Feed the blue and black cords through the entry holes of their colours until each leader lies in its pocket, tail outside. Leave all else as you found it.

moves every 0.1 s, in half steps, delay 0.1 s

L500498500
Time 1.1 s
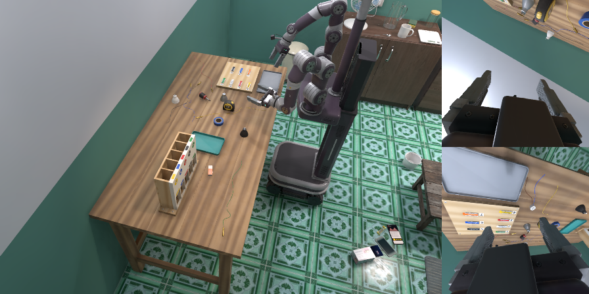C549 R587791686460590484518490402094e663696683 L549787610424507565438525425094e602716577

R500496500 L500494500
R502484501e502486499 L502486501e500486500
R502470501e500470500 L502472501e498474499
R502460499e498460501 L500460500e498462501
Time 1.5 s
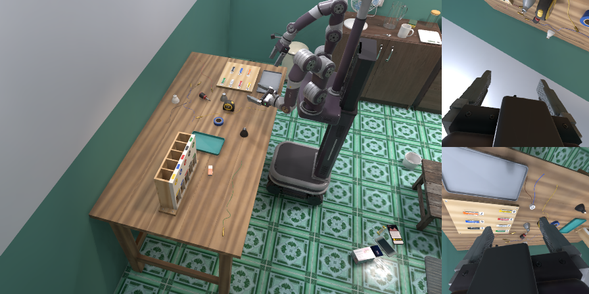C549 R587787686460590484518490402094e663693683 L549783610424507565438525425094e602712577

R500452500e504458499 L500450500e505452503
R501448502e506458498 L502446501e509450504
R502452501e504458499 L502450501e507454502
R502456499e500458500 L500456500e500458500
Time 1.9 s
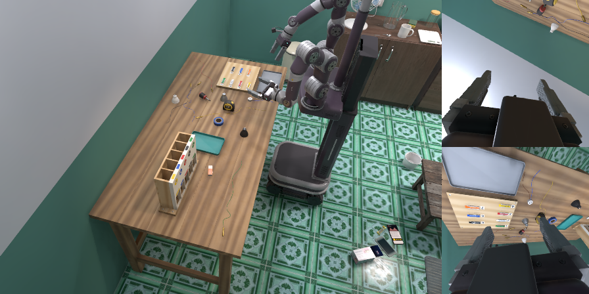C549 R587778686460590484518490402094e664686683 L549774610424507565438525425094e604704578

R500458500e498458501 L500460500e498460499
R500456500e500458500 L500458500e500458500
R500458500e500458500 L501458502e500458500
R501458502e500460500 L502458501e500458500
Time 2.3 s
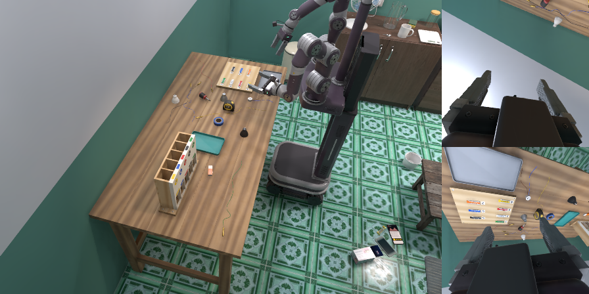C549 R587767686460590484518490402094e664674683 L548763610424507565438525425094e604692578

R501462502e498460501 L502460501e498462499
R500462500e498460501 L502460499e498462499
R502460499e500460500 L500460500e499460498
R502462499e498460501 L500464500e495464497
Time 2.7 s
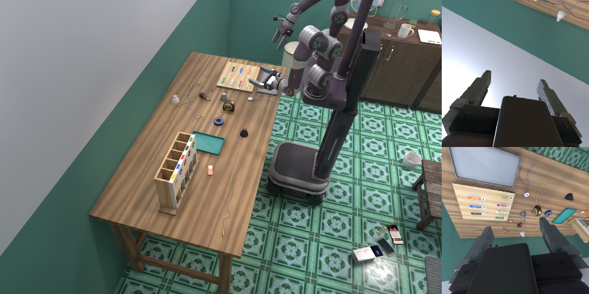C549 R587759686460590484518490402094e664666683 L549755610424507565438525425094e604684578

R501474502e490462503 L501474502e488474493
Re492480502
R500498500 L500496500
R502498499
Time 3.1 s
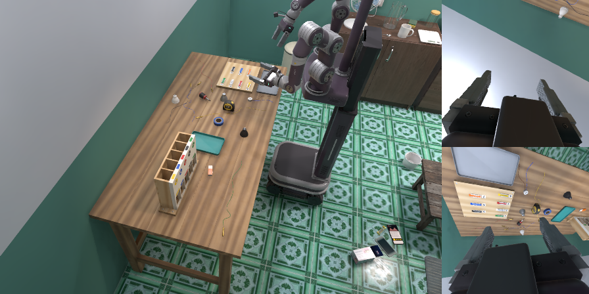C549 R586756686460590484518490402094e663661683 L548752610424507565438525425094e602680577

hold
hold
hold
L497502497499498498500
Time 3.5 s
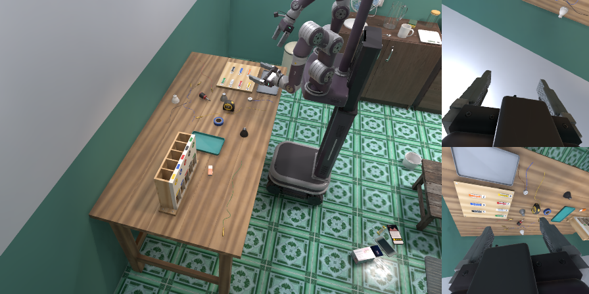C549 R587755686460590484518490402094e663661683 L549751610424507565438525425094e602680577

L486510487499494490500
L471522470501486479500
L458532451501474467500e506490507
L446538429505462457500e514484513
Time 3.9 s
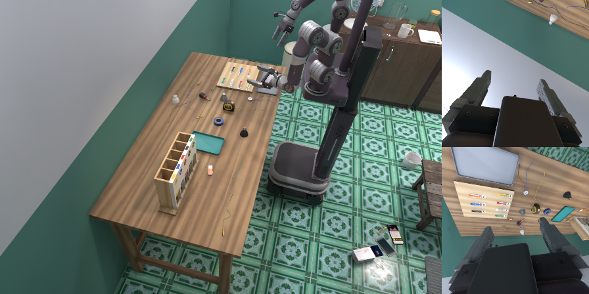C549 R587755686460590484518490402094e663661683 L544755605421516559447532421094e602680577

L442538406512448451500e518482514
L442530383519432447500e524478519
L451520368529418447500e525474522
L466508364541406452500e527476522
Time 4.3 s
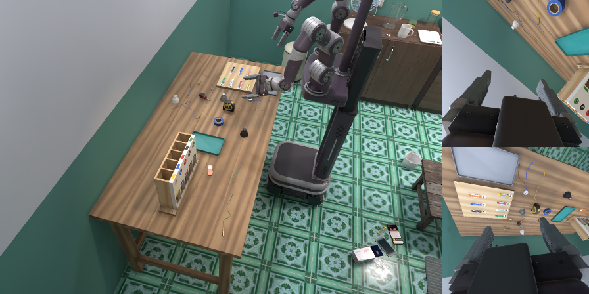C549 R587755686460590484518490402094e663661683 L531763583413542527499553415094e605676579

L484496368551394460500e527476524
L502484384560388468500e531478523
L521478408568386474500e531480523
L533474437570388482500e530482521
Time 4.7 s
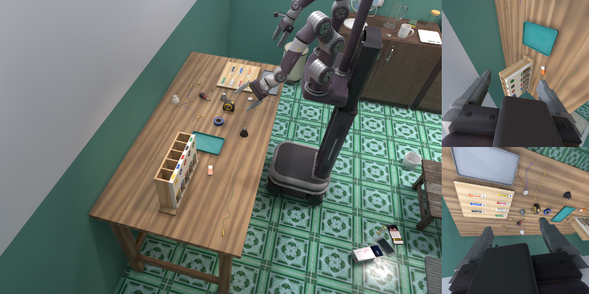C549 R587755686460590484518490402094e663661683 L529762554428567482569570484094e611671584

L539470467569394488500
L540472494568406490500
L536470509560418492500
L530472521552430494500
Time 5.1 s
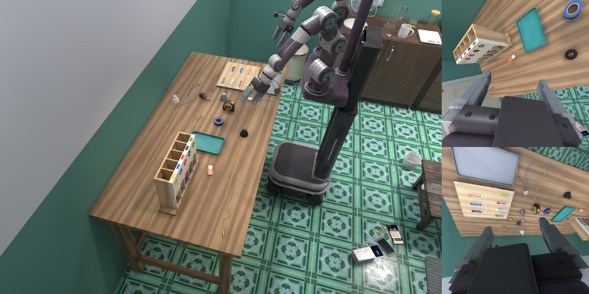C549 R587755686460590484518490402094e663661683 L536757551448582475560555558094e616668587

L524478529542446495500
L515484527532464496500
L509490518520480497500
L504494507508492498500
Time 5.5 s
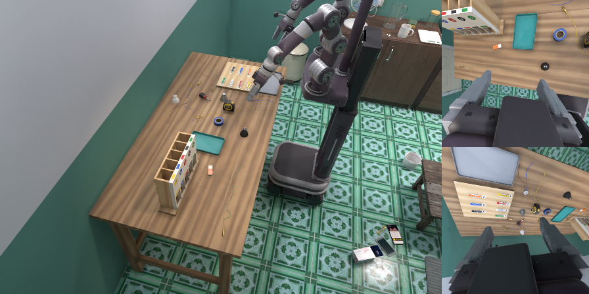C549 R587755686460590484518490402094e663661683 L540753556458589483534533588094e619666589

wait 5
L502498501
hold
hold
hold
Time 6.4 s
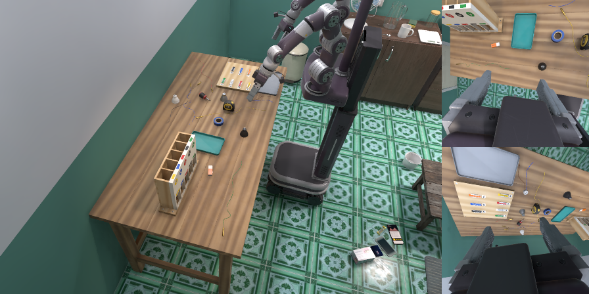C549 R587755686460590484518490402094e663661683 L541752557459590484533531589094e619666589

B505500500
B516501500
B528502500
B538503500
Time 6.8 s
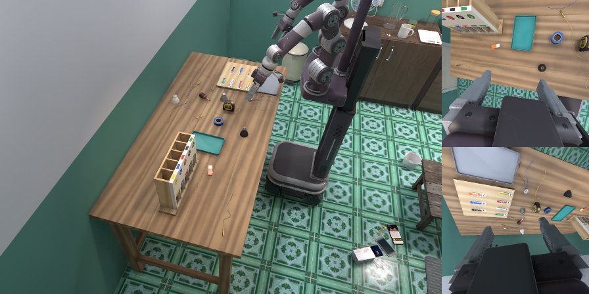C549 R582755687460590484518491402094e657661685 L536752558459590484533531589094e613666590

B547504500
B555504500
B561504500
L501498502 B563504499
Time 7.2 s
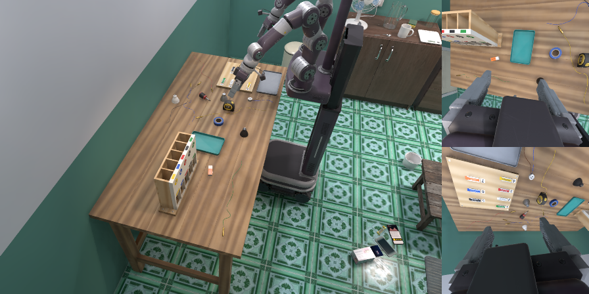C549 R558755693460590484518491402094e634661690 L512752564459590484533531589094e590666596

B563505499
B562505500
B558504500
B552503500
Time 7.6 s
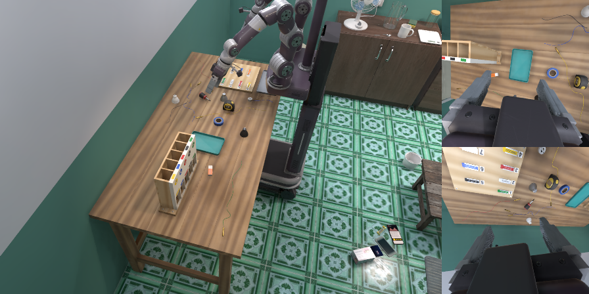C549 R531755700460590484518490402094e608661697 L484752571459590484533531589094e564666603

B543503500
B533503500
B522502500
B510500500
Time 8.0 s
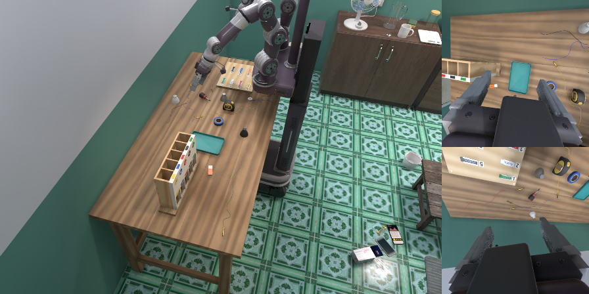C549 R516755704460590484518490402094e594661700 L470752575459590484533531589094e550666607

hold
hold
hold
hold
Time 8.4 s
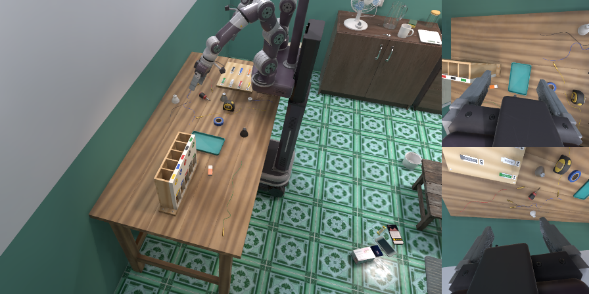C549 R517755704460590484518490402094e593661701 L471752575459590484533531589094e549666607

hold
hold
hold
hold
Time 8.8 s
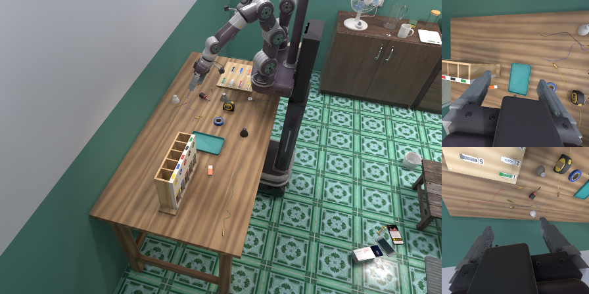C549 R516755704460590484518490402094e593661701 L470752575459590484533531589094e549666607

L497512534502508499461
Re500502500 L489526569501516498500e483492505
L485536593503522495500e475494507
L482544610505526497500e472504512
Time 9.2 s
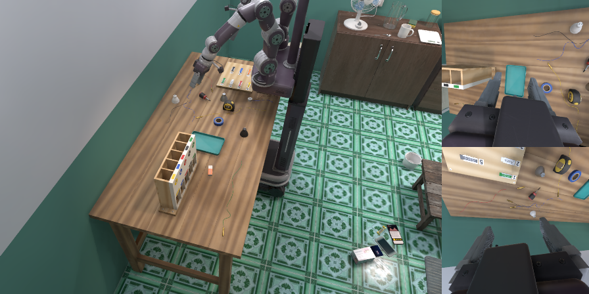C549 R516755704460590484518490402094e593661701 L468757588460591489543529586055e546665608

L482548619505528497500e465510516
L484550618503530497500e458512520
L483552616504532499500
L485556616502532501500
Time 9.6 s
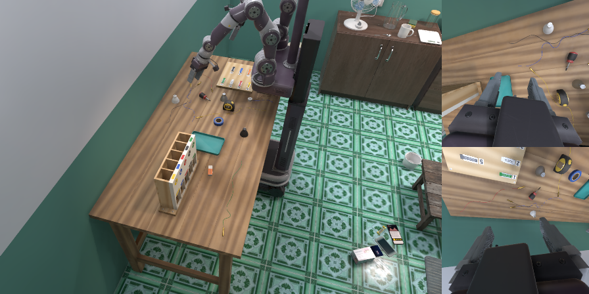C549 R516755704460590484518491402094e593661701 L463769613461592499561527575055e536668612

L485560614502532501500
L485562614502532501500
L484562612501532502500
L485562614501532502500
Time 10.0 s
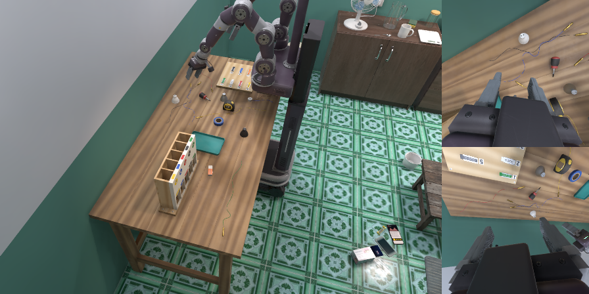C549 R516755704460590484518491402094e593661701 L460781634461592507575527561055e527673619

L485560614501532504500
L487562613501532504500
L490566610498532501500
L490574604495532495500
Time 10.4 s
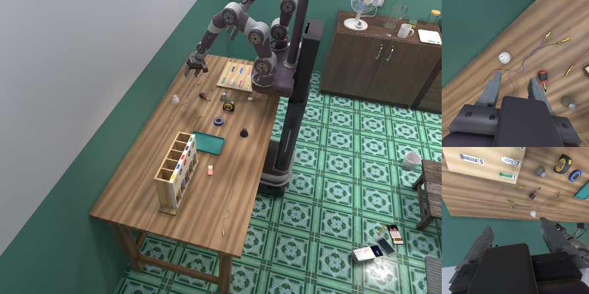C549 R516755704460590484518491402094e593661701 L455794657463592515587528541055e516684631

L494584595490530486500
L498592585483530475500
L501594572479528468500
L501590560479524466500
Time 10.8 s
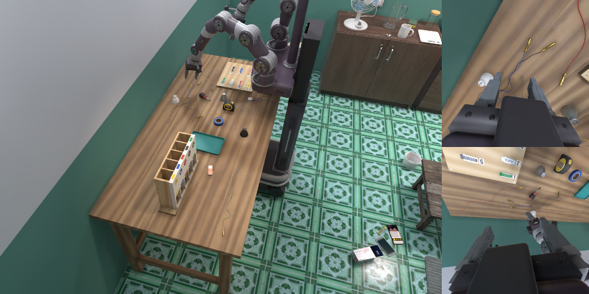C549 R516755704460590484518491402094e593661701 L454816679484598509598515515055e502708649

L502572545484520471500
L502548531491514480500
L504524514496508491500
L503506503
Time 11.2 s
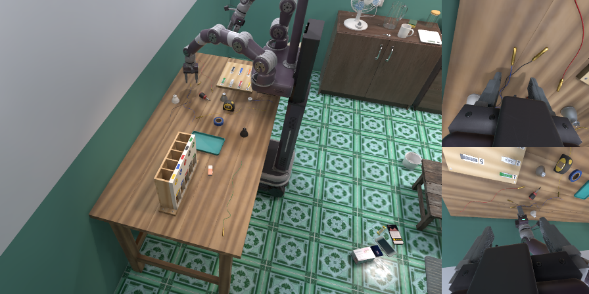C549 R516755704460590484518490402094e593661701 L454828686500600500600500504055e498727656

hold
hold
hold
hold
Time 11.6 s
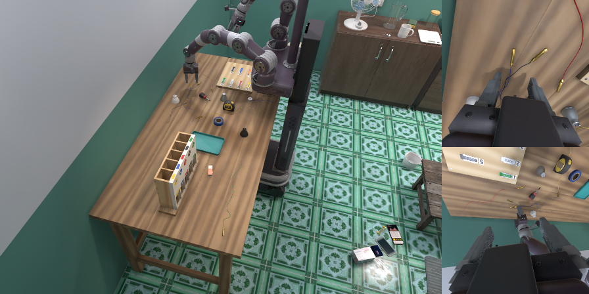C549 R516755704460590484518490402094e593661701 L454828686500600500600500504055e498727656

L499500498
L501498496
hold
L501498498
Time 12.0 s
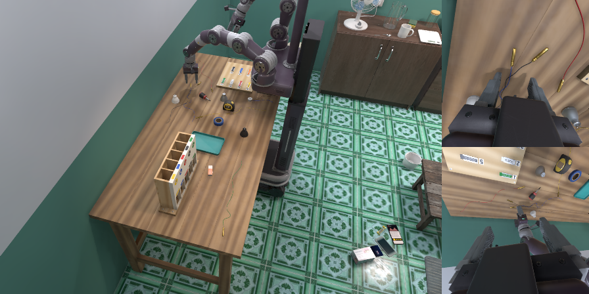C549 R516755704460590484518490402094e593661701 L454828686500600500600500504055e498726656

hold
hold
L494522502500498500471
L489544505
L489546505500498500500
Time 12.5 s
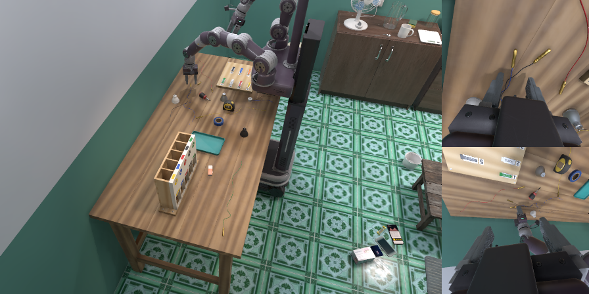C549 R516755704460590484518490402094e593661701 L453832686500600500600500504031e497729656

L493538504
L495528505
L500522506
L502518506
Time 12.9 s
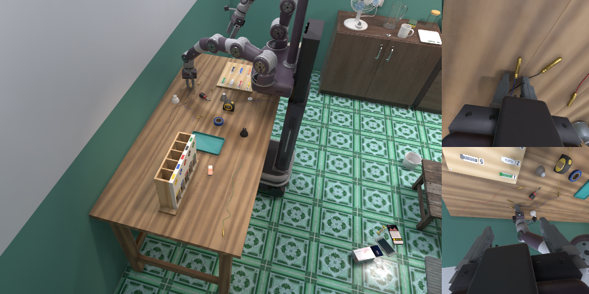C549 R516755704460590484518490402094e593661701 L451840688501600500600499505026e496740656

L501514504
hold
hold
hold
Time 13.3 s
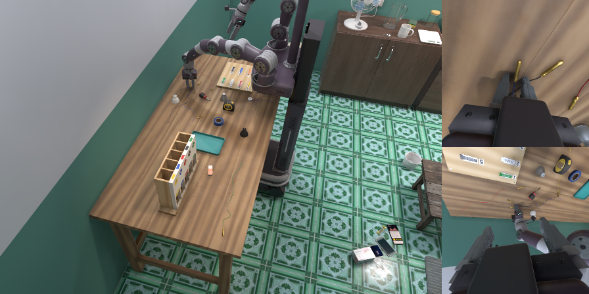C549 R516755704460590484518490402094e593661701 L451841688501600500600500505026e496743657

L502502499
L501498498
L501498498
hold
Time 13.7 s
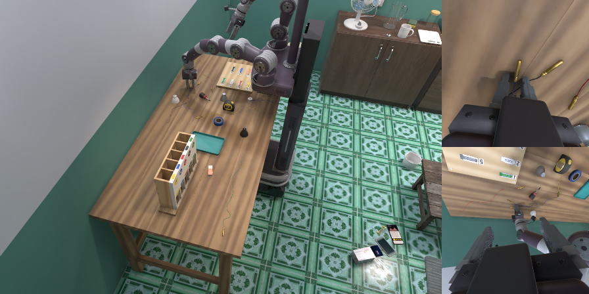C549 R516755704460590484518490402094e593661701 L451841688501600500600499505026e496742657

hold
R501498498500500500461 L501498498500500500474
hold
hold
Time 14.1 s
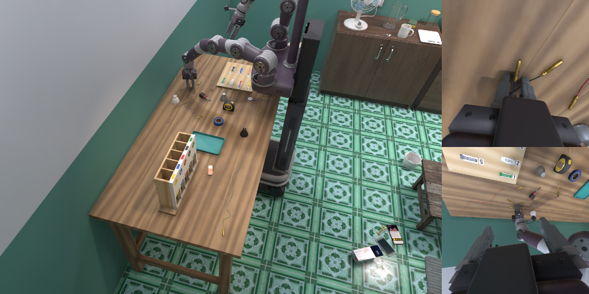C549 R516755704460590484518490402079e593661701 L451841688501600500600499505009e496742657

L502498499
hold
hold
L502494499
L502468499
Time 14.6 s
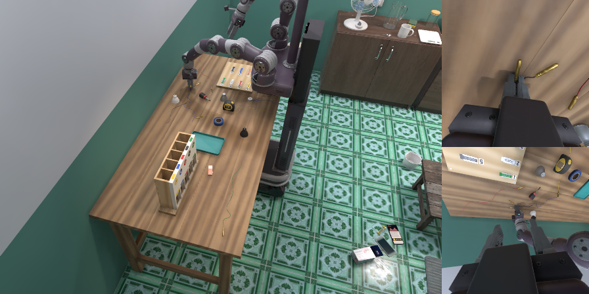C549 R516755704460590484518490402055e593661701 L451841688500600500600500505006e496742657

L501438498501498502500
R504498499 L504418493503492505500
L511408487507488511500
L519396476513480517500
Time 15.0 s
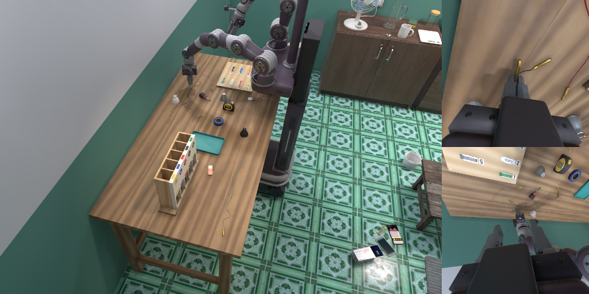C549 R516755704460590484518490402055e593661701 L451827687497600502600503509006e499723655

L524388467518472522500
L527382462521468523500
R497502497502500501500 L529382459523468523500
R474520495511496501500 L535388453521468517500
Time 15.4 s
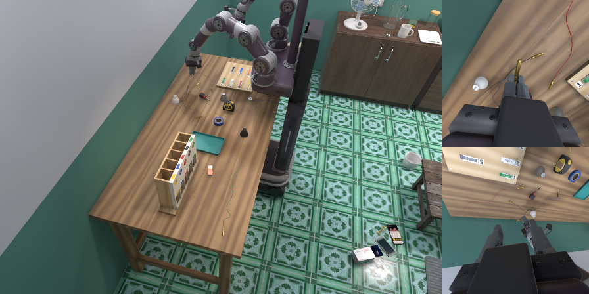C549 R516755704460590484518490402055e593661701 L456806682480597513595516528006e507700648

R448540491521490501500 L543400443520468511500
R424558485525482502500 L552418430514468505500
R410570482528478503500 L563432419507468496500
R410578480524476506500 L572442411503468489500
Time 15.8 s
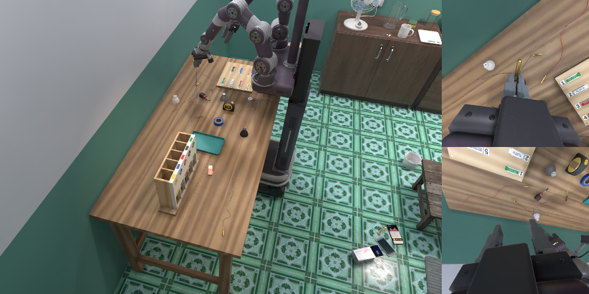C549 R503766702462592494528505404055e570664702 L467782667466592520582519555006e528676631

R411582478520472507500 L575450408501470487500
R415584477516470506500 L573454410501470487500
R420586478512470507500e436536494 L569458418499472488500e571462454
R420588480511468503500e402576489 L553468436497478490500e554472469
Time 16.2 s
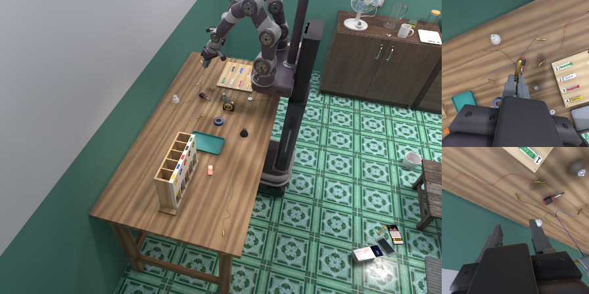C549 R484785698460592499547520414055e545677700 L482771648469594515568511572006e545666619

R423592481512468499500e440542493 L536480457498486494500e534482481
R432600485511470489500 L519490478499492496500
R443608488510470475500
R458608488509472463500
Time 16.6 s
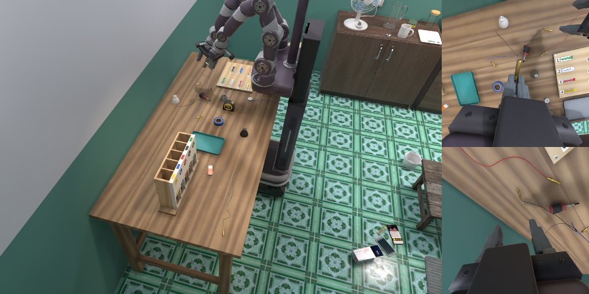C549 R469803695464593498564523427055e530692698 L489768640471595512562509578006e550664616

R471602491507474457500e423620491 Le498502501
R482582494505480464500
R491558496504486474500
R497528497501492487500
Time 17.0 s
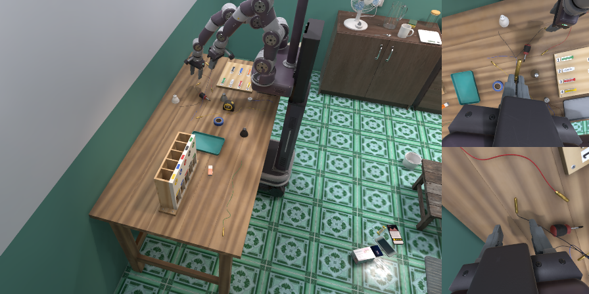C549 R462826693496600500582503442055e513722697 L489768640471595511561509578006e551664616

hold
hold
R502500501
hold
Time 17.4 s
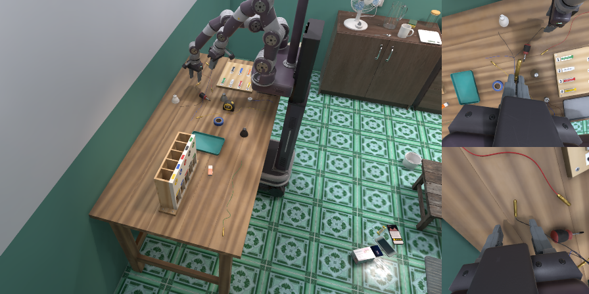C549 R461828692500600500583500444055e513724697 L489768640471595511562509578006e551664616

hold
L502498501
R502496501
hold
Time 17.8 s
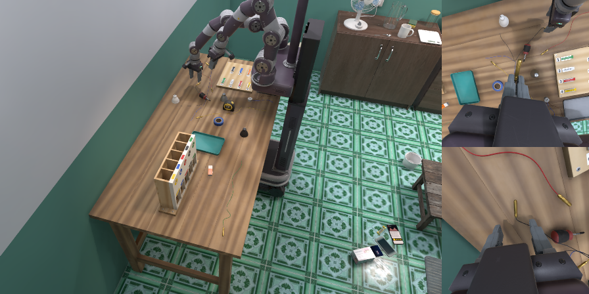C549 R461829692500600500583500444055e513724697 L489768640471595511561509578006e550664616

hold
R502498499 L502498501
hold
hold
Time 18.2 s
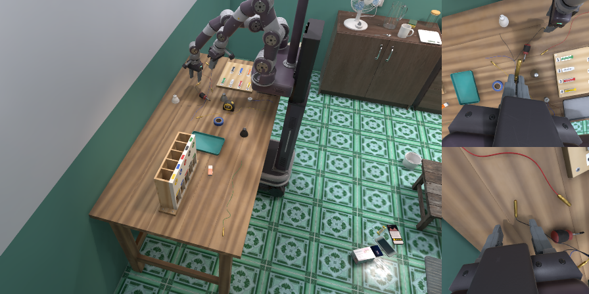C549 R461828692500600500583500444055e513724697 L489768640471595511561509578006e551664616

hold
hold
hold
hold
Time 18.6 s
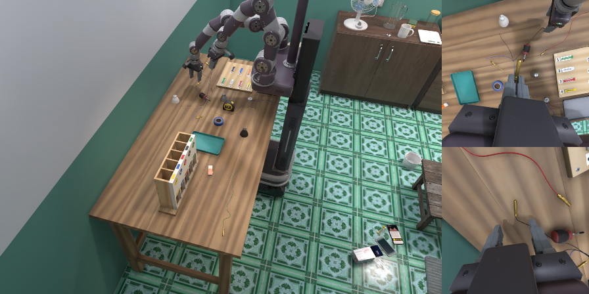C549 R461828692500600500583500444055e513723697 L489768640471595511562509578006e551664616

hold
hold
hold
hold
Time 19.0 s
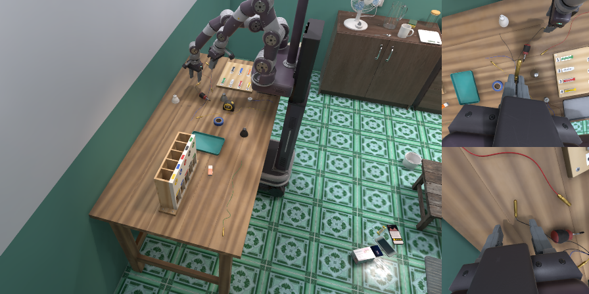C549 R461828692500600500583500444055e513723697 L489768640471595511562509578006e551664616

hold
hold
hold
hold
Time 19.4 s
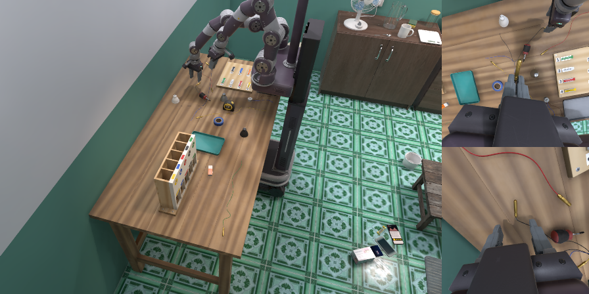C549 R461828692500600500583500444055e513723697 L489768640471595511562509578006e551664616

hold
hold
hold
hold
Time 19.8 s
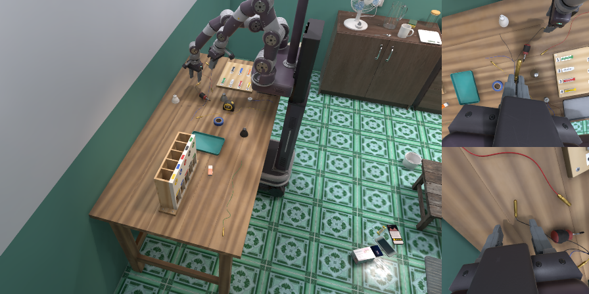C549 R461828692500600500583500444055e513723697 L489768640471595511562509578006e551664616

hold
hold
hold
hold
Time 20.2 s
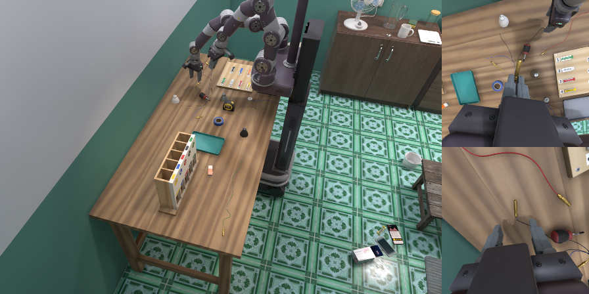C549 R461828692500600500583500444055e513723697 L489768640471595511562509578006e551664616

hold
hold
hold
hold
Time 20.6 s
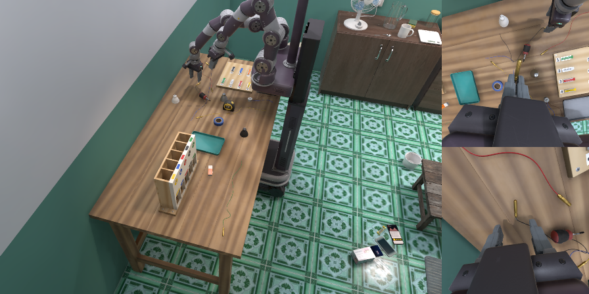C549 R461828692500600500583500444055e513723697 L489768640471595511562509578006e551664616

hold
hold
hold
hold
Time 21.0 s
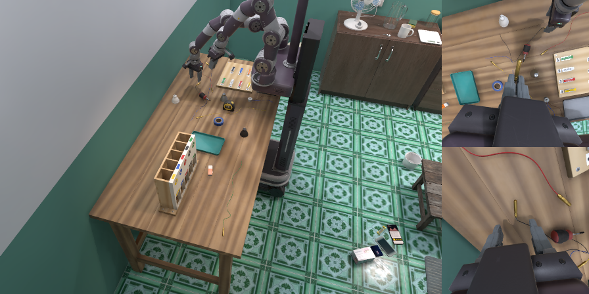C549 R461828692500600500583500444055e513723697 L489768640471595511562509578006e551664616

hold
hold
hold
hold
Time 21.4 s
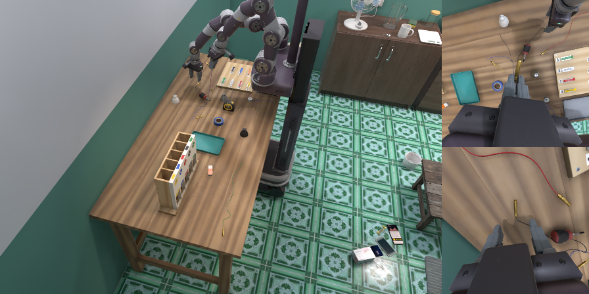C549 R461828692500600500583500444055e513723697 L489768640471595511562509578006e551664616

hold
hold
hold
hold
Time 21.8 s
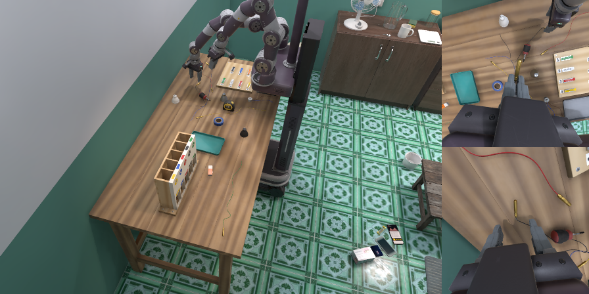C549 R461828692500600500583500444055e513723697 L489768640471595511562509578006e551664616

hold
hold
hold
hold
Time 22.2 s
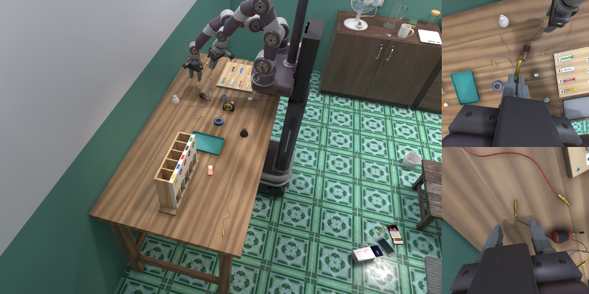C549 R461828692500600500583500444055e513723697 L489768640471595511562509578006e551664616

hold
hold
hold
hold
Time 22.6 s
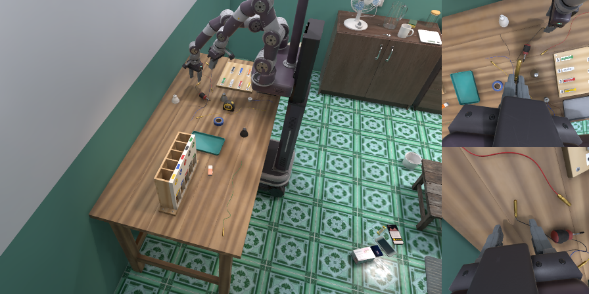C549 R461828692500600500583500444055e513723697 L489768640471595511562509578006e551664616

hold
hold
hold
hold
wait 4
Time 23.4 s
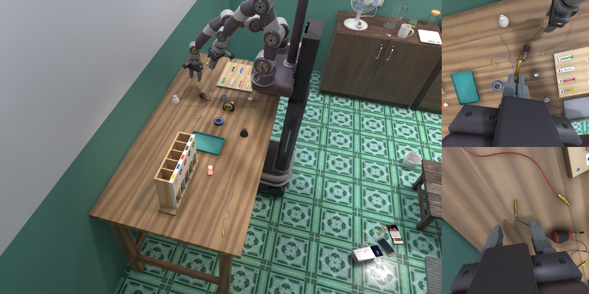C549 R461828692500600500583500444055e513723697 L489768640471595511562509578006e551664616

hold
hold
hold
hold
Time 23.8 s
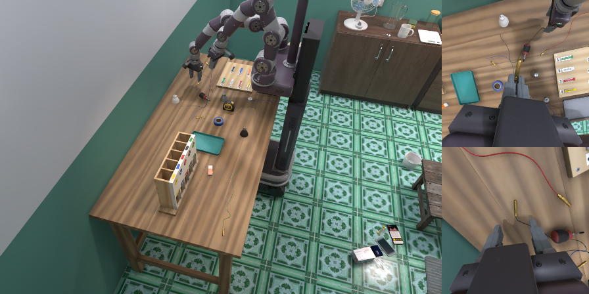C549 R461828692500600500583500444055e513723697 L489768640471595511562509578006e551664616

hold
hold
hold
hold
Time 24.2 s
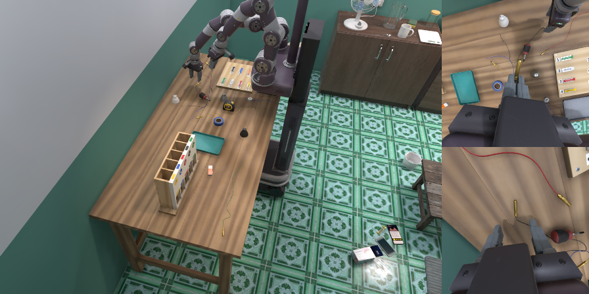C549 R461828692500600500583500444055e513723697 L489768640471595511562509578006e551664616

hold
hold
hold
hold
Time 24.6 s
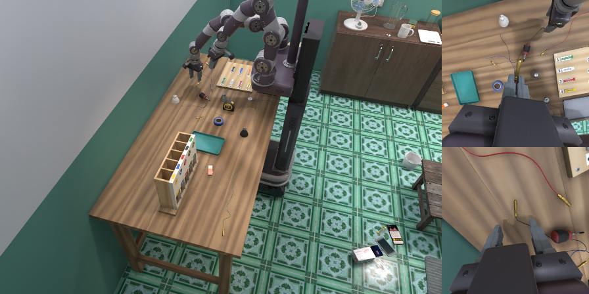C549 R461828692500600500583500444055e513723697 L489768640471595511562509578006e551664616

hold
hold
hold
hold
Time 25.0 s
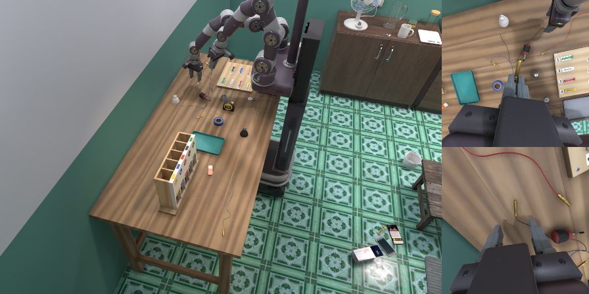C549 R461828692500600500583500444055e513723697 L489768640471595511562509578006e551664616

hold
hold
hold
hold
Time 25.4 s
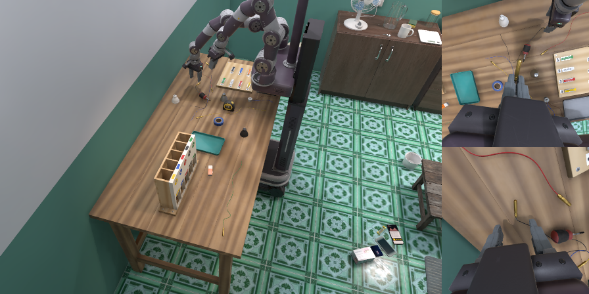C549 R461828692500600500583500444055e513723697 L489768640471595511562509578006e551664616

hold
hold
hold
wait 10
R498520494502510499475
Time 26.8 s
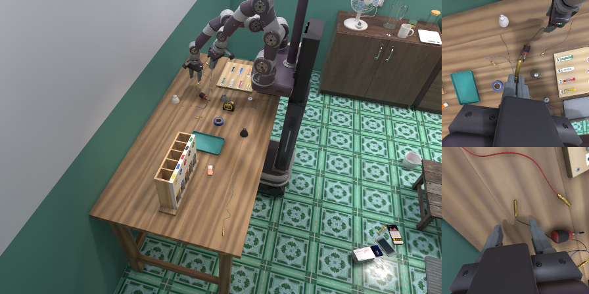C549 R461828692500600500583500444055e513723697 L489768640471595511562509578006e551664616

R497542488502520499500
R497546490500520500500
R499538496500516500500
R502530499
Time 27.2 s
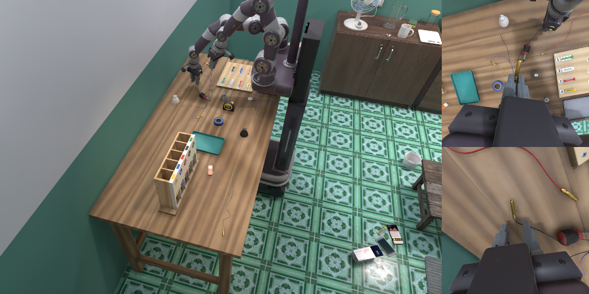C549 R460837690500600500575500434030e511733695 L489768640471595511562509578006e551664616

R505522503
R505518505
R505514505
hold
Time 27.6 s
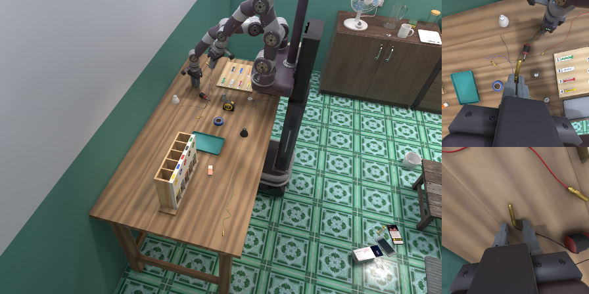C549 R461842691501600501574500433030e511737696 L489768640471595511562509578006e551664616

hold
hold
R502500501
R504496501
hold
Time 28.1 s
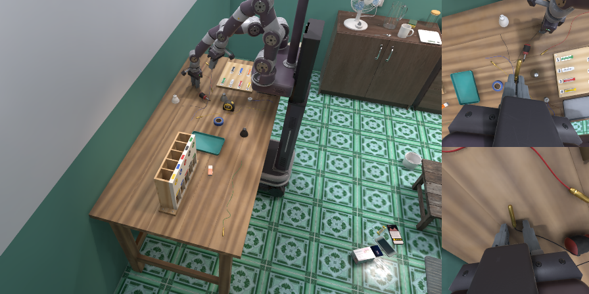C549 R461842691500600500574500433030e511737696 L489768640471595511562509578006e550664616

R502498501
hold
hold
hold
hold
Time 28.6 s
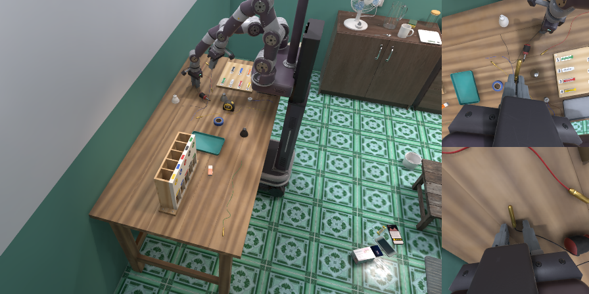C549 R461842691500600500574500433030e511736696 L489768640471595511562509578006e551664616

hold
hold
hold
hold
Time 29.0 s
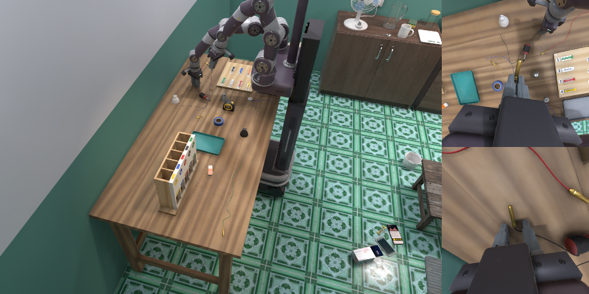C549 R461842691500600501574500433030e511736696 L489768640471595511562509578006e551664616

hold
hold
hold
hold
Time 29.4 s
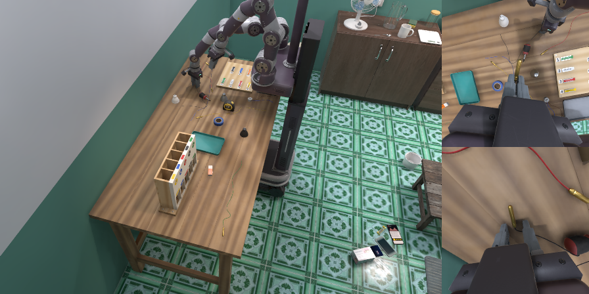C549 R461842691500600501574500433030e511736696 L489768640471595511562509578006e551664616

hold
hold
hold
hold
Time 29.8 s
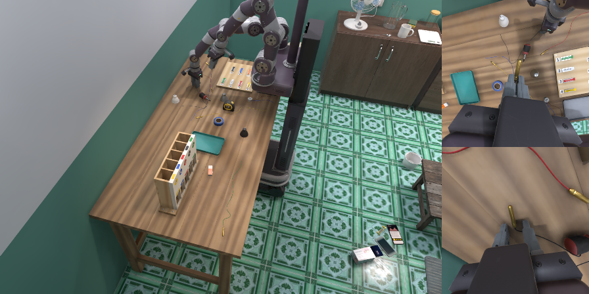C549 R461842691500600501574500433030e511736696 L489768640471595511562509578006e551664616

hold
hold
hold
hold
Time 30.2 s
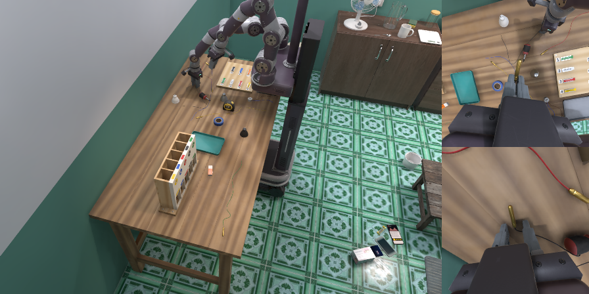C549 R461842691500600501574500433030e511736696 L489768640471595511562509578006e551664616

hold
hold
hold
hold
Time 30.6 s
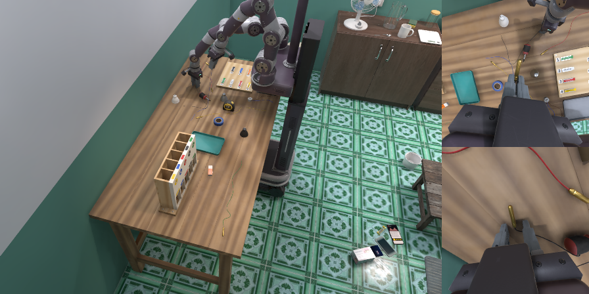C549 R461842691500600501574500433030e511736696 L489768640471595511562509578006e551664616

hold
hold
hold
hold
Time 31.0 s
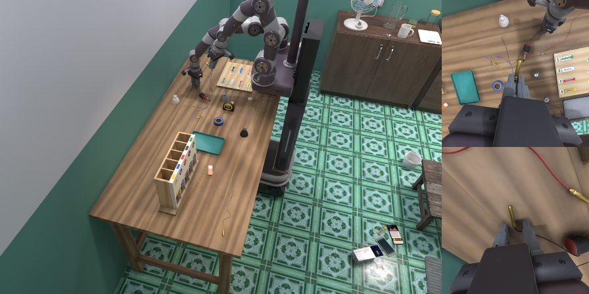C549 R461842691500600501574500433030e511736696 L489768640471595511562509578006e551664616

hold
hold
hold
hold
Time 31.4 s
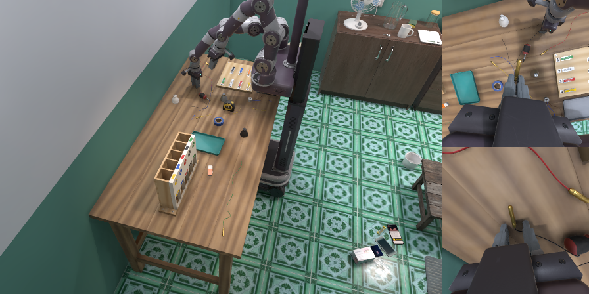C549 R461842691500600501574500433030e511736696 L489768640471595511562509578006e551664616

hold
hold
hold
hold
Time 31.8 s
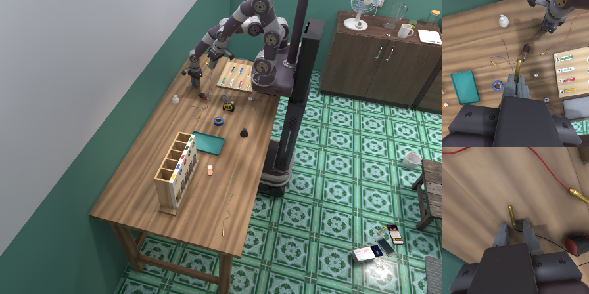C549 R461842691500600501574500433030e511736696 L489768640471595511562509578006e551664616

hold
hold
hold
hold
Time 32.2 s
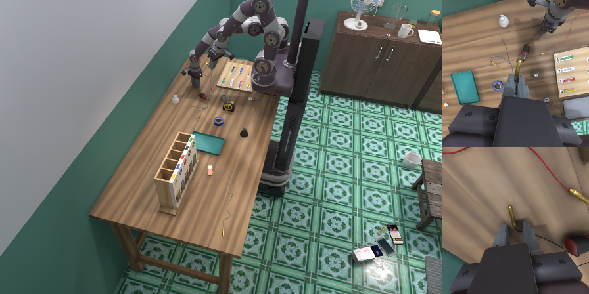C549 R461842691500600501574500433030e511736696 L489768640471595511562509578006e551664616

hold
hold
hold
hold
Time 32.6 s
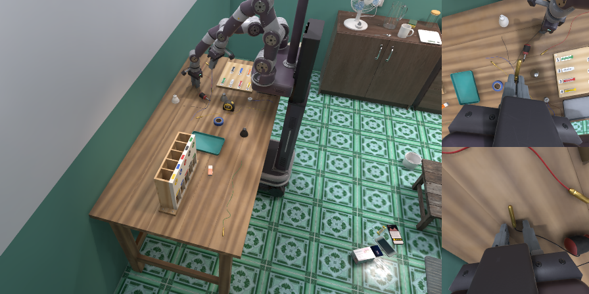C549 R461842691500600501574500433030e511736696 L489768640471595511562509578006e551664616

hold
hold
hold
hold
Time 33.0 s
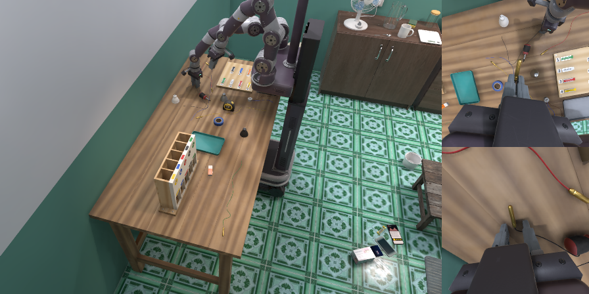C549 R461842691500600501574500433030e511736696 L489768640471595511562509578006e551664616

hold
hold
hold
hold
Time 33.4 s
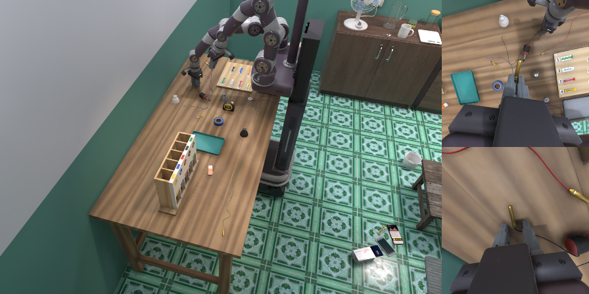C549 R461842691500600501574500433030e511736696 L489768640471595511562509578006e551664616

hold
hold
hold
hold
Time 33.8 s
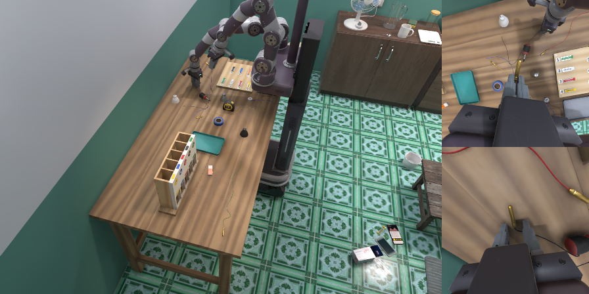C549 R461842691500600501574500433030e511736696 L489768640471595511562509578006e551664616

hold
hold
hold
hold
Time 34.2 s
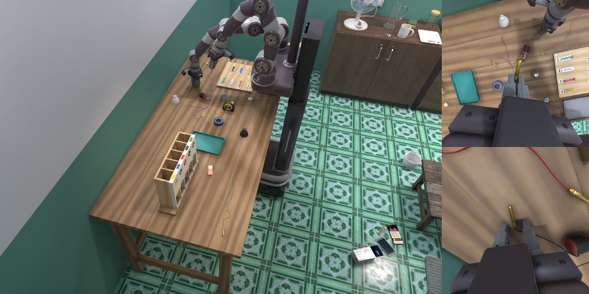C549 R461842691500600501574500433030e511736696 L489768640471595511562509578006e551664616

hold
hold
R502498501500500500470
hold
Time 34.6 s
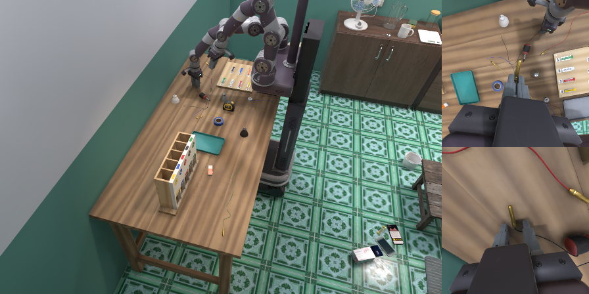C549 R461842691500600501574500433030e511736696 L489768640471595511562509578006e551664616

hold
hold
hold
hold
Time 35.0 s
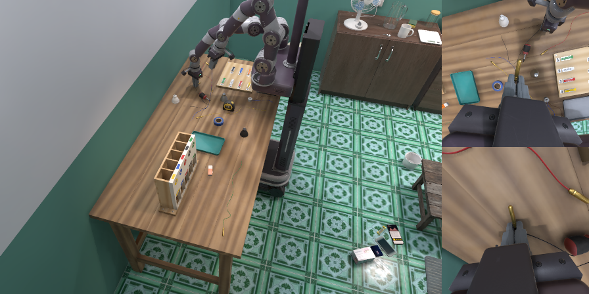C549 R461842691500600501574500433007e511736696 L489768640471595511562509578006e551664616

R502496499
R502472499
R504442499500498500500
R508422500501490504500
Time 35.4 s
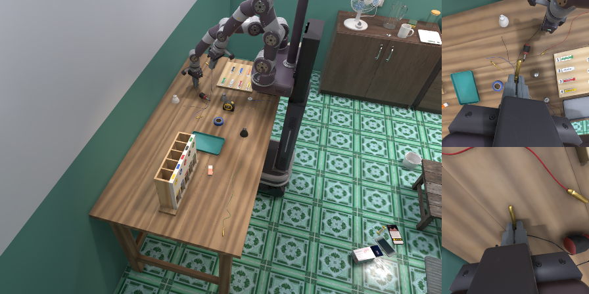C549 R461838691500600500574500433007e512730696 L489768640471595511562509578006e550664616

R514412505501480510500
R519404509501464518500
R526400514505450526500
R531398515510444528500
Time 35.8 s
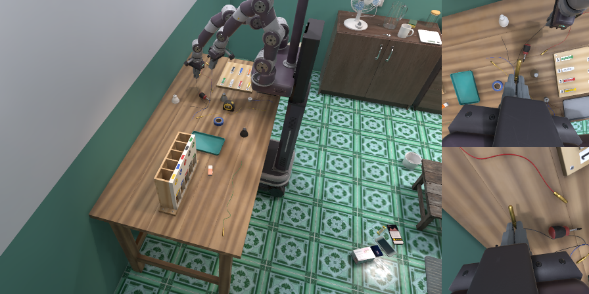C549 R463821692491600500584508446007e516713696 L489768640471595511562509578006e550664616

R533396514512444528500
R535396516513444527500
R540400516517444526500
R554410523524442519500
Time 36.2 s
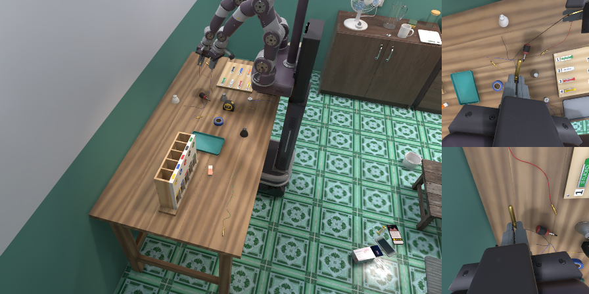C549 R470799695468595499594531486007e530689699 L489768640471595511562509578006e550664616

R570420531528442511500
R586434537530442504500
R598444540532442498500
R600448542531446494500
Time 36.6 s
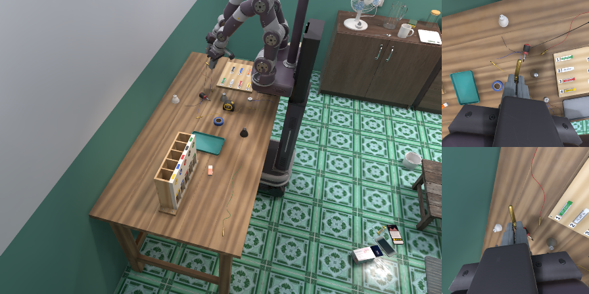C549 R487780703458591501584538539007e554669702 L489768640471595511562509578006e550664616

R593452539529450492500e600462509
R575464532523460492500e584480505 Le500498500
R551474522515472494500
R526484514509484496500
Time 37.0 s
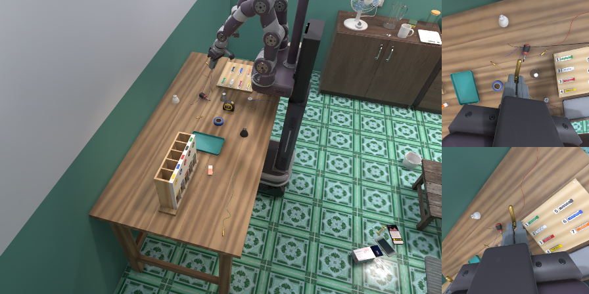C549 R503772709460591504567527569007e569664703 L489768640471595512562509578006e550664616

hold
hold
hold
hold
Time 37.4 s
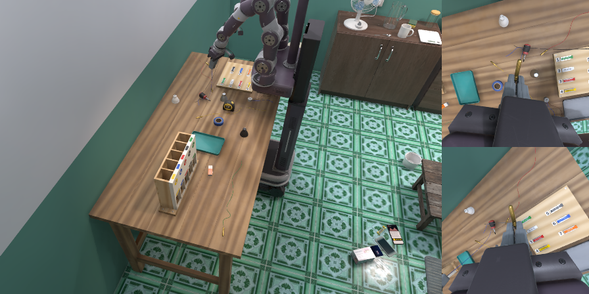C549 R506770711461592505563522575007e573663703 L489768640471595511562509578006e550664616

hold
hold
hold
hold
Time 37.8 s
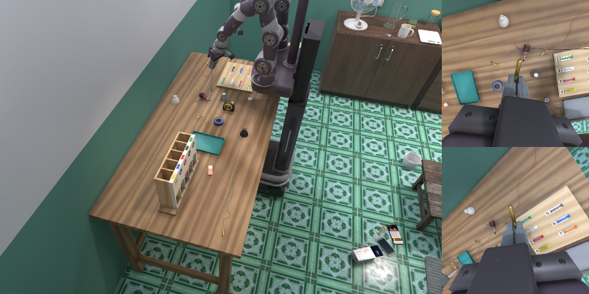C549 R507770711461592505563522575007e573663703 L489768640471595511562509578006e550664616

hold
hold
hold
hold
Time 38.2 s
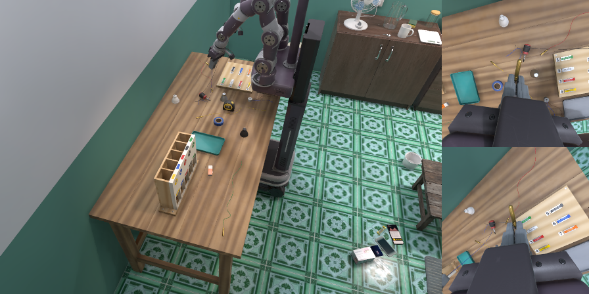C549 R506770711461592505563522575007e573663703 L489768640471595511562509578006e550664616

hold
hold
hold
hold
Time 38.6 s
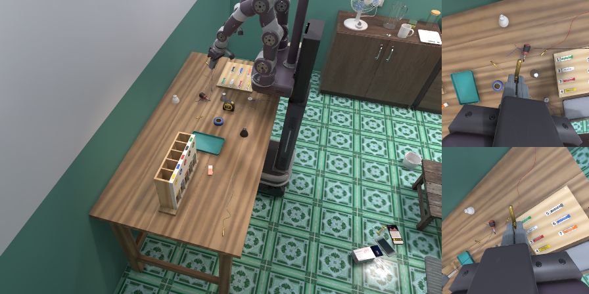C549 R506770711461592505563522575007e573663703 L489768640471595511562509578006e550664616

hold
hold
hold
hold
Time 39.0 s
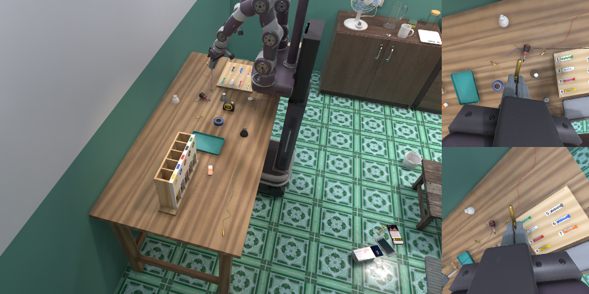C549 R506770711461592505563522575007e573663703 L489768640471595511562509578006e550664616

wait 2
B500503501
B499510503
B499517506
B498524509
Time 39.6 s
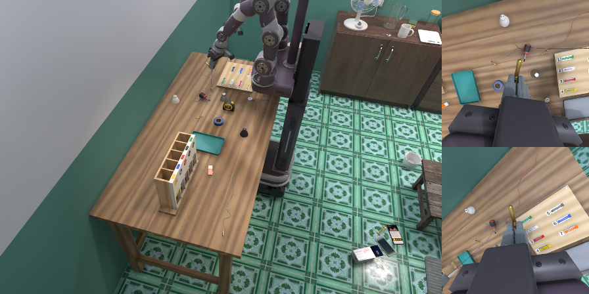C549 R506770710461592504562523575007e572663702 L489768639471595511561510579006e550664614

B497531511
B497538513
B496544515
B495550517
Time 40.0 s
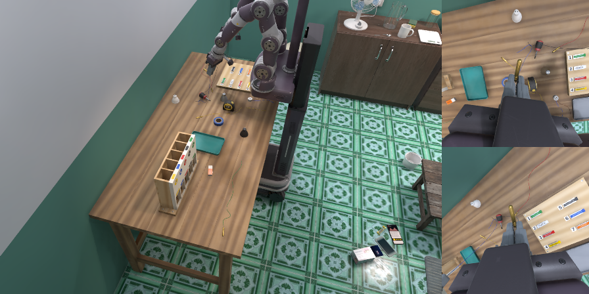C549 R501770694461592503560523577007e568663688 L486768622471595510559509581006e548664600

B495555519
B495559521
B494563522
B493566523
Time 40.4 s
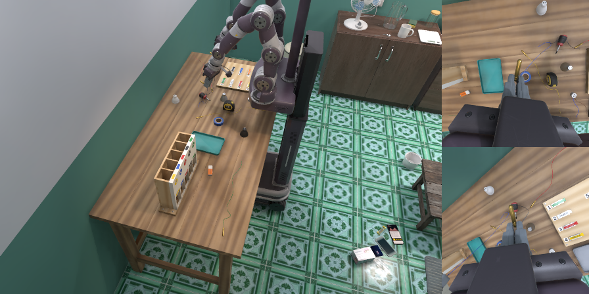C549 R494770665461592501555523580007e560663663 L483768593470595508554509584006e546664574

B493568523
B493570524
B493571524
B493571525
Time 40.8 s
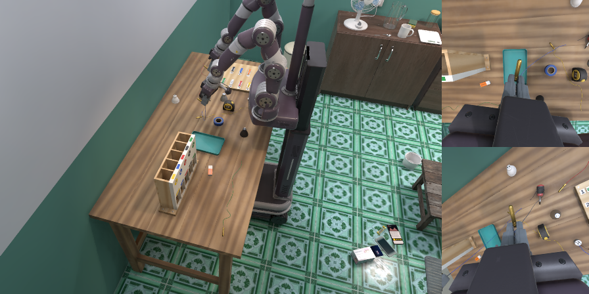C549 R487770628461592498550522584007e554663632 L481768556470595506548509587006e546664542

B494569524
B494568524
B494565523
B494563522
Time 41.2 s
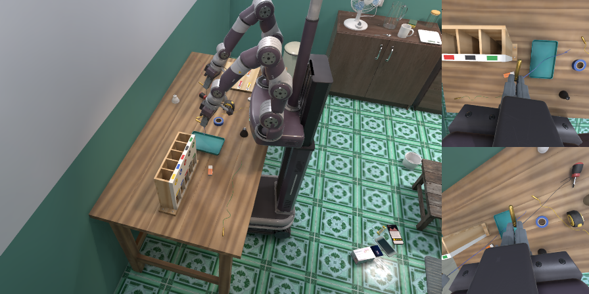C549 R482770586461592495542522588007e548663591 L482768513469595504540509591006e548664501

B494559520
B495554518
B495549517
B496543515
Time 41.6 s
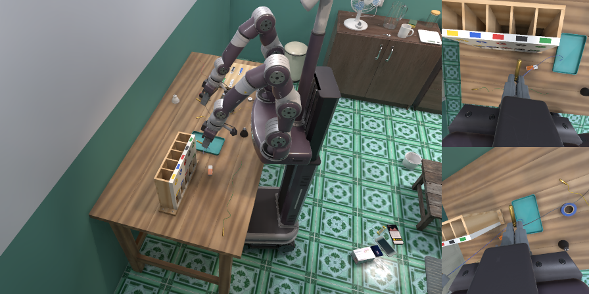C549 R481770557462592493538522590007e547663571 L485768485469595503535509593006e551664480

B497537513
B497530511
B498523508
B499516505
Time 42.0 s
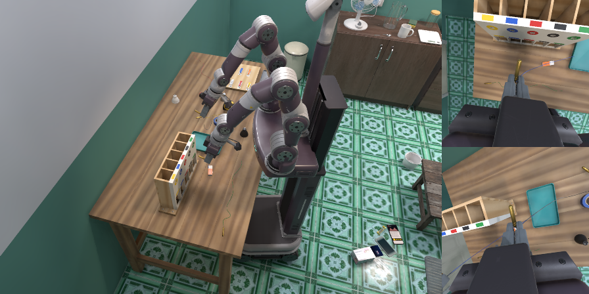C549 R481770535462592492534522592007e546663550 L489768462469595501531509595006e555664460

B499509503
hold
hold
hold
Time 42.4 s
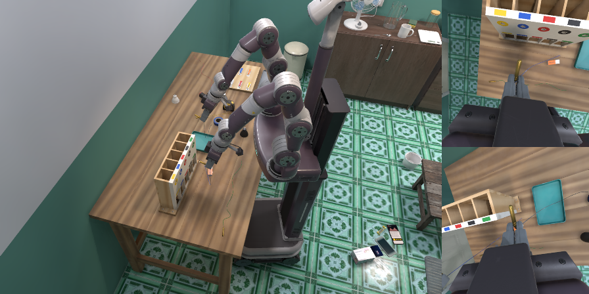C549 R482770531462592491533522592007e546663548 L490768459469595501530509595006e556664458

hold
hold
hold
hold
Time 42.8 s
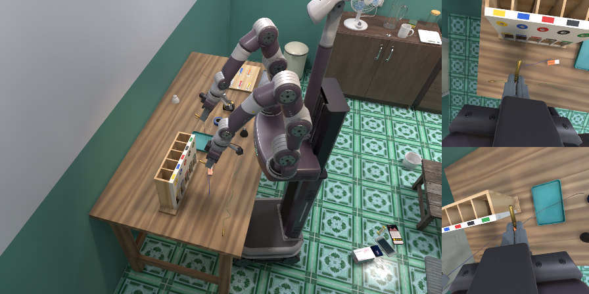C549 R482770531462592491533522592007e546663548 L490768459469595501530509595006e556664458

hold
hold
hold
hold
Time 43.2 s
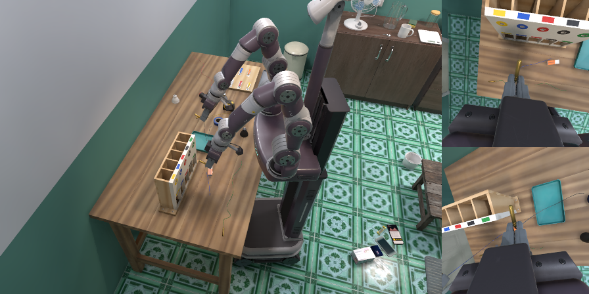C549 R482770532462592491533522592007e546663548 L490768459469595501530509595006e556664458

hold
hold
hold
hold
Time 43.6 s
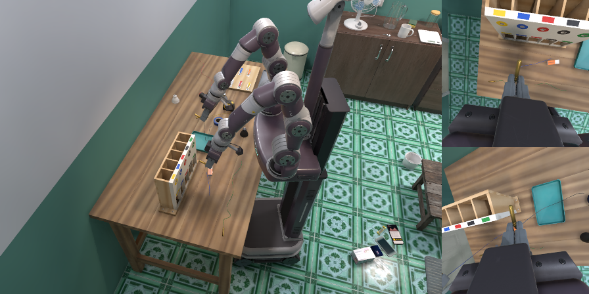C549 R482770532462592491533522592007e546663548 L490768459469595501530509595006e556664458

hold
hold
hold
hold
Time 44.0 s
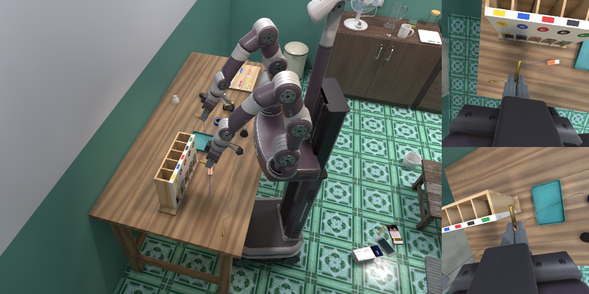C549 R482770532462592491533522592007e546663548 L490768459469595501530509595006e556664458

hold
hold
hold
hold
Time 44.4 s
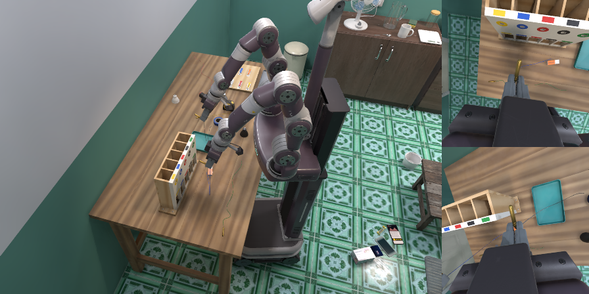C549 R482770532462592491533522592007e546663548 L490768459469595501530509595006e556664458

hold
hold
hold
L479498514503500503500
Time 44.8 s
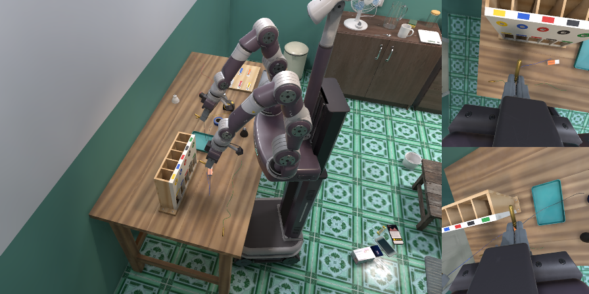C549 R482770532462592491533522592007e546663548 L490768459469595501530509595006e556664458

L456502530503498503500
L447528535502496491500
L450556532502496477500
L464572522501496467500
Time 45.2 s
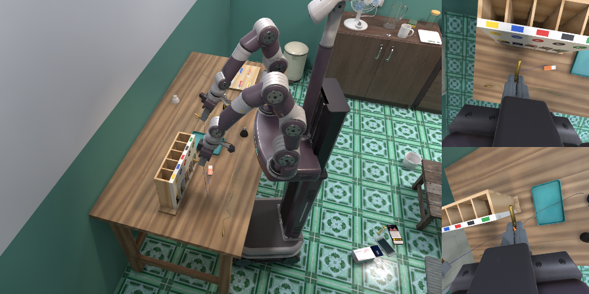C549 R482770532462592491533522592007e546663548 L481772465474597501529507596006e546666459

L479572514499498465500
L488558509499498473500
L495540505499498482500
L501518502499498490500
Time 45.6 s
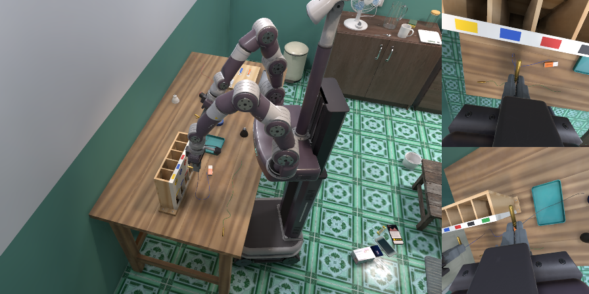C549 R481770532462592491533522592007e546663548 L476787468497600500528500596006e524676462

L502504501
hold
hold
hold
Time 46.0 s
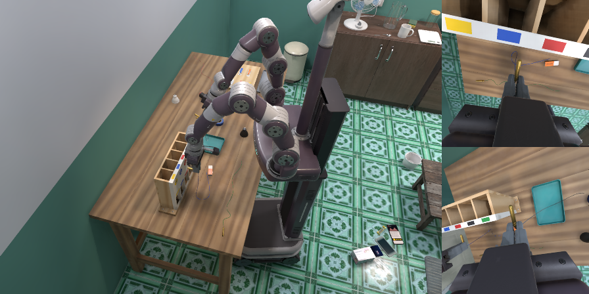C549 R482770532462592491533522592007e547663548 L476788468500600500527500596006e521678463

hold
hold
hold
hold
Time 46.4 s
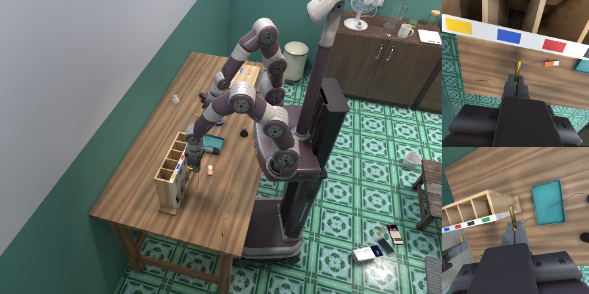C549 R481770532462592491533522592007e546663548 L476788468500600500527500596006e521678463

L491504490
L481508482
L478508481500502500500
L479506483
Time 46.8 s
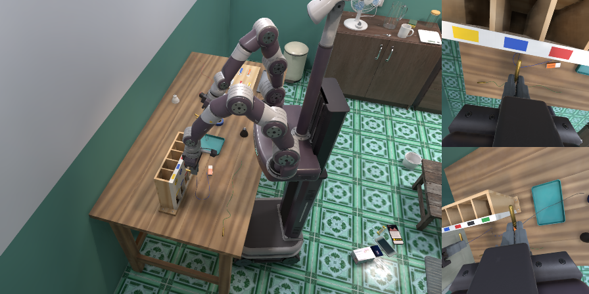C549 R481770532462592491533522592007e546663548 L472790465501600500527500596006e518681461

L481502492
L486500502
L487498506
L485498506
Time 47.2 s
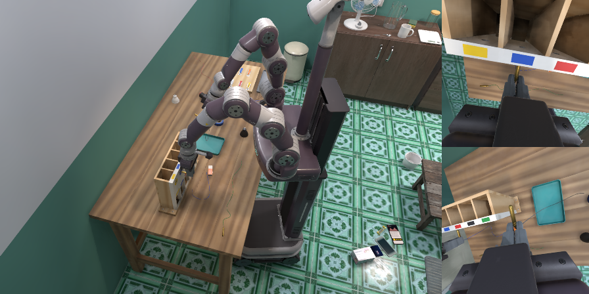C549 R482770532462592491533522592007e547663548 L468790464500600500528500596006e515683461

L481498505
L479500506
L477500508
L477498508
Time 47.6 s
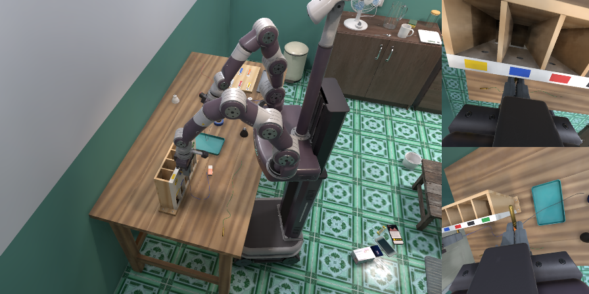C549 R481770532462592491533522592007e547663548 L464791466501600500528500596006e513684462

L486498504
L496498501
hold
hold
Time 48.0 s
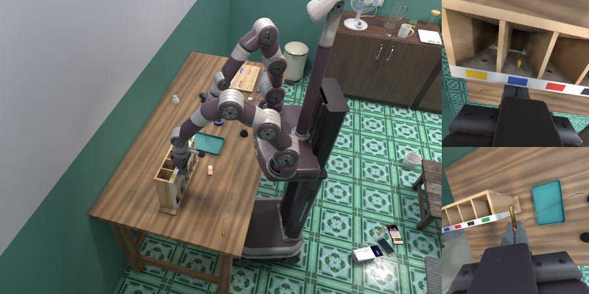C549 R481770532462592491533522592007e547663548 L461790466500600500528500596006e511686462

hold
L502498499500500500510
hold
hold
hold
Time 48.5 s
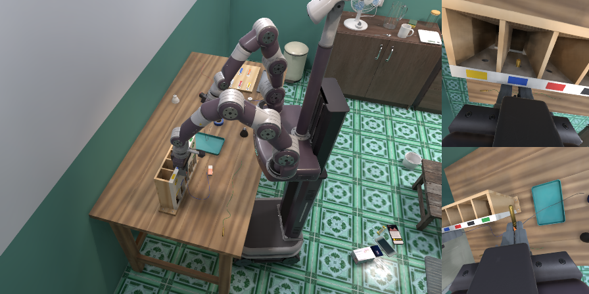C549 R481770532462592491533522592007e547663548 L461790466500600500528500596016e511686462

L506498500
L522500496
L541502489500498500500
L545504482
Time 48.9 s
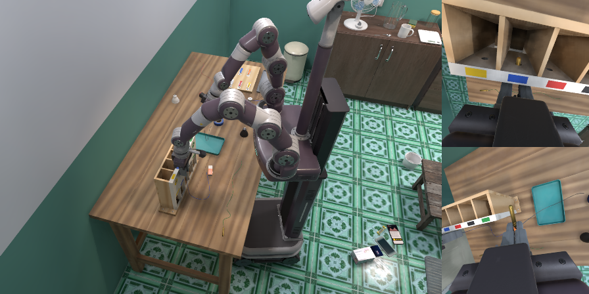C549 R481770532462592491533522592007e547663548 L464791466500600500528500596016e514684462

L540506479
L525512479500500500500
L506514484
L482508496
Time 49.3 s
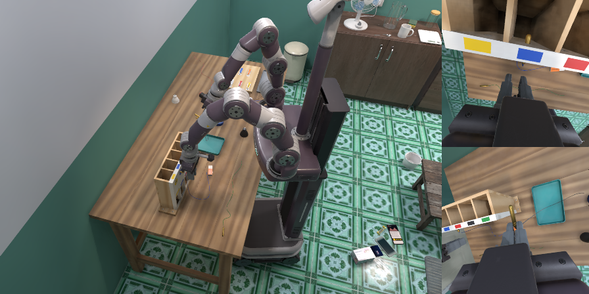C549 R482770531462592491533522592007e546663548 L471793461500600500527500596016e515683459

L465502507
L459500511
L464498512
L475494509
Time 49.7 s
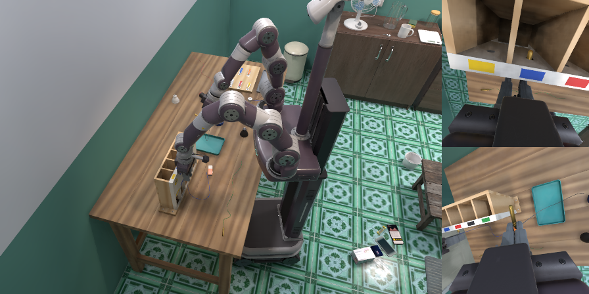C549 R481770532462592491533522592007e546663548 L464794462500600500527500596016e511686460

L488490503
L496486501
L500484500
L502486501
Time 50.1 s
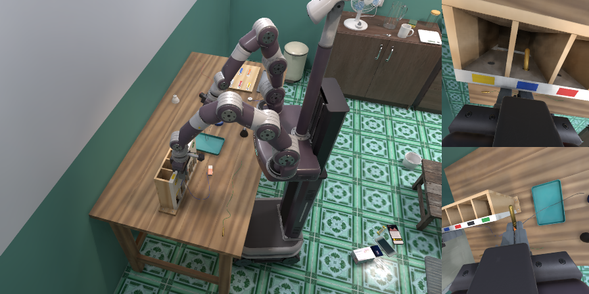C549 R481770532462592491533522592007e547663548 L460792463500600500527500596016e510687461

L504488501501500502500
L516494504504500515500
L530500504508500529500
L541500508512500538500
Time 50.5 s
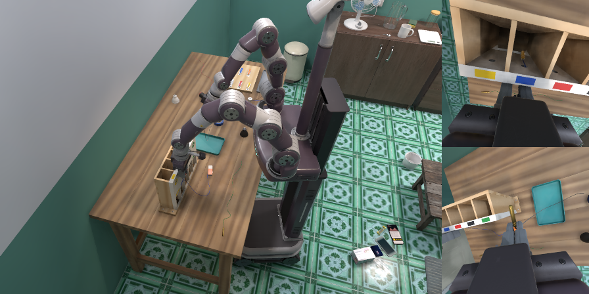C549 R481770532462592491533522592007e547663548 L461790464495600501527500596016e513684461

L544498509513500540500
L536496503509500533500
L526498497504500524500
L515500500501500512500
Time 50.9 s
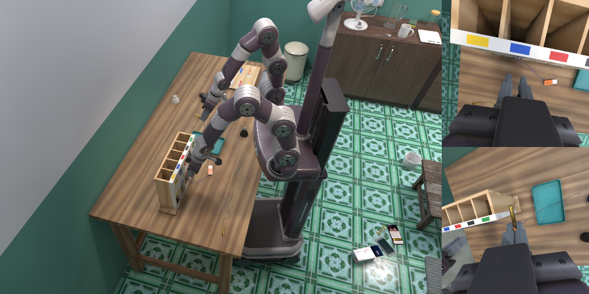C549 R482770531462592491533522592007e546663548 L470791465468594510527499596016e526679459

hold
hold
L502500499502500499500
L502500499
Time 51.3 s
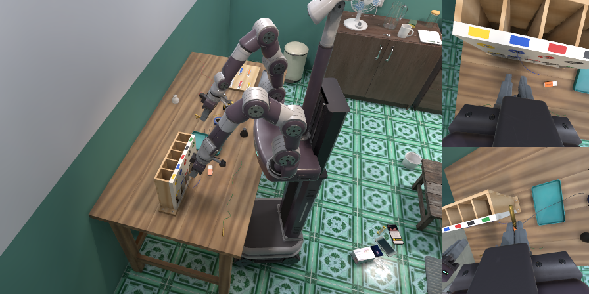C549 R481770532462592491533522592007e546663548 L471791465463592510527500596016e532681458

hold
hold
hold
hold
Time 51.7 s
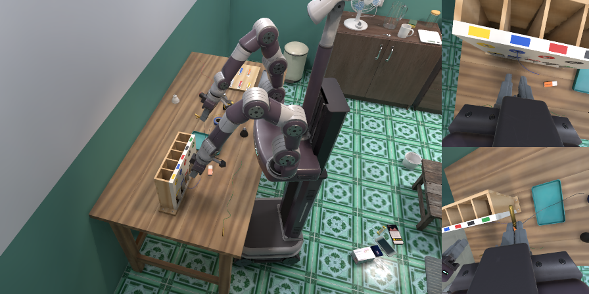C549 R482770531462592491533522592007e546663548 L471791465463592511527500596016e532681458

hold
hold
hold
hold
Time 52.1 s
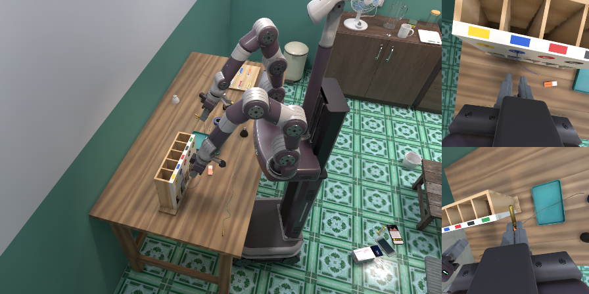C549 R481770532462592491533522592007e546663548 L471791465463592511527500596016e532681458

hold
hold
hold
hold
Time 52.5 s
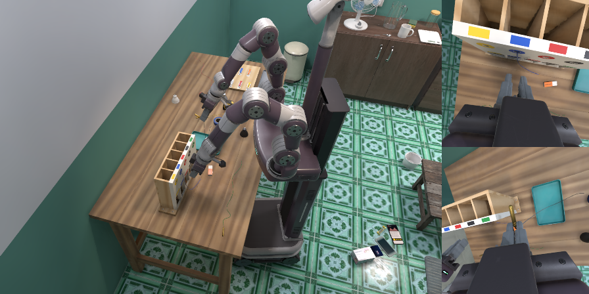C549 R481770532462592491533522592007e546663548 L471791465463592511527500596016e532681458

hold
hold
hold
hold
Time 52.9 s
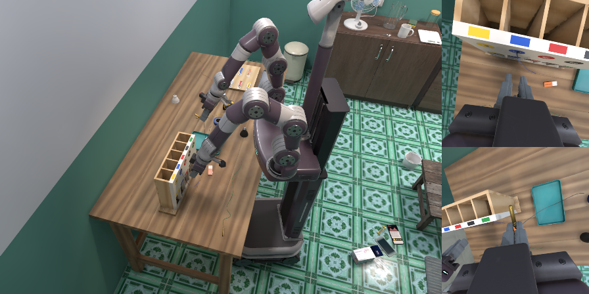C549 R481770532462592491533522592007e546663548 L471791465463592511527500596016e532681458

hold
hold
hold
hold
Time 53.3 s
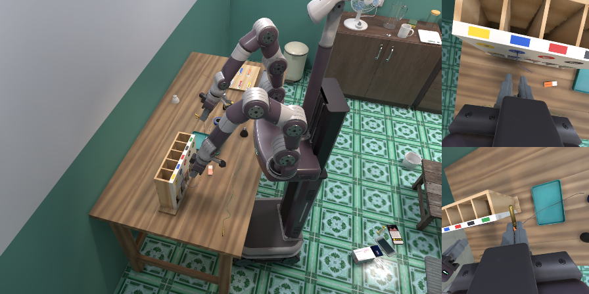C549 R481770532462592491533522592007e546663548 L471791465463592511527500596016e532681458

hold
hold
hold
hold
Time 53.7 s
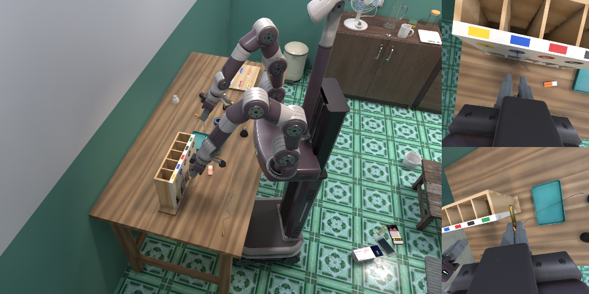C549 R481770532462592491533522592007e546663548 L471791465463592511527500596016e532681458

hold
hold
hold
hold
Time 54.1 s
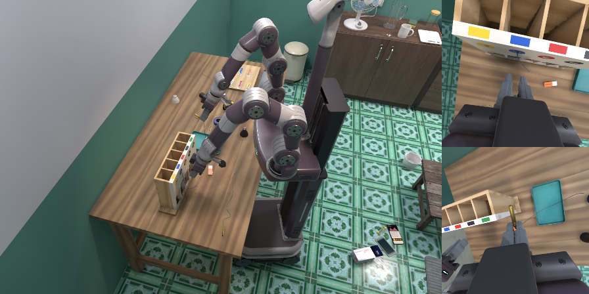C549 R481770532462592491533522592007e546663548 L471791465463592511527500596016e532681458

hold
hold
hold
hold
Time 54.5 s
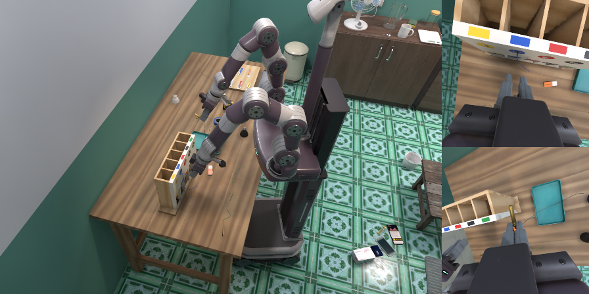C549 R481770532462592491533522592007e546663548 L471791465463592511527500596016e532681458

hold
hold
hold
hold
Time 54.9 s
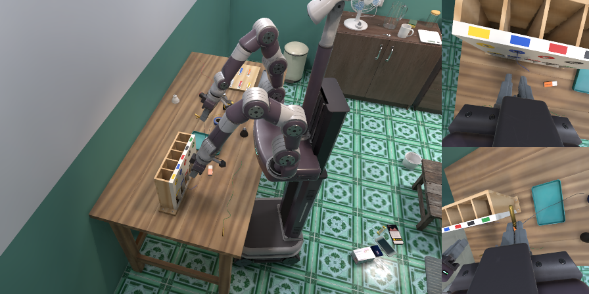C549 R481770532462592491533522592007e546663548 L471791465463592511527500596016e532681458

hold
hold
hold
hold
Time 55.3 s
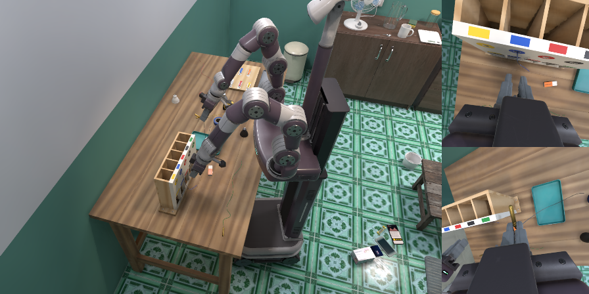C549 R481770532462592491533522592007e546663548 L471791465463592511527500596016e532681458

hold
hold
R505492472498498499500 L504472476496492501540
R507486440495496497500 L508448450490484503540
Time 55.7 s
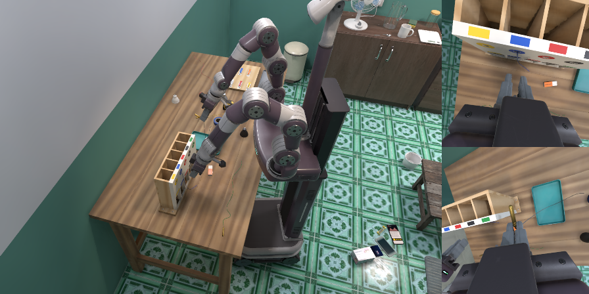C549 R482770531462592491533523592007e546663548 L471790465463592510526500596016e532681458

R510482419491494498500 L511444433490480501540
R511480408489494499500 L512448420492478500530
R511482400490492494500 L514458412492476500500
R510484390490492492500 L518466402492474500500
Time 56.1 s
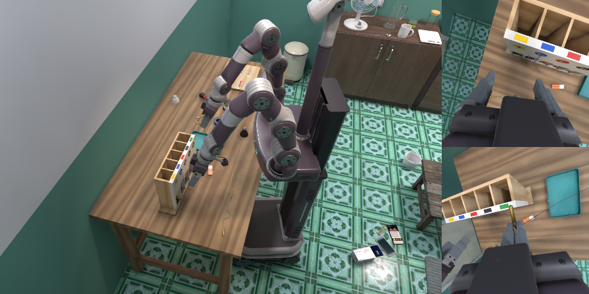C549 R483766511465592484529527592007e547663543 L473777447461592497509507599079e536667454

R508502390494492487500 L517474409494476500500
R504530400505492478500 L514480426496482499500
R498558422515492469500 L509490454498490499500
R493578450522494465500 L505496480
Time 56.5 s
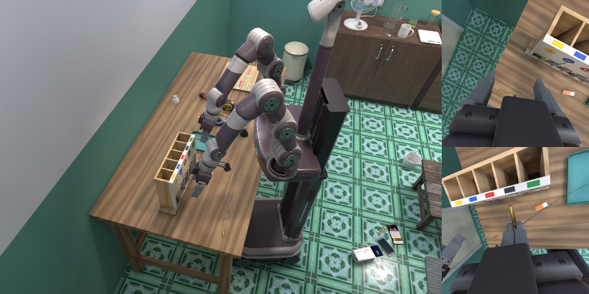C549 R484772490481597487528518594007e535670530 L476773432462592490496510599079e539666450

R493574473521496470500 L503498495
R496556485517496477500
R500532494509498487500
R502512499503500495500
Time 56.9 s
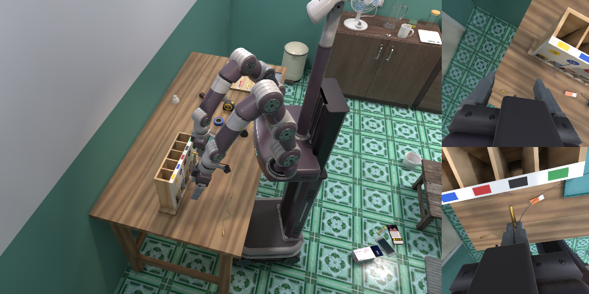C549 R482784485499600500527500596007e523681519 L476773431462592489496510599079e540666450

hold
hold
hold
hold
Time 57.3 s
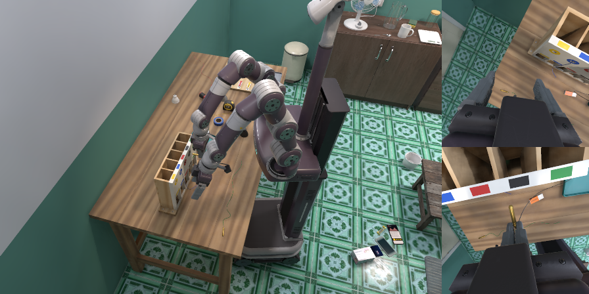C549 R482785485500600500527500596007e522681518 L476773431462592489496510599079e540666450

hold
hold
hold
hold
R503500503
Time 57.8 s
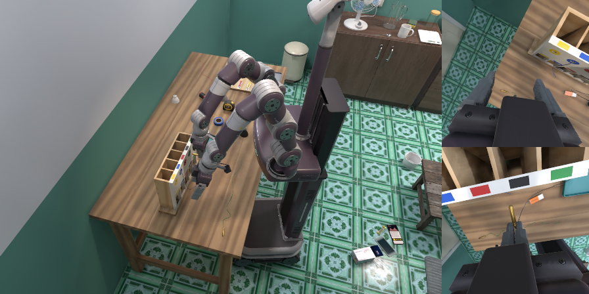C549 R482785485500600500527500596007e522681519 L476773431462592489496510599079e540666450

R501508510
R496518518
R497524521
R497522521
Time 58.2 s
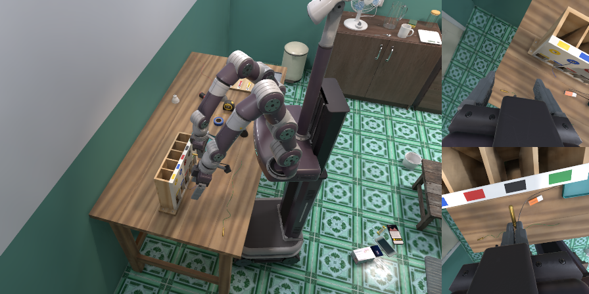C549 R481789488500600500527500596007e521682519 L476773431462592489496510599079e540666450

R495518520498498501500
R492512517 L502498501
R490506511
R486500508501500502500
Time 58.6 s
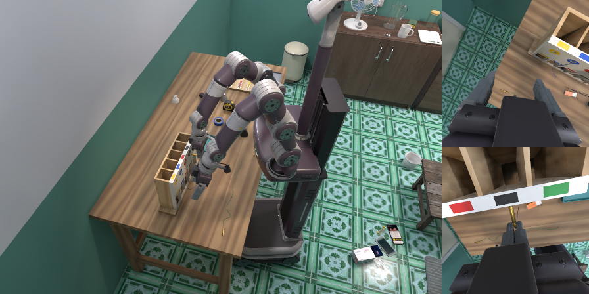C549 R479792491500600499526501596007e518684520 L476773431462592489496510599079e540666450

R485498506
R485498506
R481498507
R477498508
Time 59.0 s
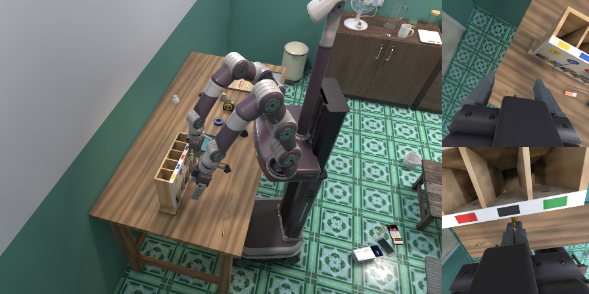C549 R475792492500600500526500596007e516685520 L476773431462592489496510599079e540666450

R476498511
R477498508
R489498505
hold
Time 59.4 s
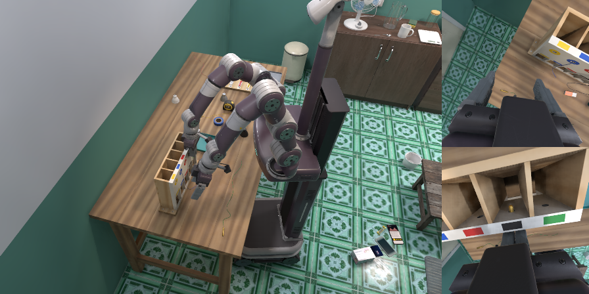C549 R471792493500600500526500596007e514687521 L476773431462592489496510599079e540666450

hold
hold
hold
R501498502
R501498502500500500510
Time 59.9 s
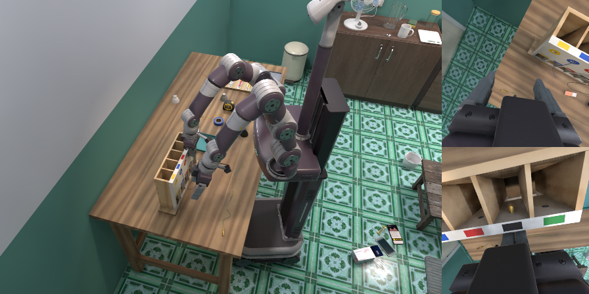C549 R471792493500600500526501596007e514687521 L476773431462592489496510599079e540666450

hold
hold
hold
R512498499
R530500494
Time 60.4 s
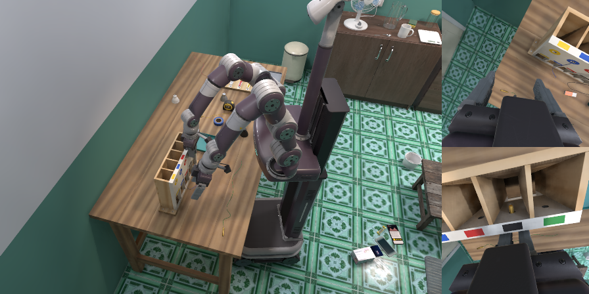C549 R471792493500600500526500596017e514687521 L476773431462592489496510599079e540666450

R544502493502500499500
R548506495
R538510502
R525514510
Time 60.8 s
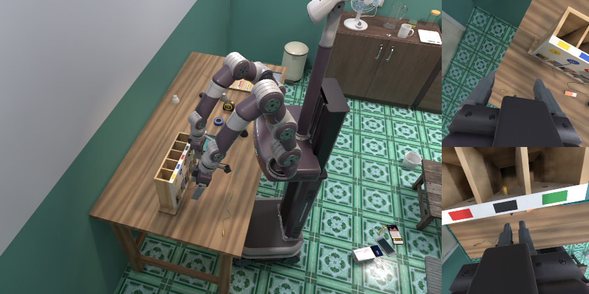C549 R479793492500600501526499596017e518685520 L476773431462592489496510599079e540666450

R502512516
R475506517
R461500517
R460498515
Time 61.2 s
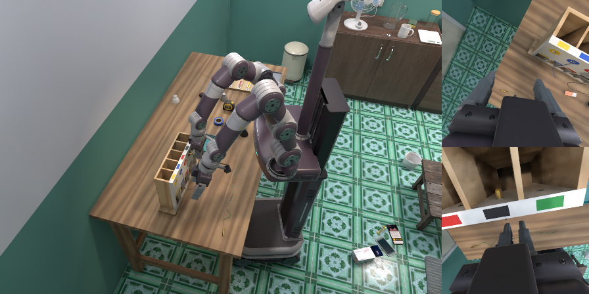C549 R477795495500600501526499596017e516685520 L476773431462592489496510599079e539666450

R470496510
R483492507
R495488503
R499486502
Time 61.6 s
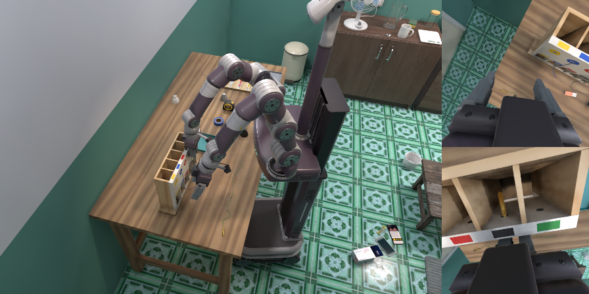C549 R471794496500600501526499596017e513687522 L476773431462592489496510599079e540666450

R501486502
R502486501
R508490498502500508500
R518498489506500523500
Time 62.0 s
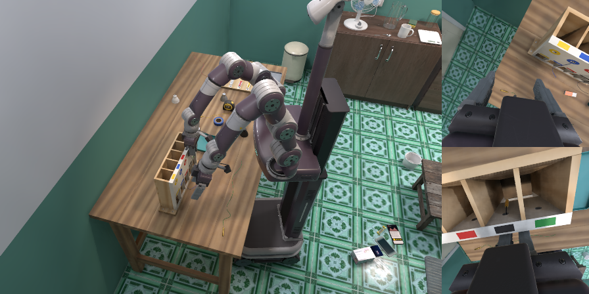C549 R471792496499600501526500596017e514686523 L476773431462592489496510599079e540666450

R527500478510502537500
R534500472511500543500
R534498470511500541500
R525498477506500531500
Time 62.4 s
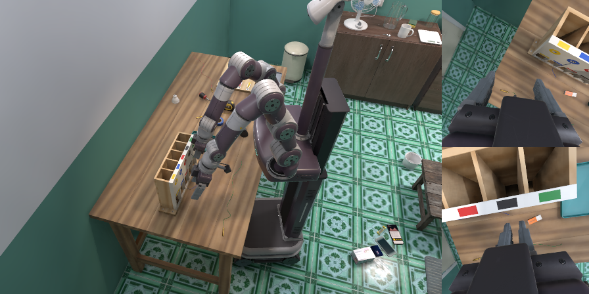C549 R477792492472596508526499596017e523682517 L476773431462592489496510599079e540666450

R513498488503500520500
hold
R502500501501500502500
hold
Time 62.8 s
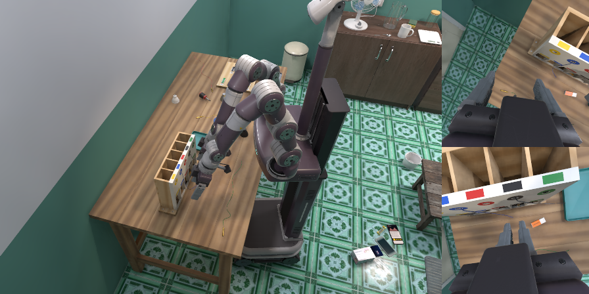C549 R479792489461591511526500596017e529683513 L476773431462592489496510599079e539666450

hold
hold
hold
hold
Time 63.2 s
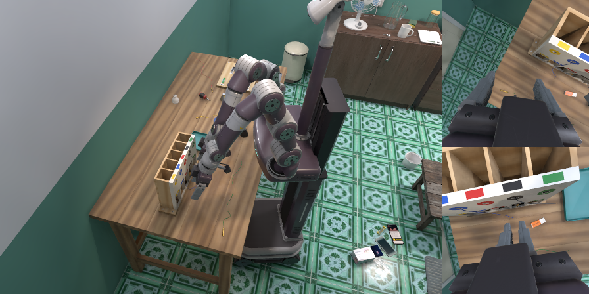C549 R480792489461591511526500596017e529683513 L476773431462592489496510599079e539666450

hold
hold
hold
hold
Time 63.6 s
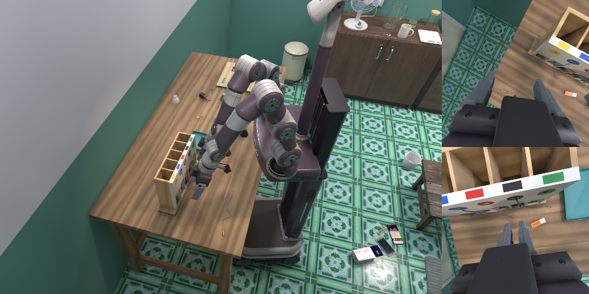C549 R479792489461591511526500596017e529683513 L476773431462592489496510599079e539666450

hold
hold
hold
hold
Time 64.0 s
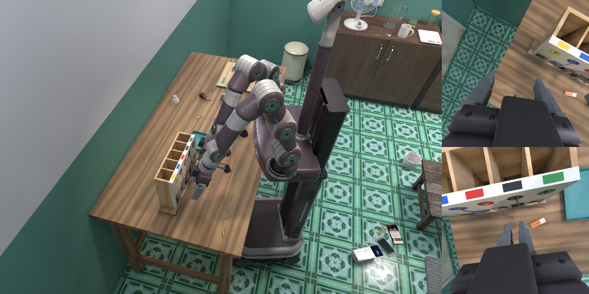C549 R479792489461591511526500596017e529683513 L476773431462592489496510599079e539666450

hold
hold
hold
hold
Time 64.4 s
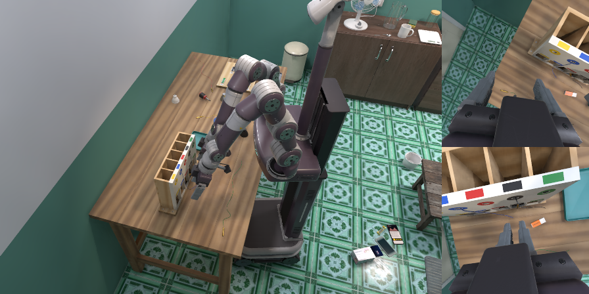C549 R479792489461591511526500596017e529683513 L476773431462592489496510599079e539666450

hold
hold
hold
hold
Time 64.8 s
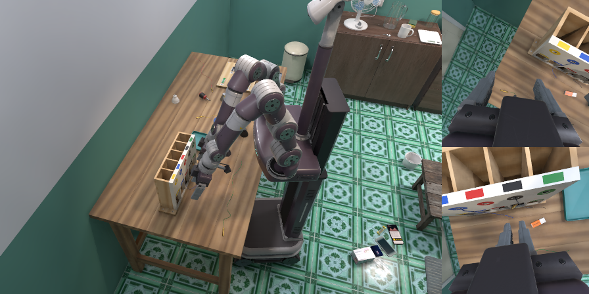C549 R479792489461591511526500596017e529683513 L476773431462592489496510599079e539666450

hold
hold
hold
hold
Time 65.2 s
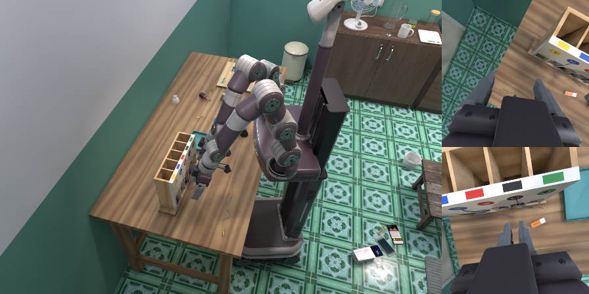C549 R479792489461591511526500596017e529683513 L476773431462592489496510599079e539666450

hold
hold
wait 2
R501520504503498510483
R499544504505496519500
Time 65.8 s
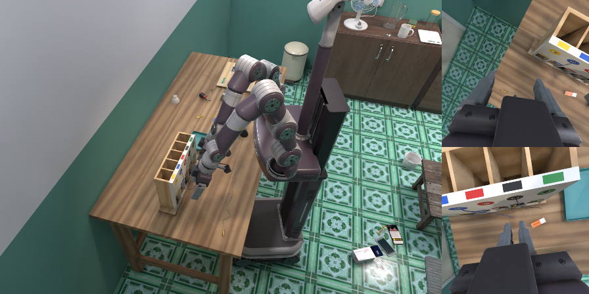C549 R479794489458590512526500597000e529684512 L476773431462592489496510599079e539666450

R501562504505494528500
R501574502505492534500
R498578501505492536500
R497576503507492533500
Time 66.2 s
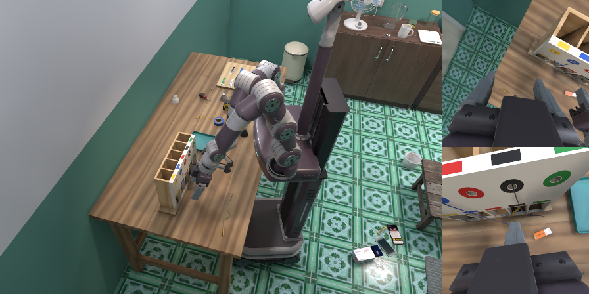C549 R478808490441580513522500598000e529695506 L476773431462592489496510599079e539666450

R493566504506494530500
R486558504502496524500
R483552505501496520500e500582494 Le499500498
R479548508503498518500e503580505 Le499500498
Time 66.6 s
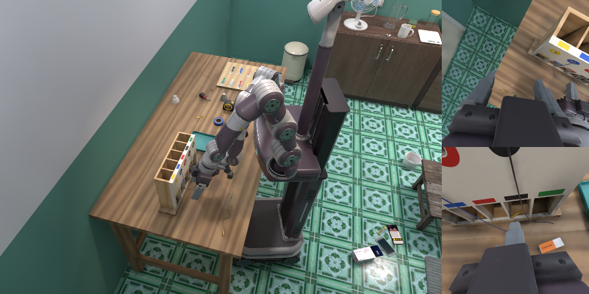C549 R476822490426566515519500598000e529715498 L476773431462592489496510599079e540666450

R481540507502498516500e502570508 Le499500498
R485532506501498512500e502556506 Le499500498
R493516504e501530502
R499504504499500502500e500508500
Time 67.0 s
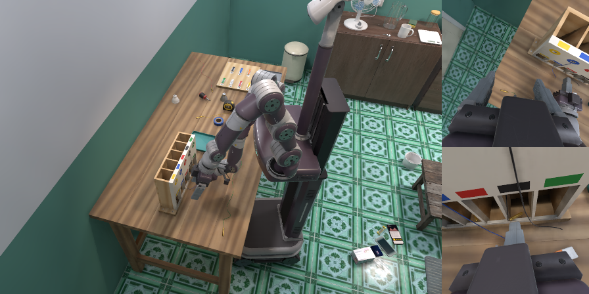C549 R471831492420558515518499598000e529730500 L476773431462592489496510599079e539666450

Re500502500
hold
R498498501
R486502504e495508512 Le499500498
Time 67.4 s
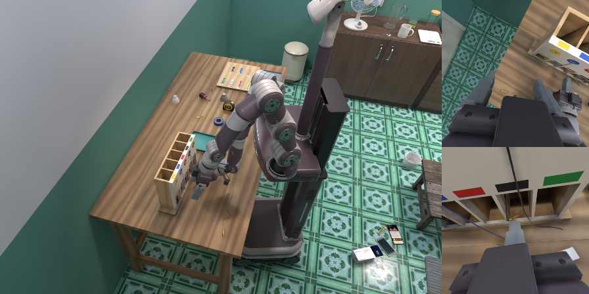C549 R471831492420557515518500598000e529731500 L476773431462592489496510599079e539666450

R473504509502500501500e491514519 Le499500498
R472504512e488510516
R478502510e490508515 Le502500501
R479498508e491504515
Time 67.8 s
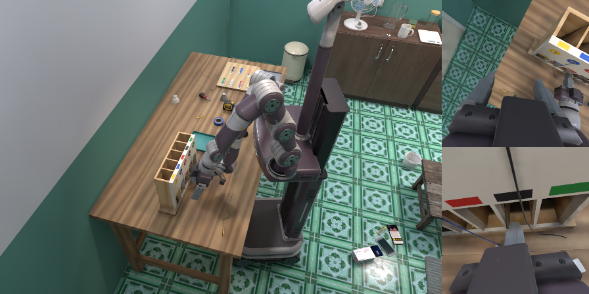C549 R466832493419557516518499598000e527734502 L476773431462592489496510599079e540666450

R479498508e491504515 Le502500499
R481502507e493510514 Le500498500
R483506507e492510510
R485506506e495510512 Le502500499
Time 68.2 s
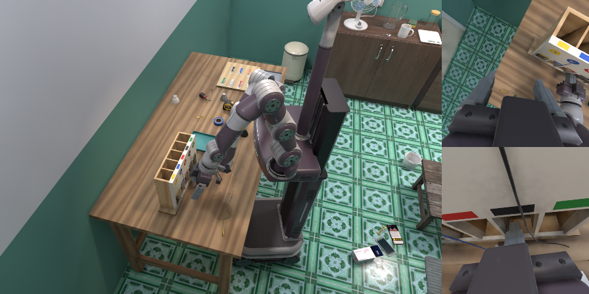C549 R461832494419557516519499598000e525735506 L476773431462592489496510599079e540666450

R489502505e499506511
R505490503e508494508
R523480502e521484509
R533474500e530480511
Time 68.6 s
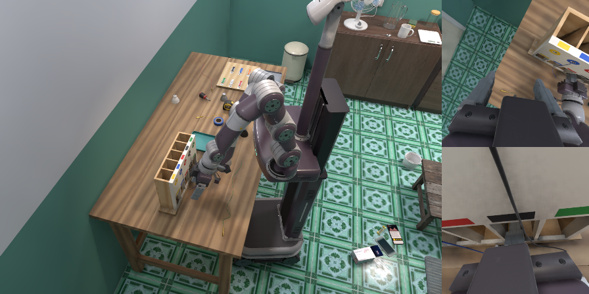C549 R461831495419557515518499598000e527735508 L476773431462592489496510599079e540666450

R538472496e534480512
R544466493500500500500e534470503 Le496500499
R547462490
R545464490
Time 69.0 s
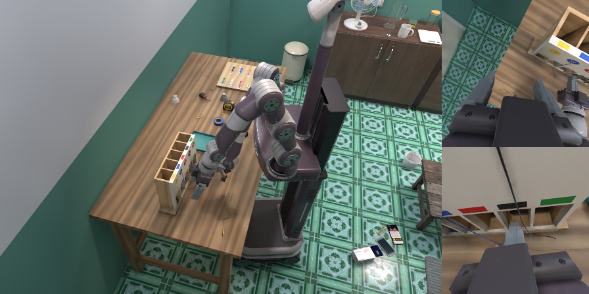C549 R469825493419557515518500598000e532731509 L476773431462592489496510599079e539665450

R535472493
R520484499
hold
hold
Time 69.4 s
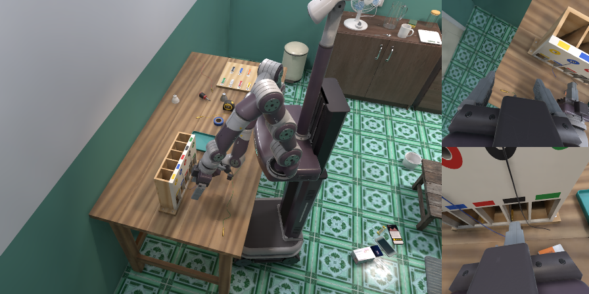C549 R475820492419557515518499598000e537725509 L476773431462592489496510599079e539666450

hold
R502498501
hold
hold
hold
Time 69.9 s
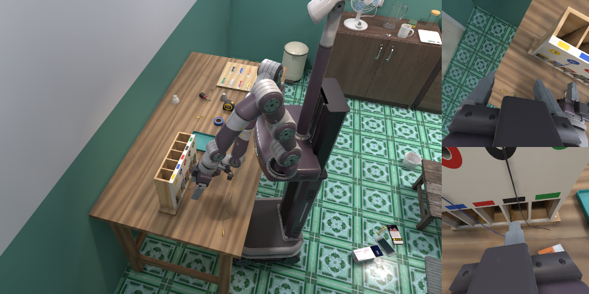C549 R475820492419557515518499598000e537725508 L476773431462592489496510599079e539665450

hold
R512490497495498489540
R525480491490494478540
R534470487488492470540
R542464485484490463540
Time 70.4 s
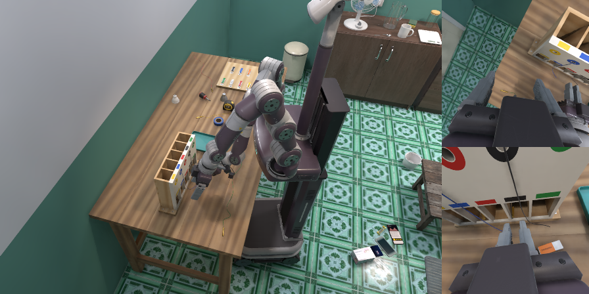C549 R479818491426566510515502599043e539716512 L476773431462592489496510599079e539666450

R545462482483488459537
R545460482482488457500
R547458481482488457500
R546458479480488458500
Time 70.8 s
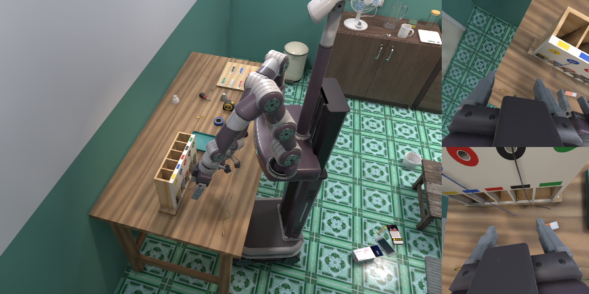C549 R488810486449586495509511599080e539699519 L476773431462592489496510599079e539666450

R542460480482488461500
R537464484483490467500
R528474488488492476500
R519486493492494484500
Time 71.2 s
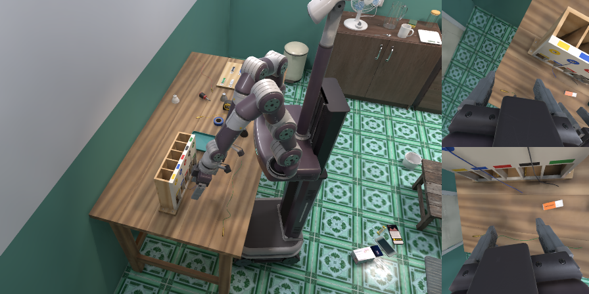C549 R497801482473594480505522597080e533685518 L476773431462592489496510599079e539665450

R510494499496498491500
hold
hold
R502498501
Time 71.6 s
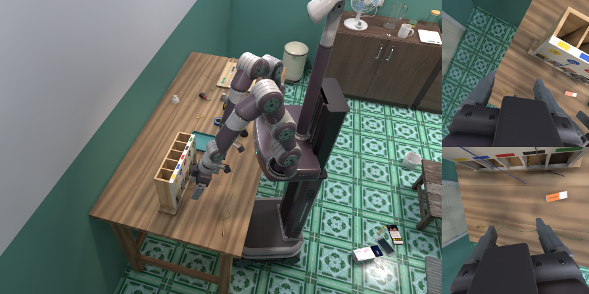C549 R498800482479595477505525597080e531683517 L476773431462592489496510599079e539665450

hold
hold
hold
hold
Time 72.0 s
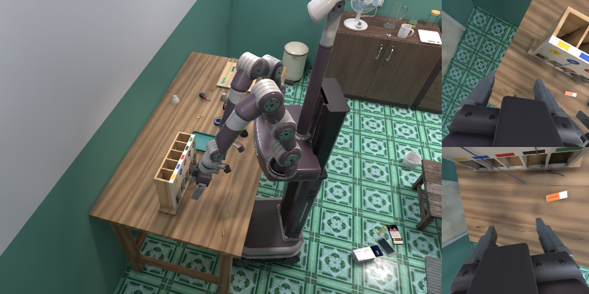C549 R498800481479595477505525597080e531683517 L476773431462592489496510599079e539665450

hold
hold
hold
hold
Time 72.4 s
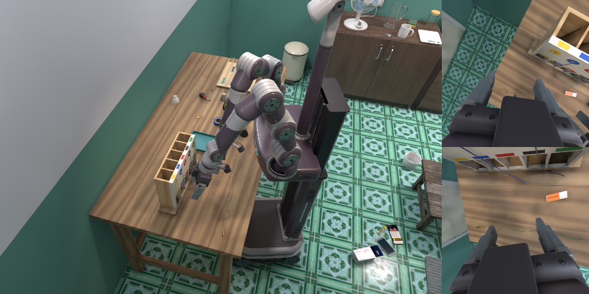C549 R498800481479595477505525597080e531683517 L476773431462592489496510599079e539665450

done
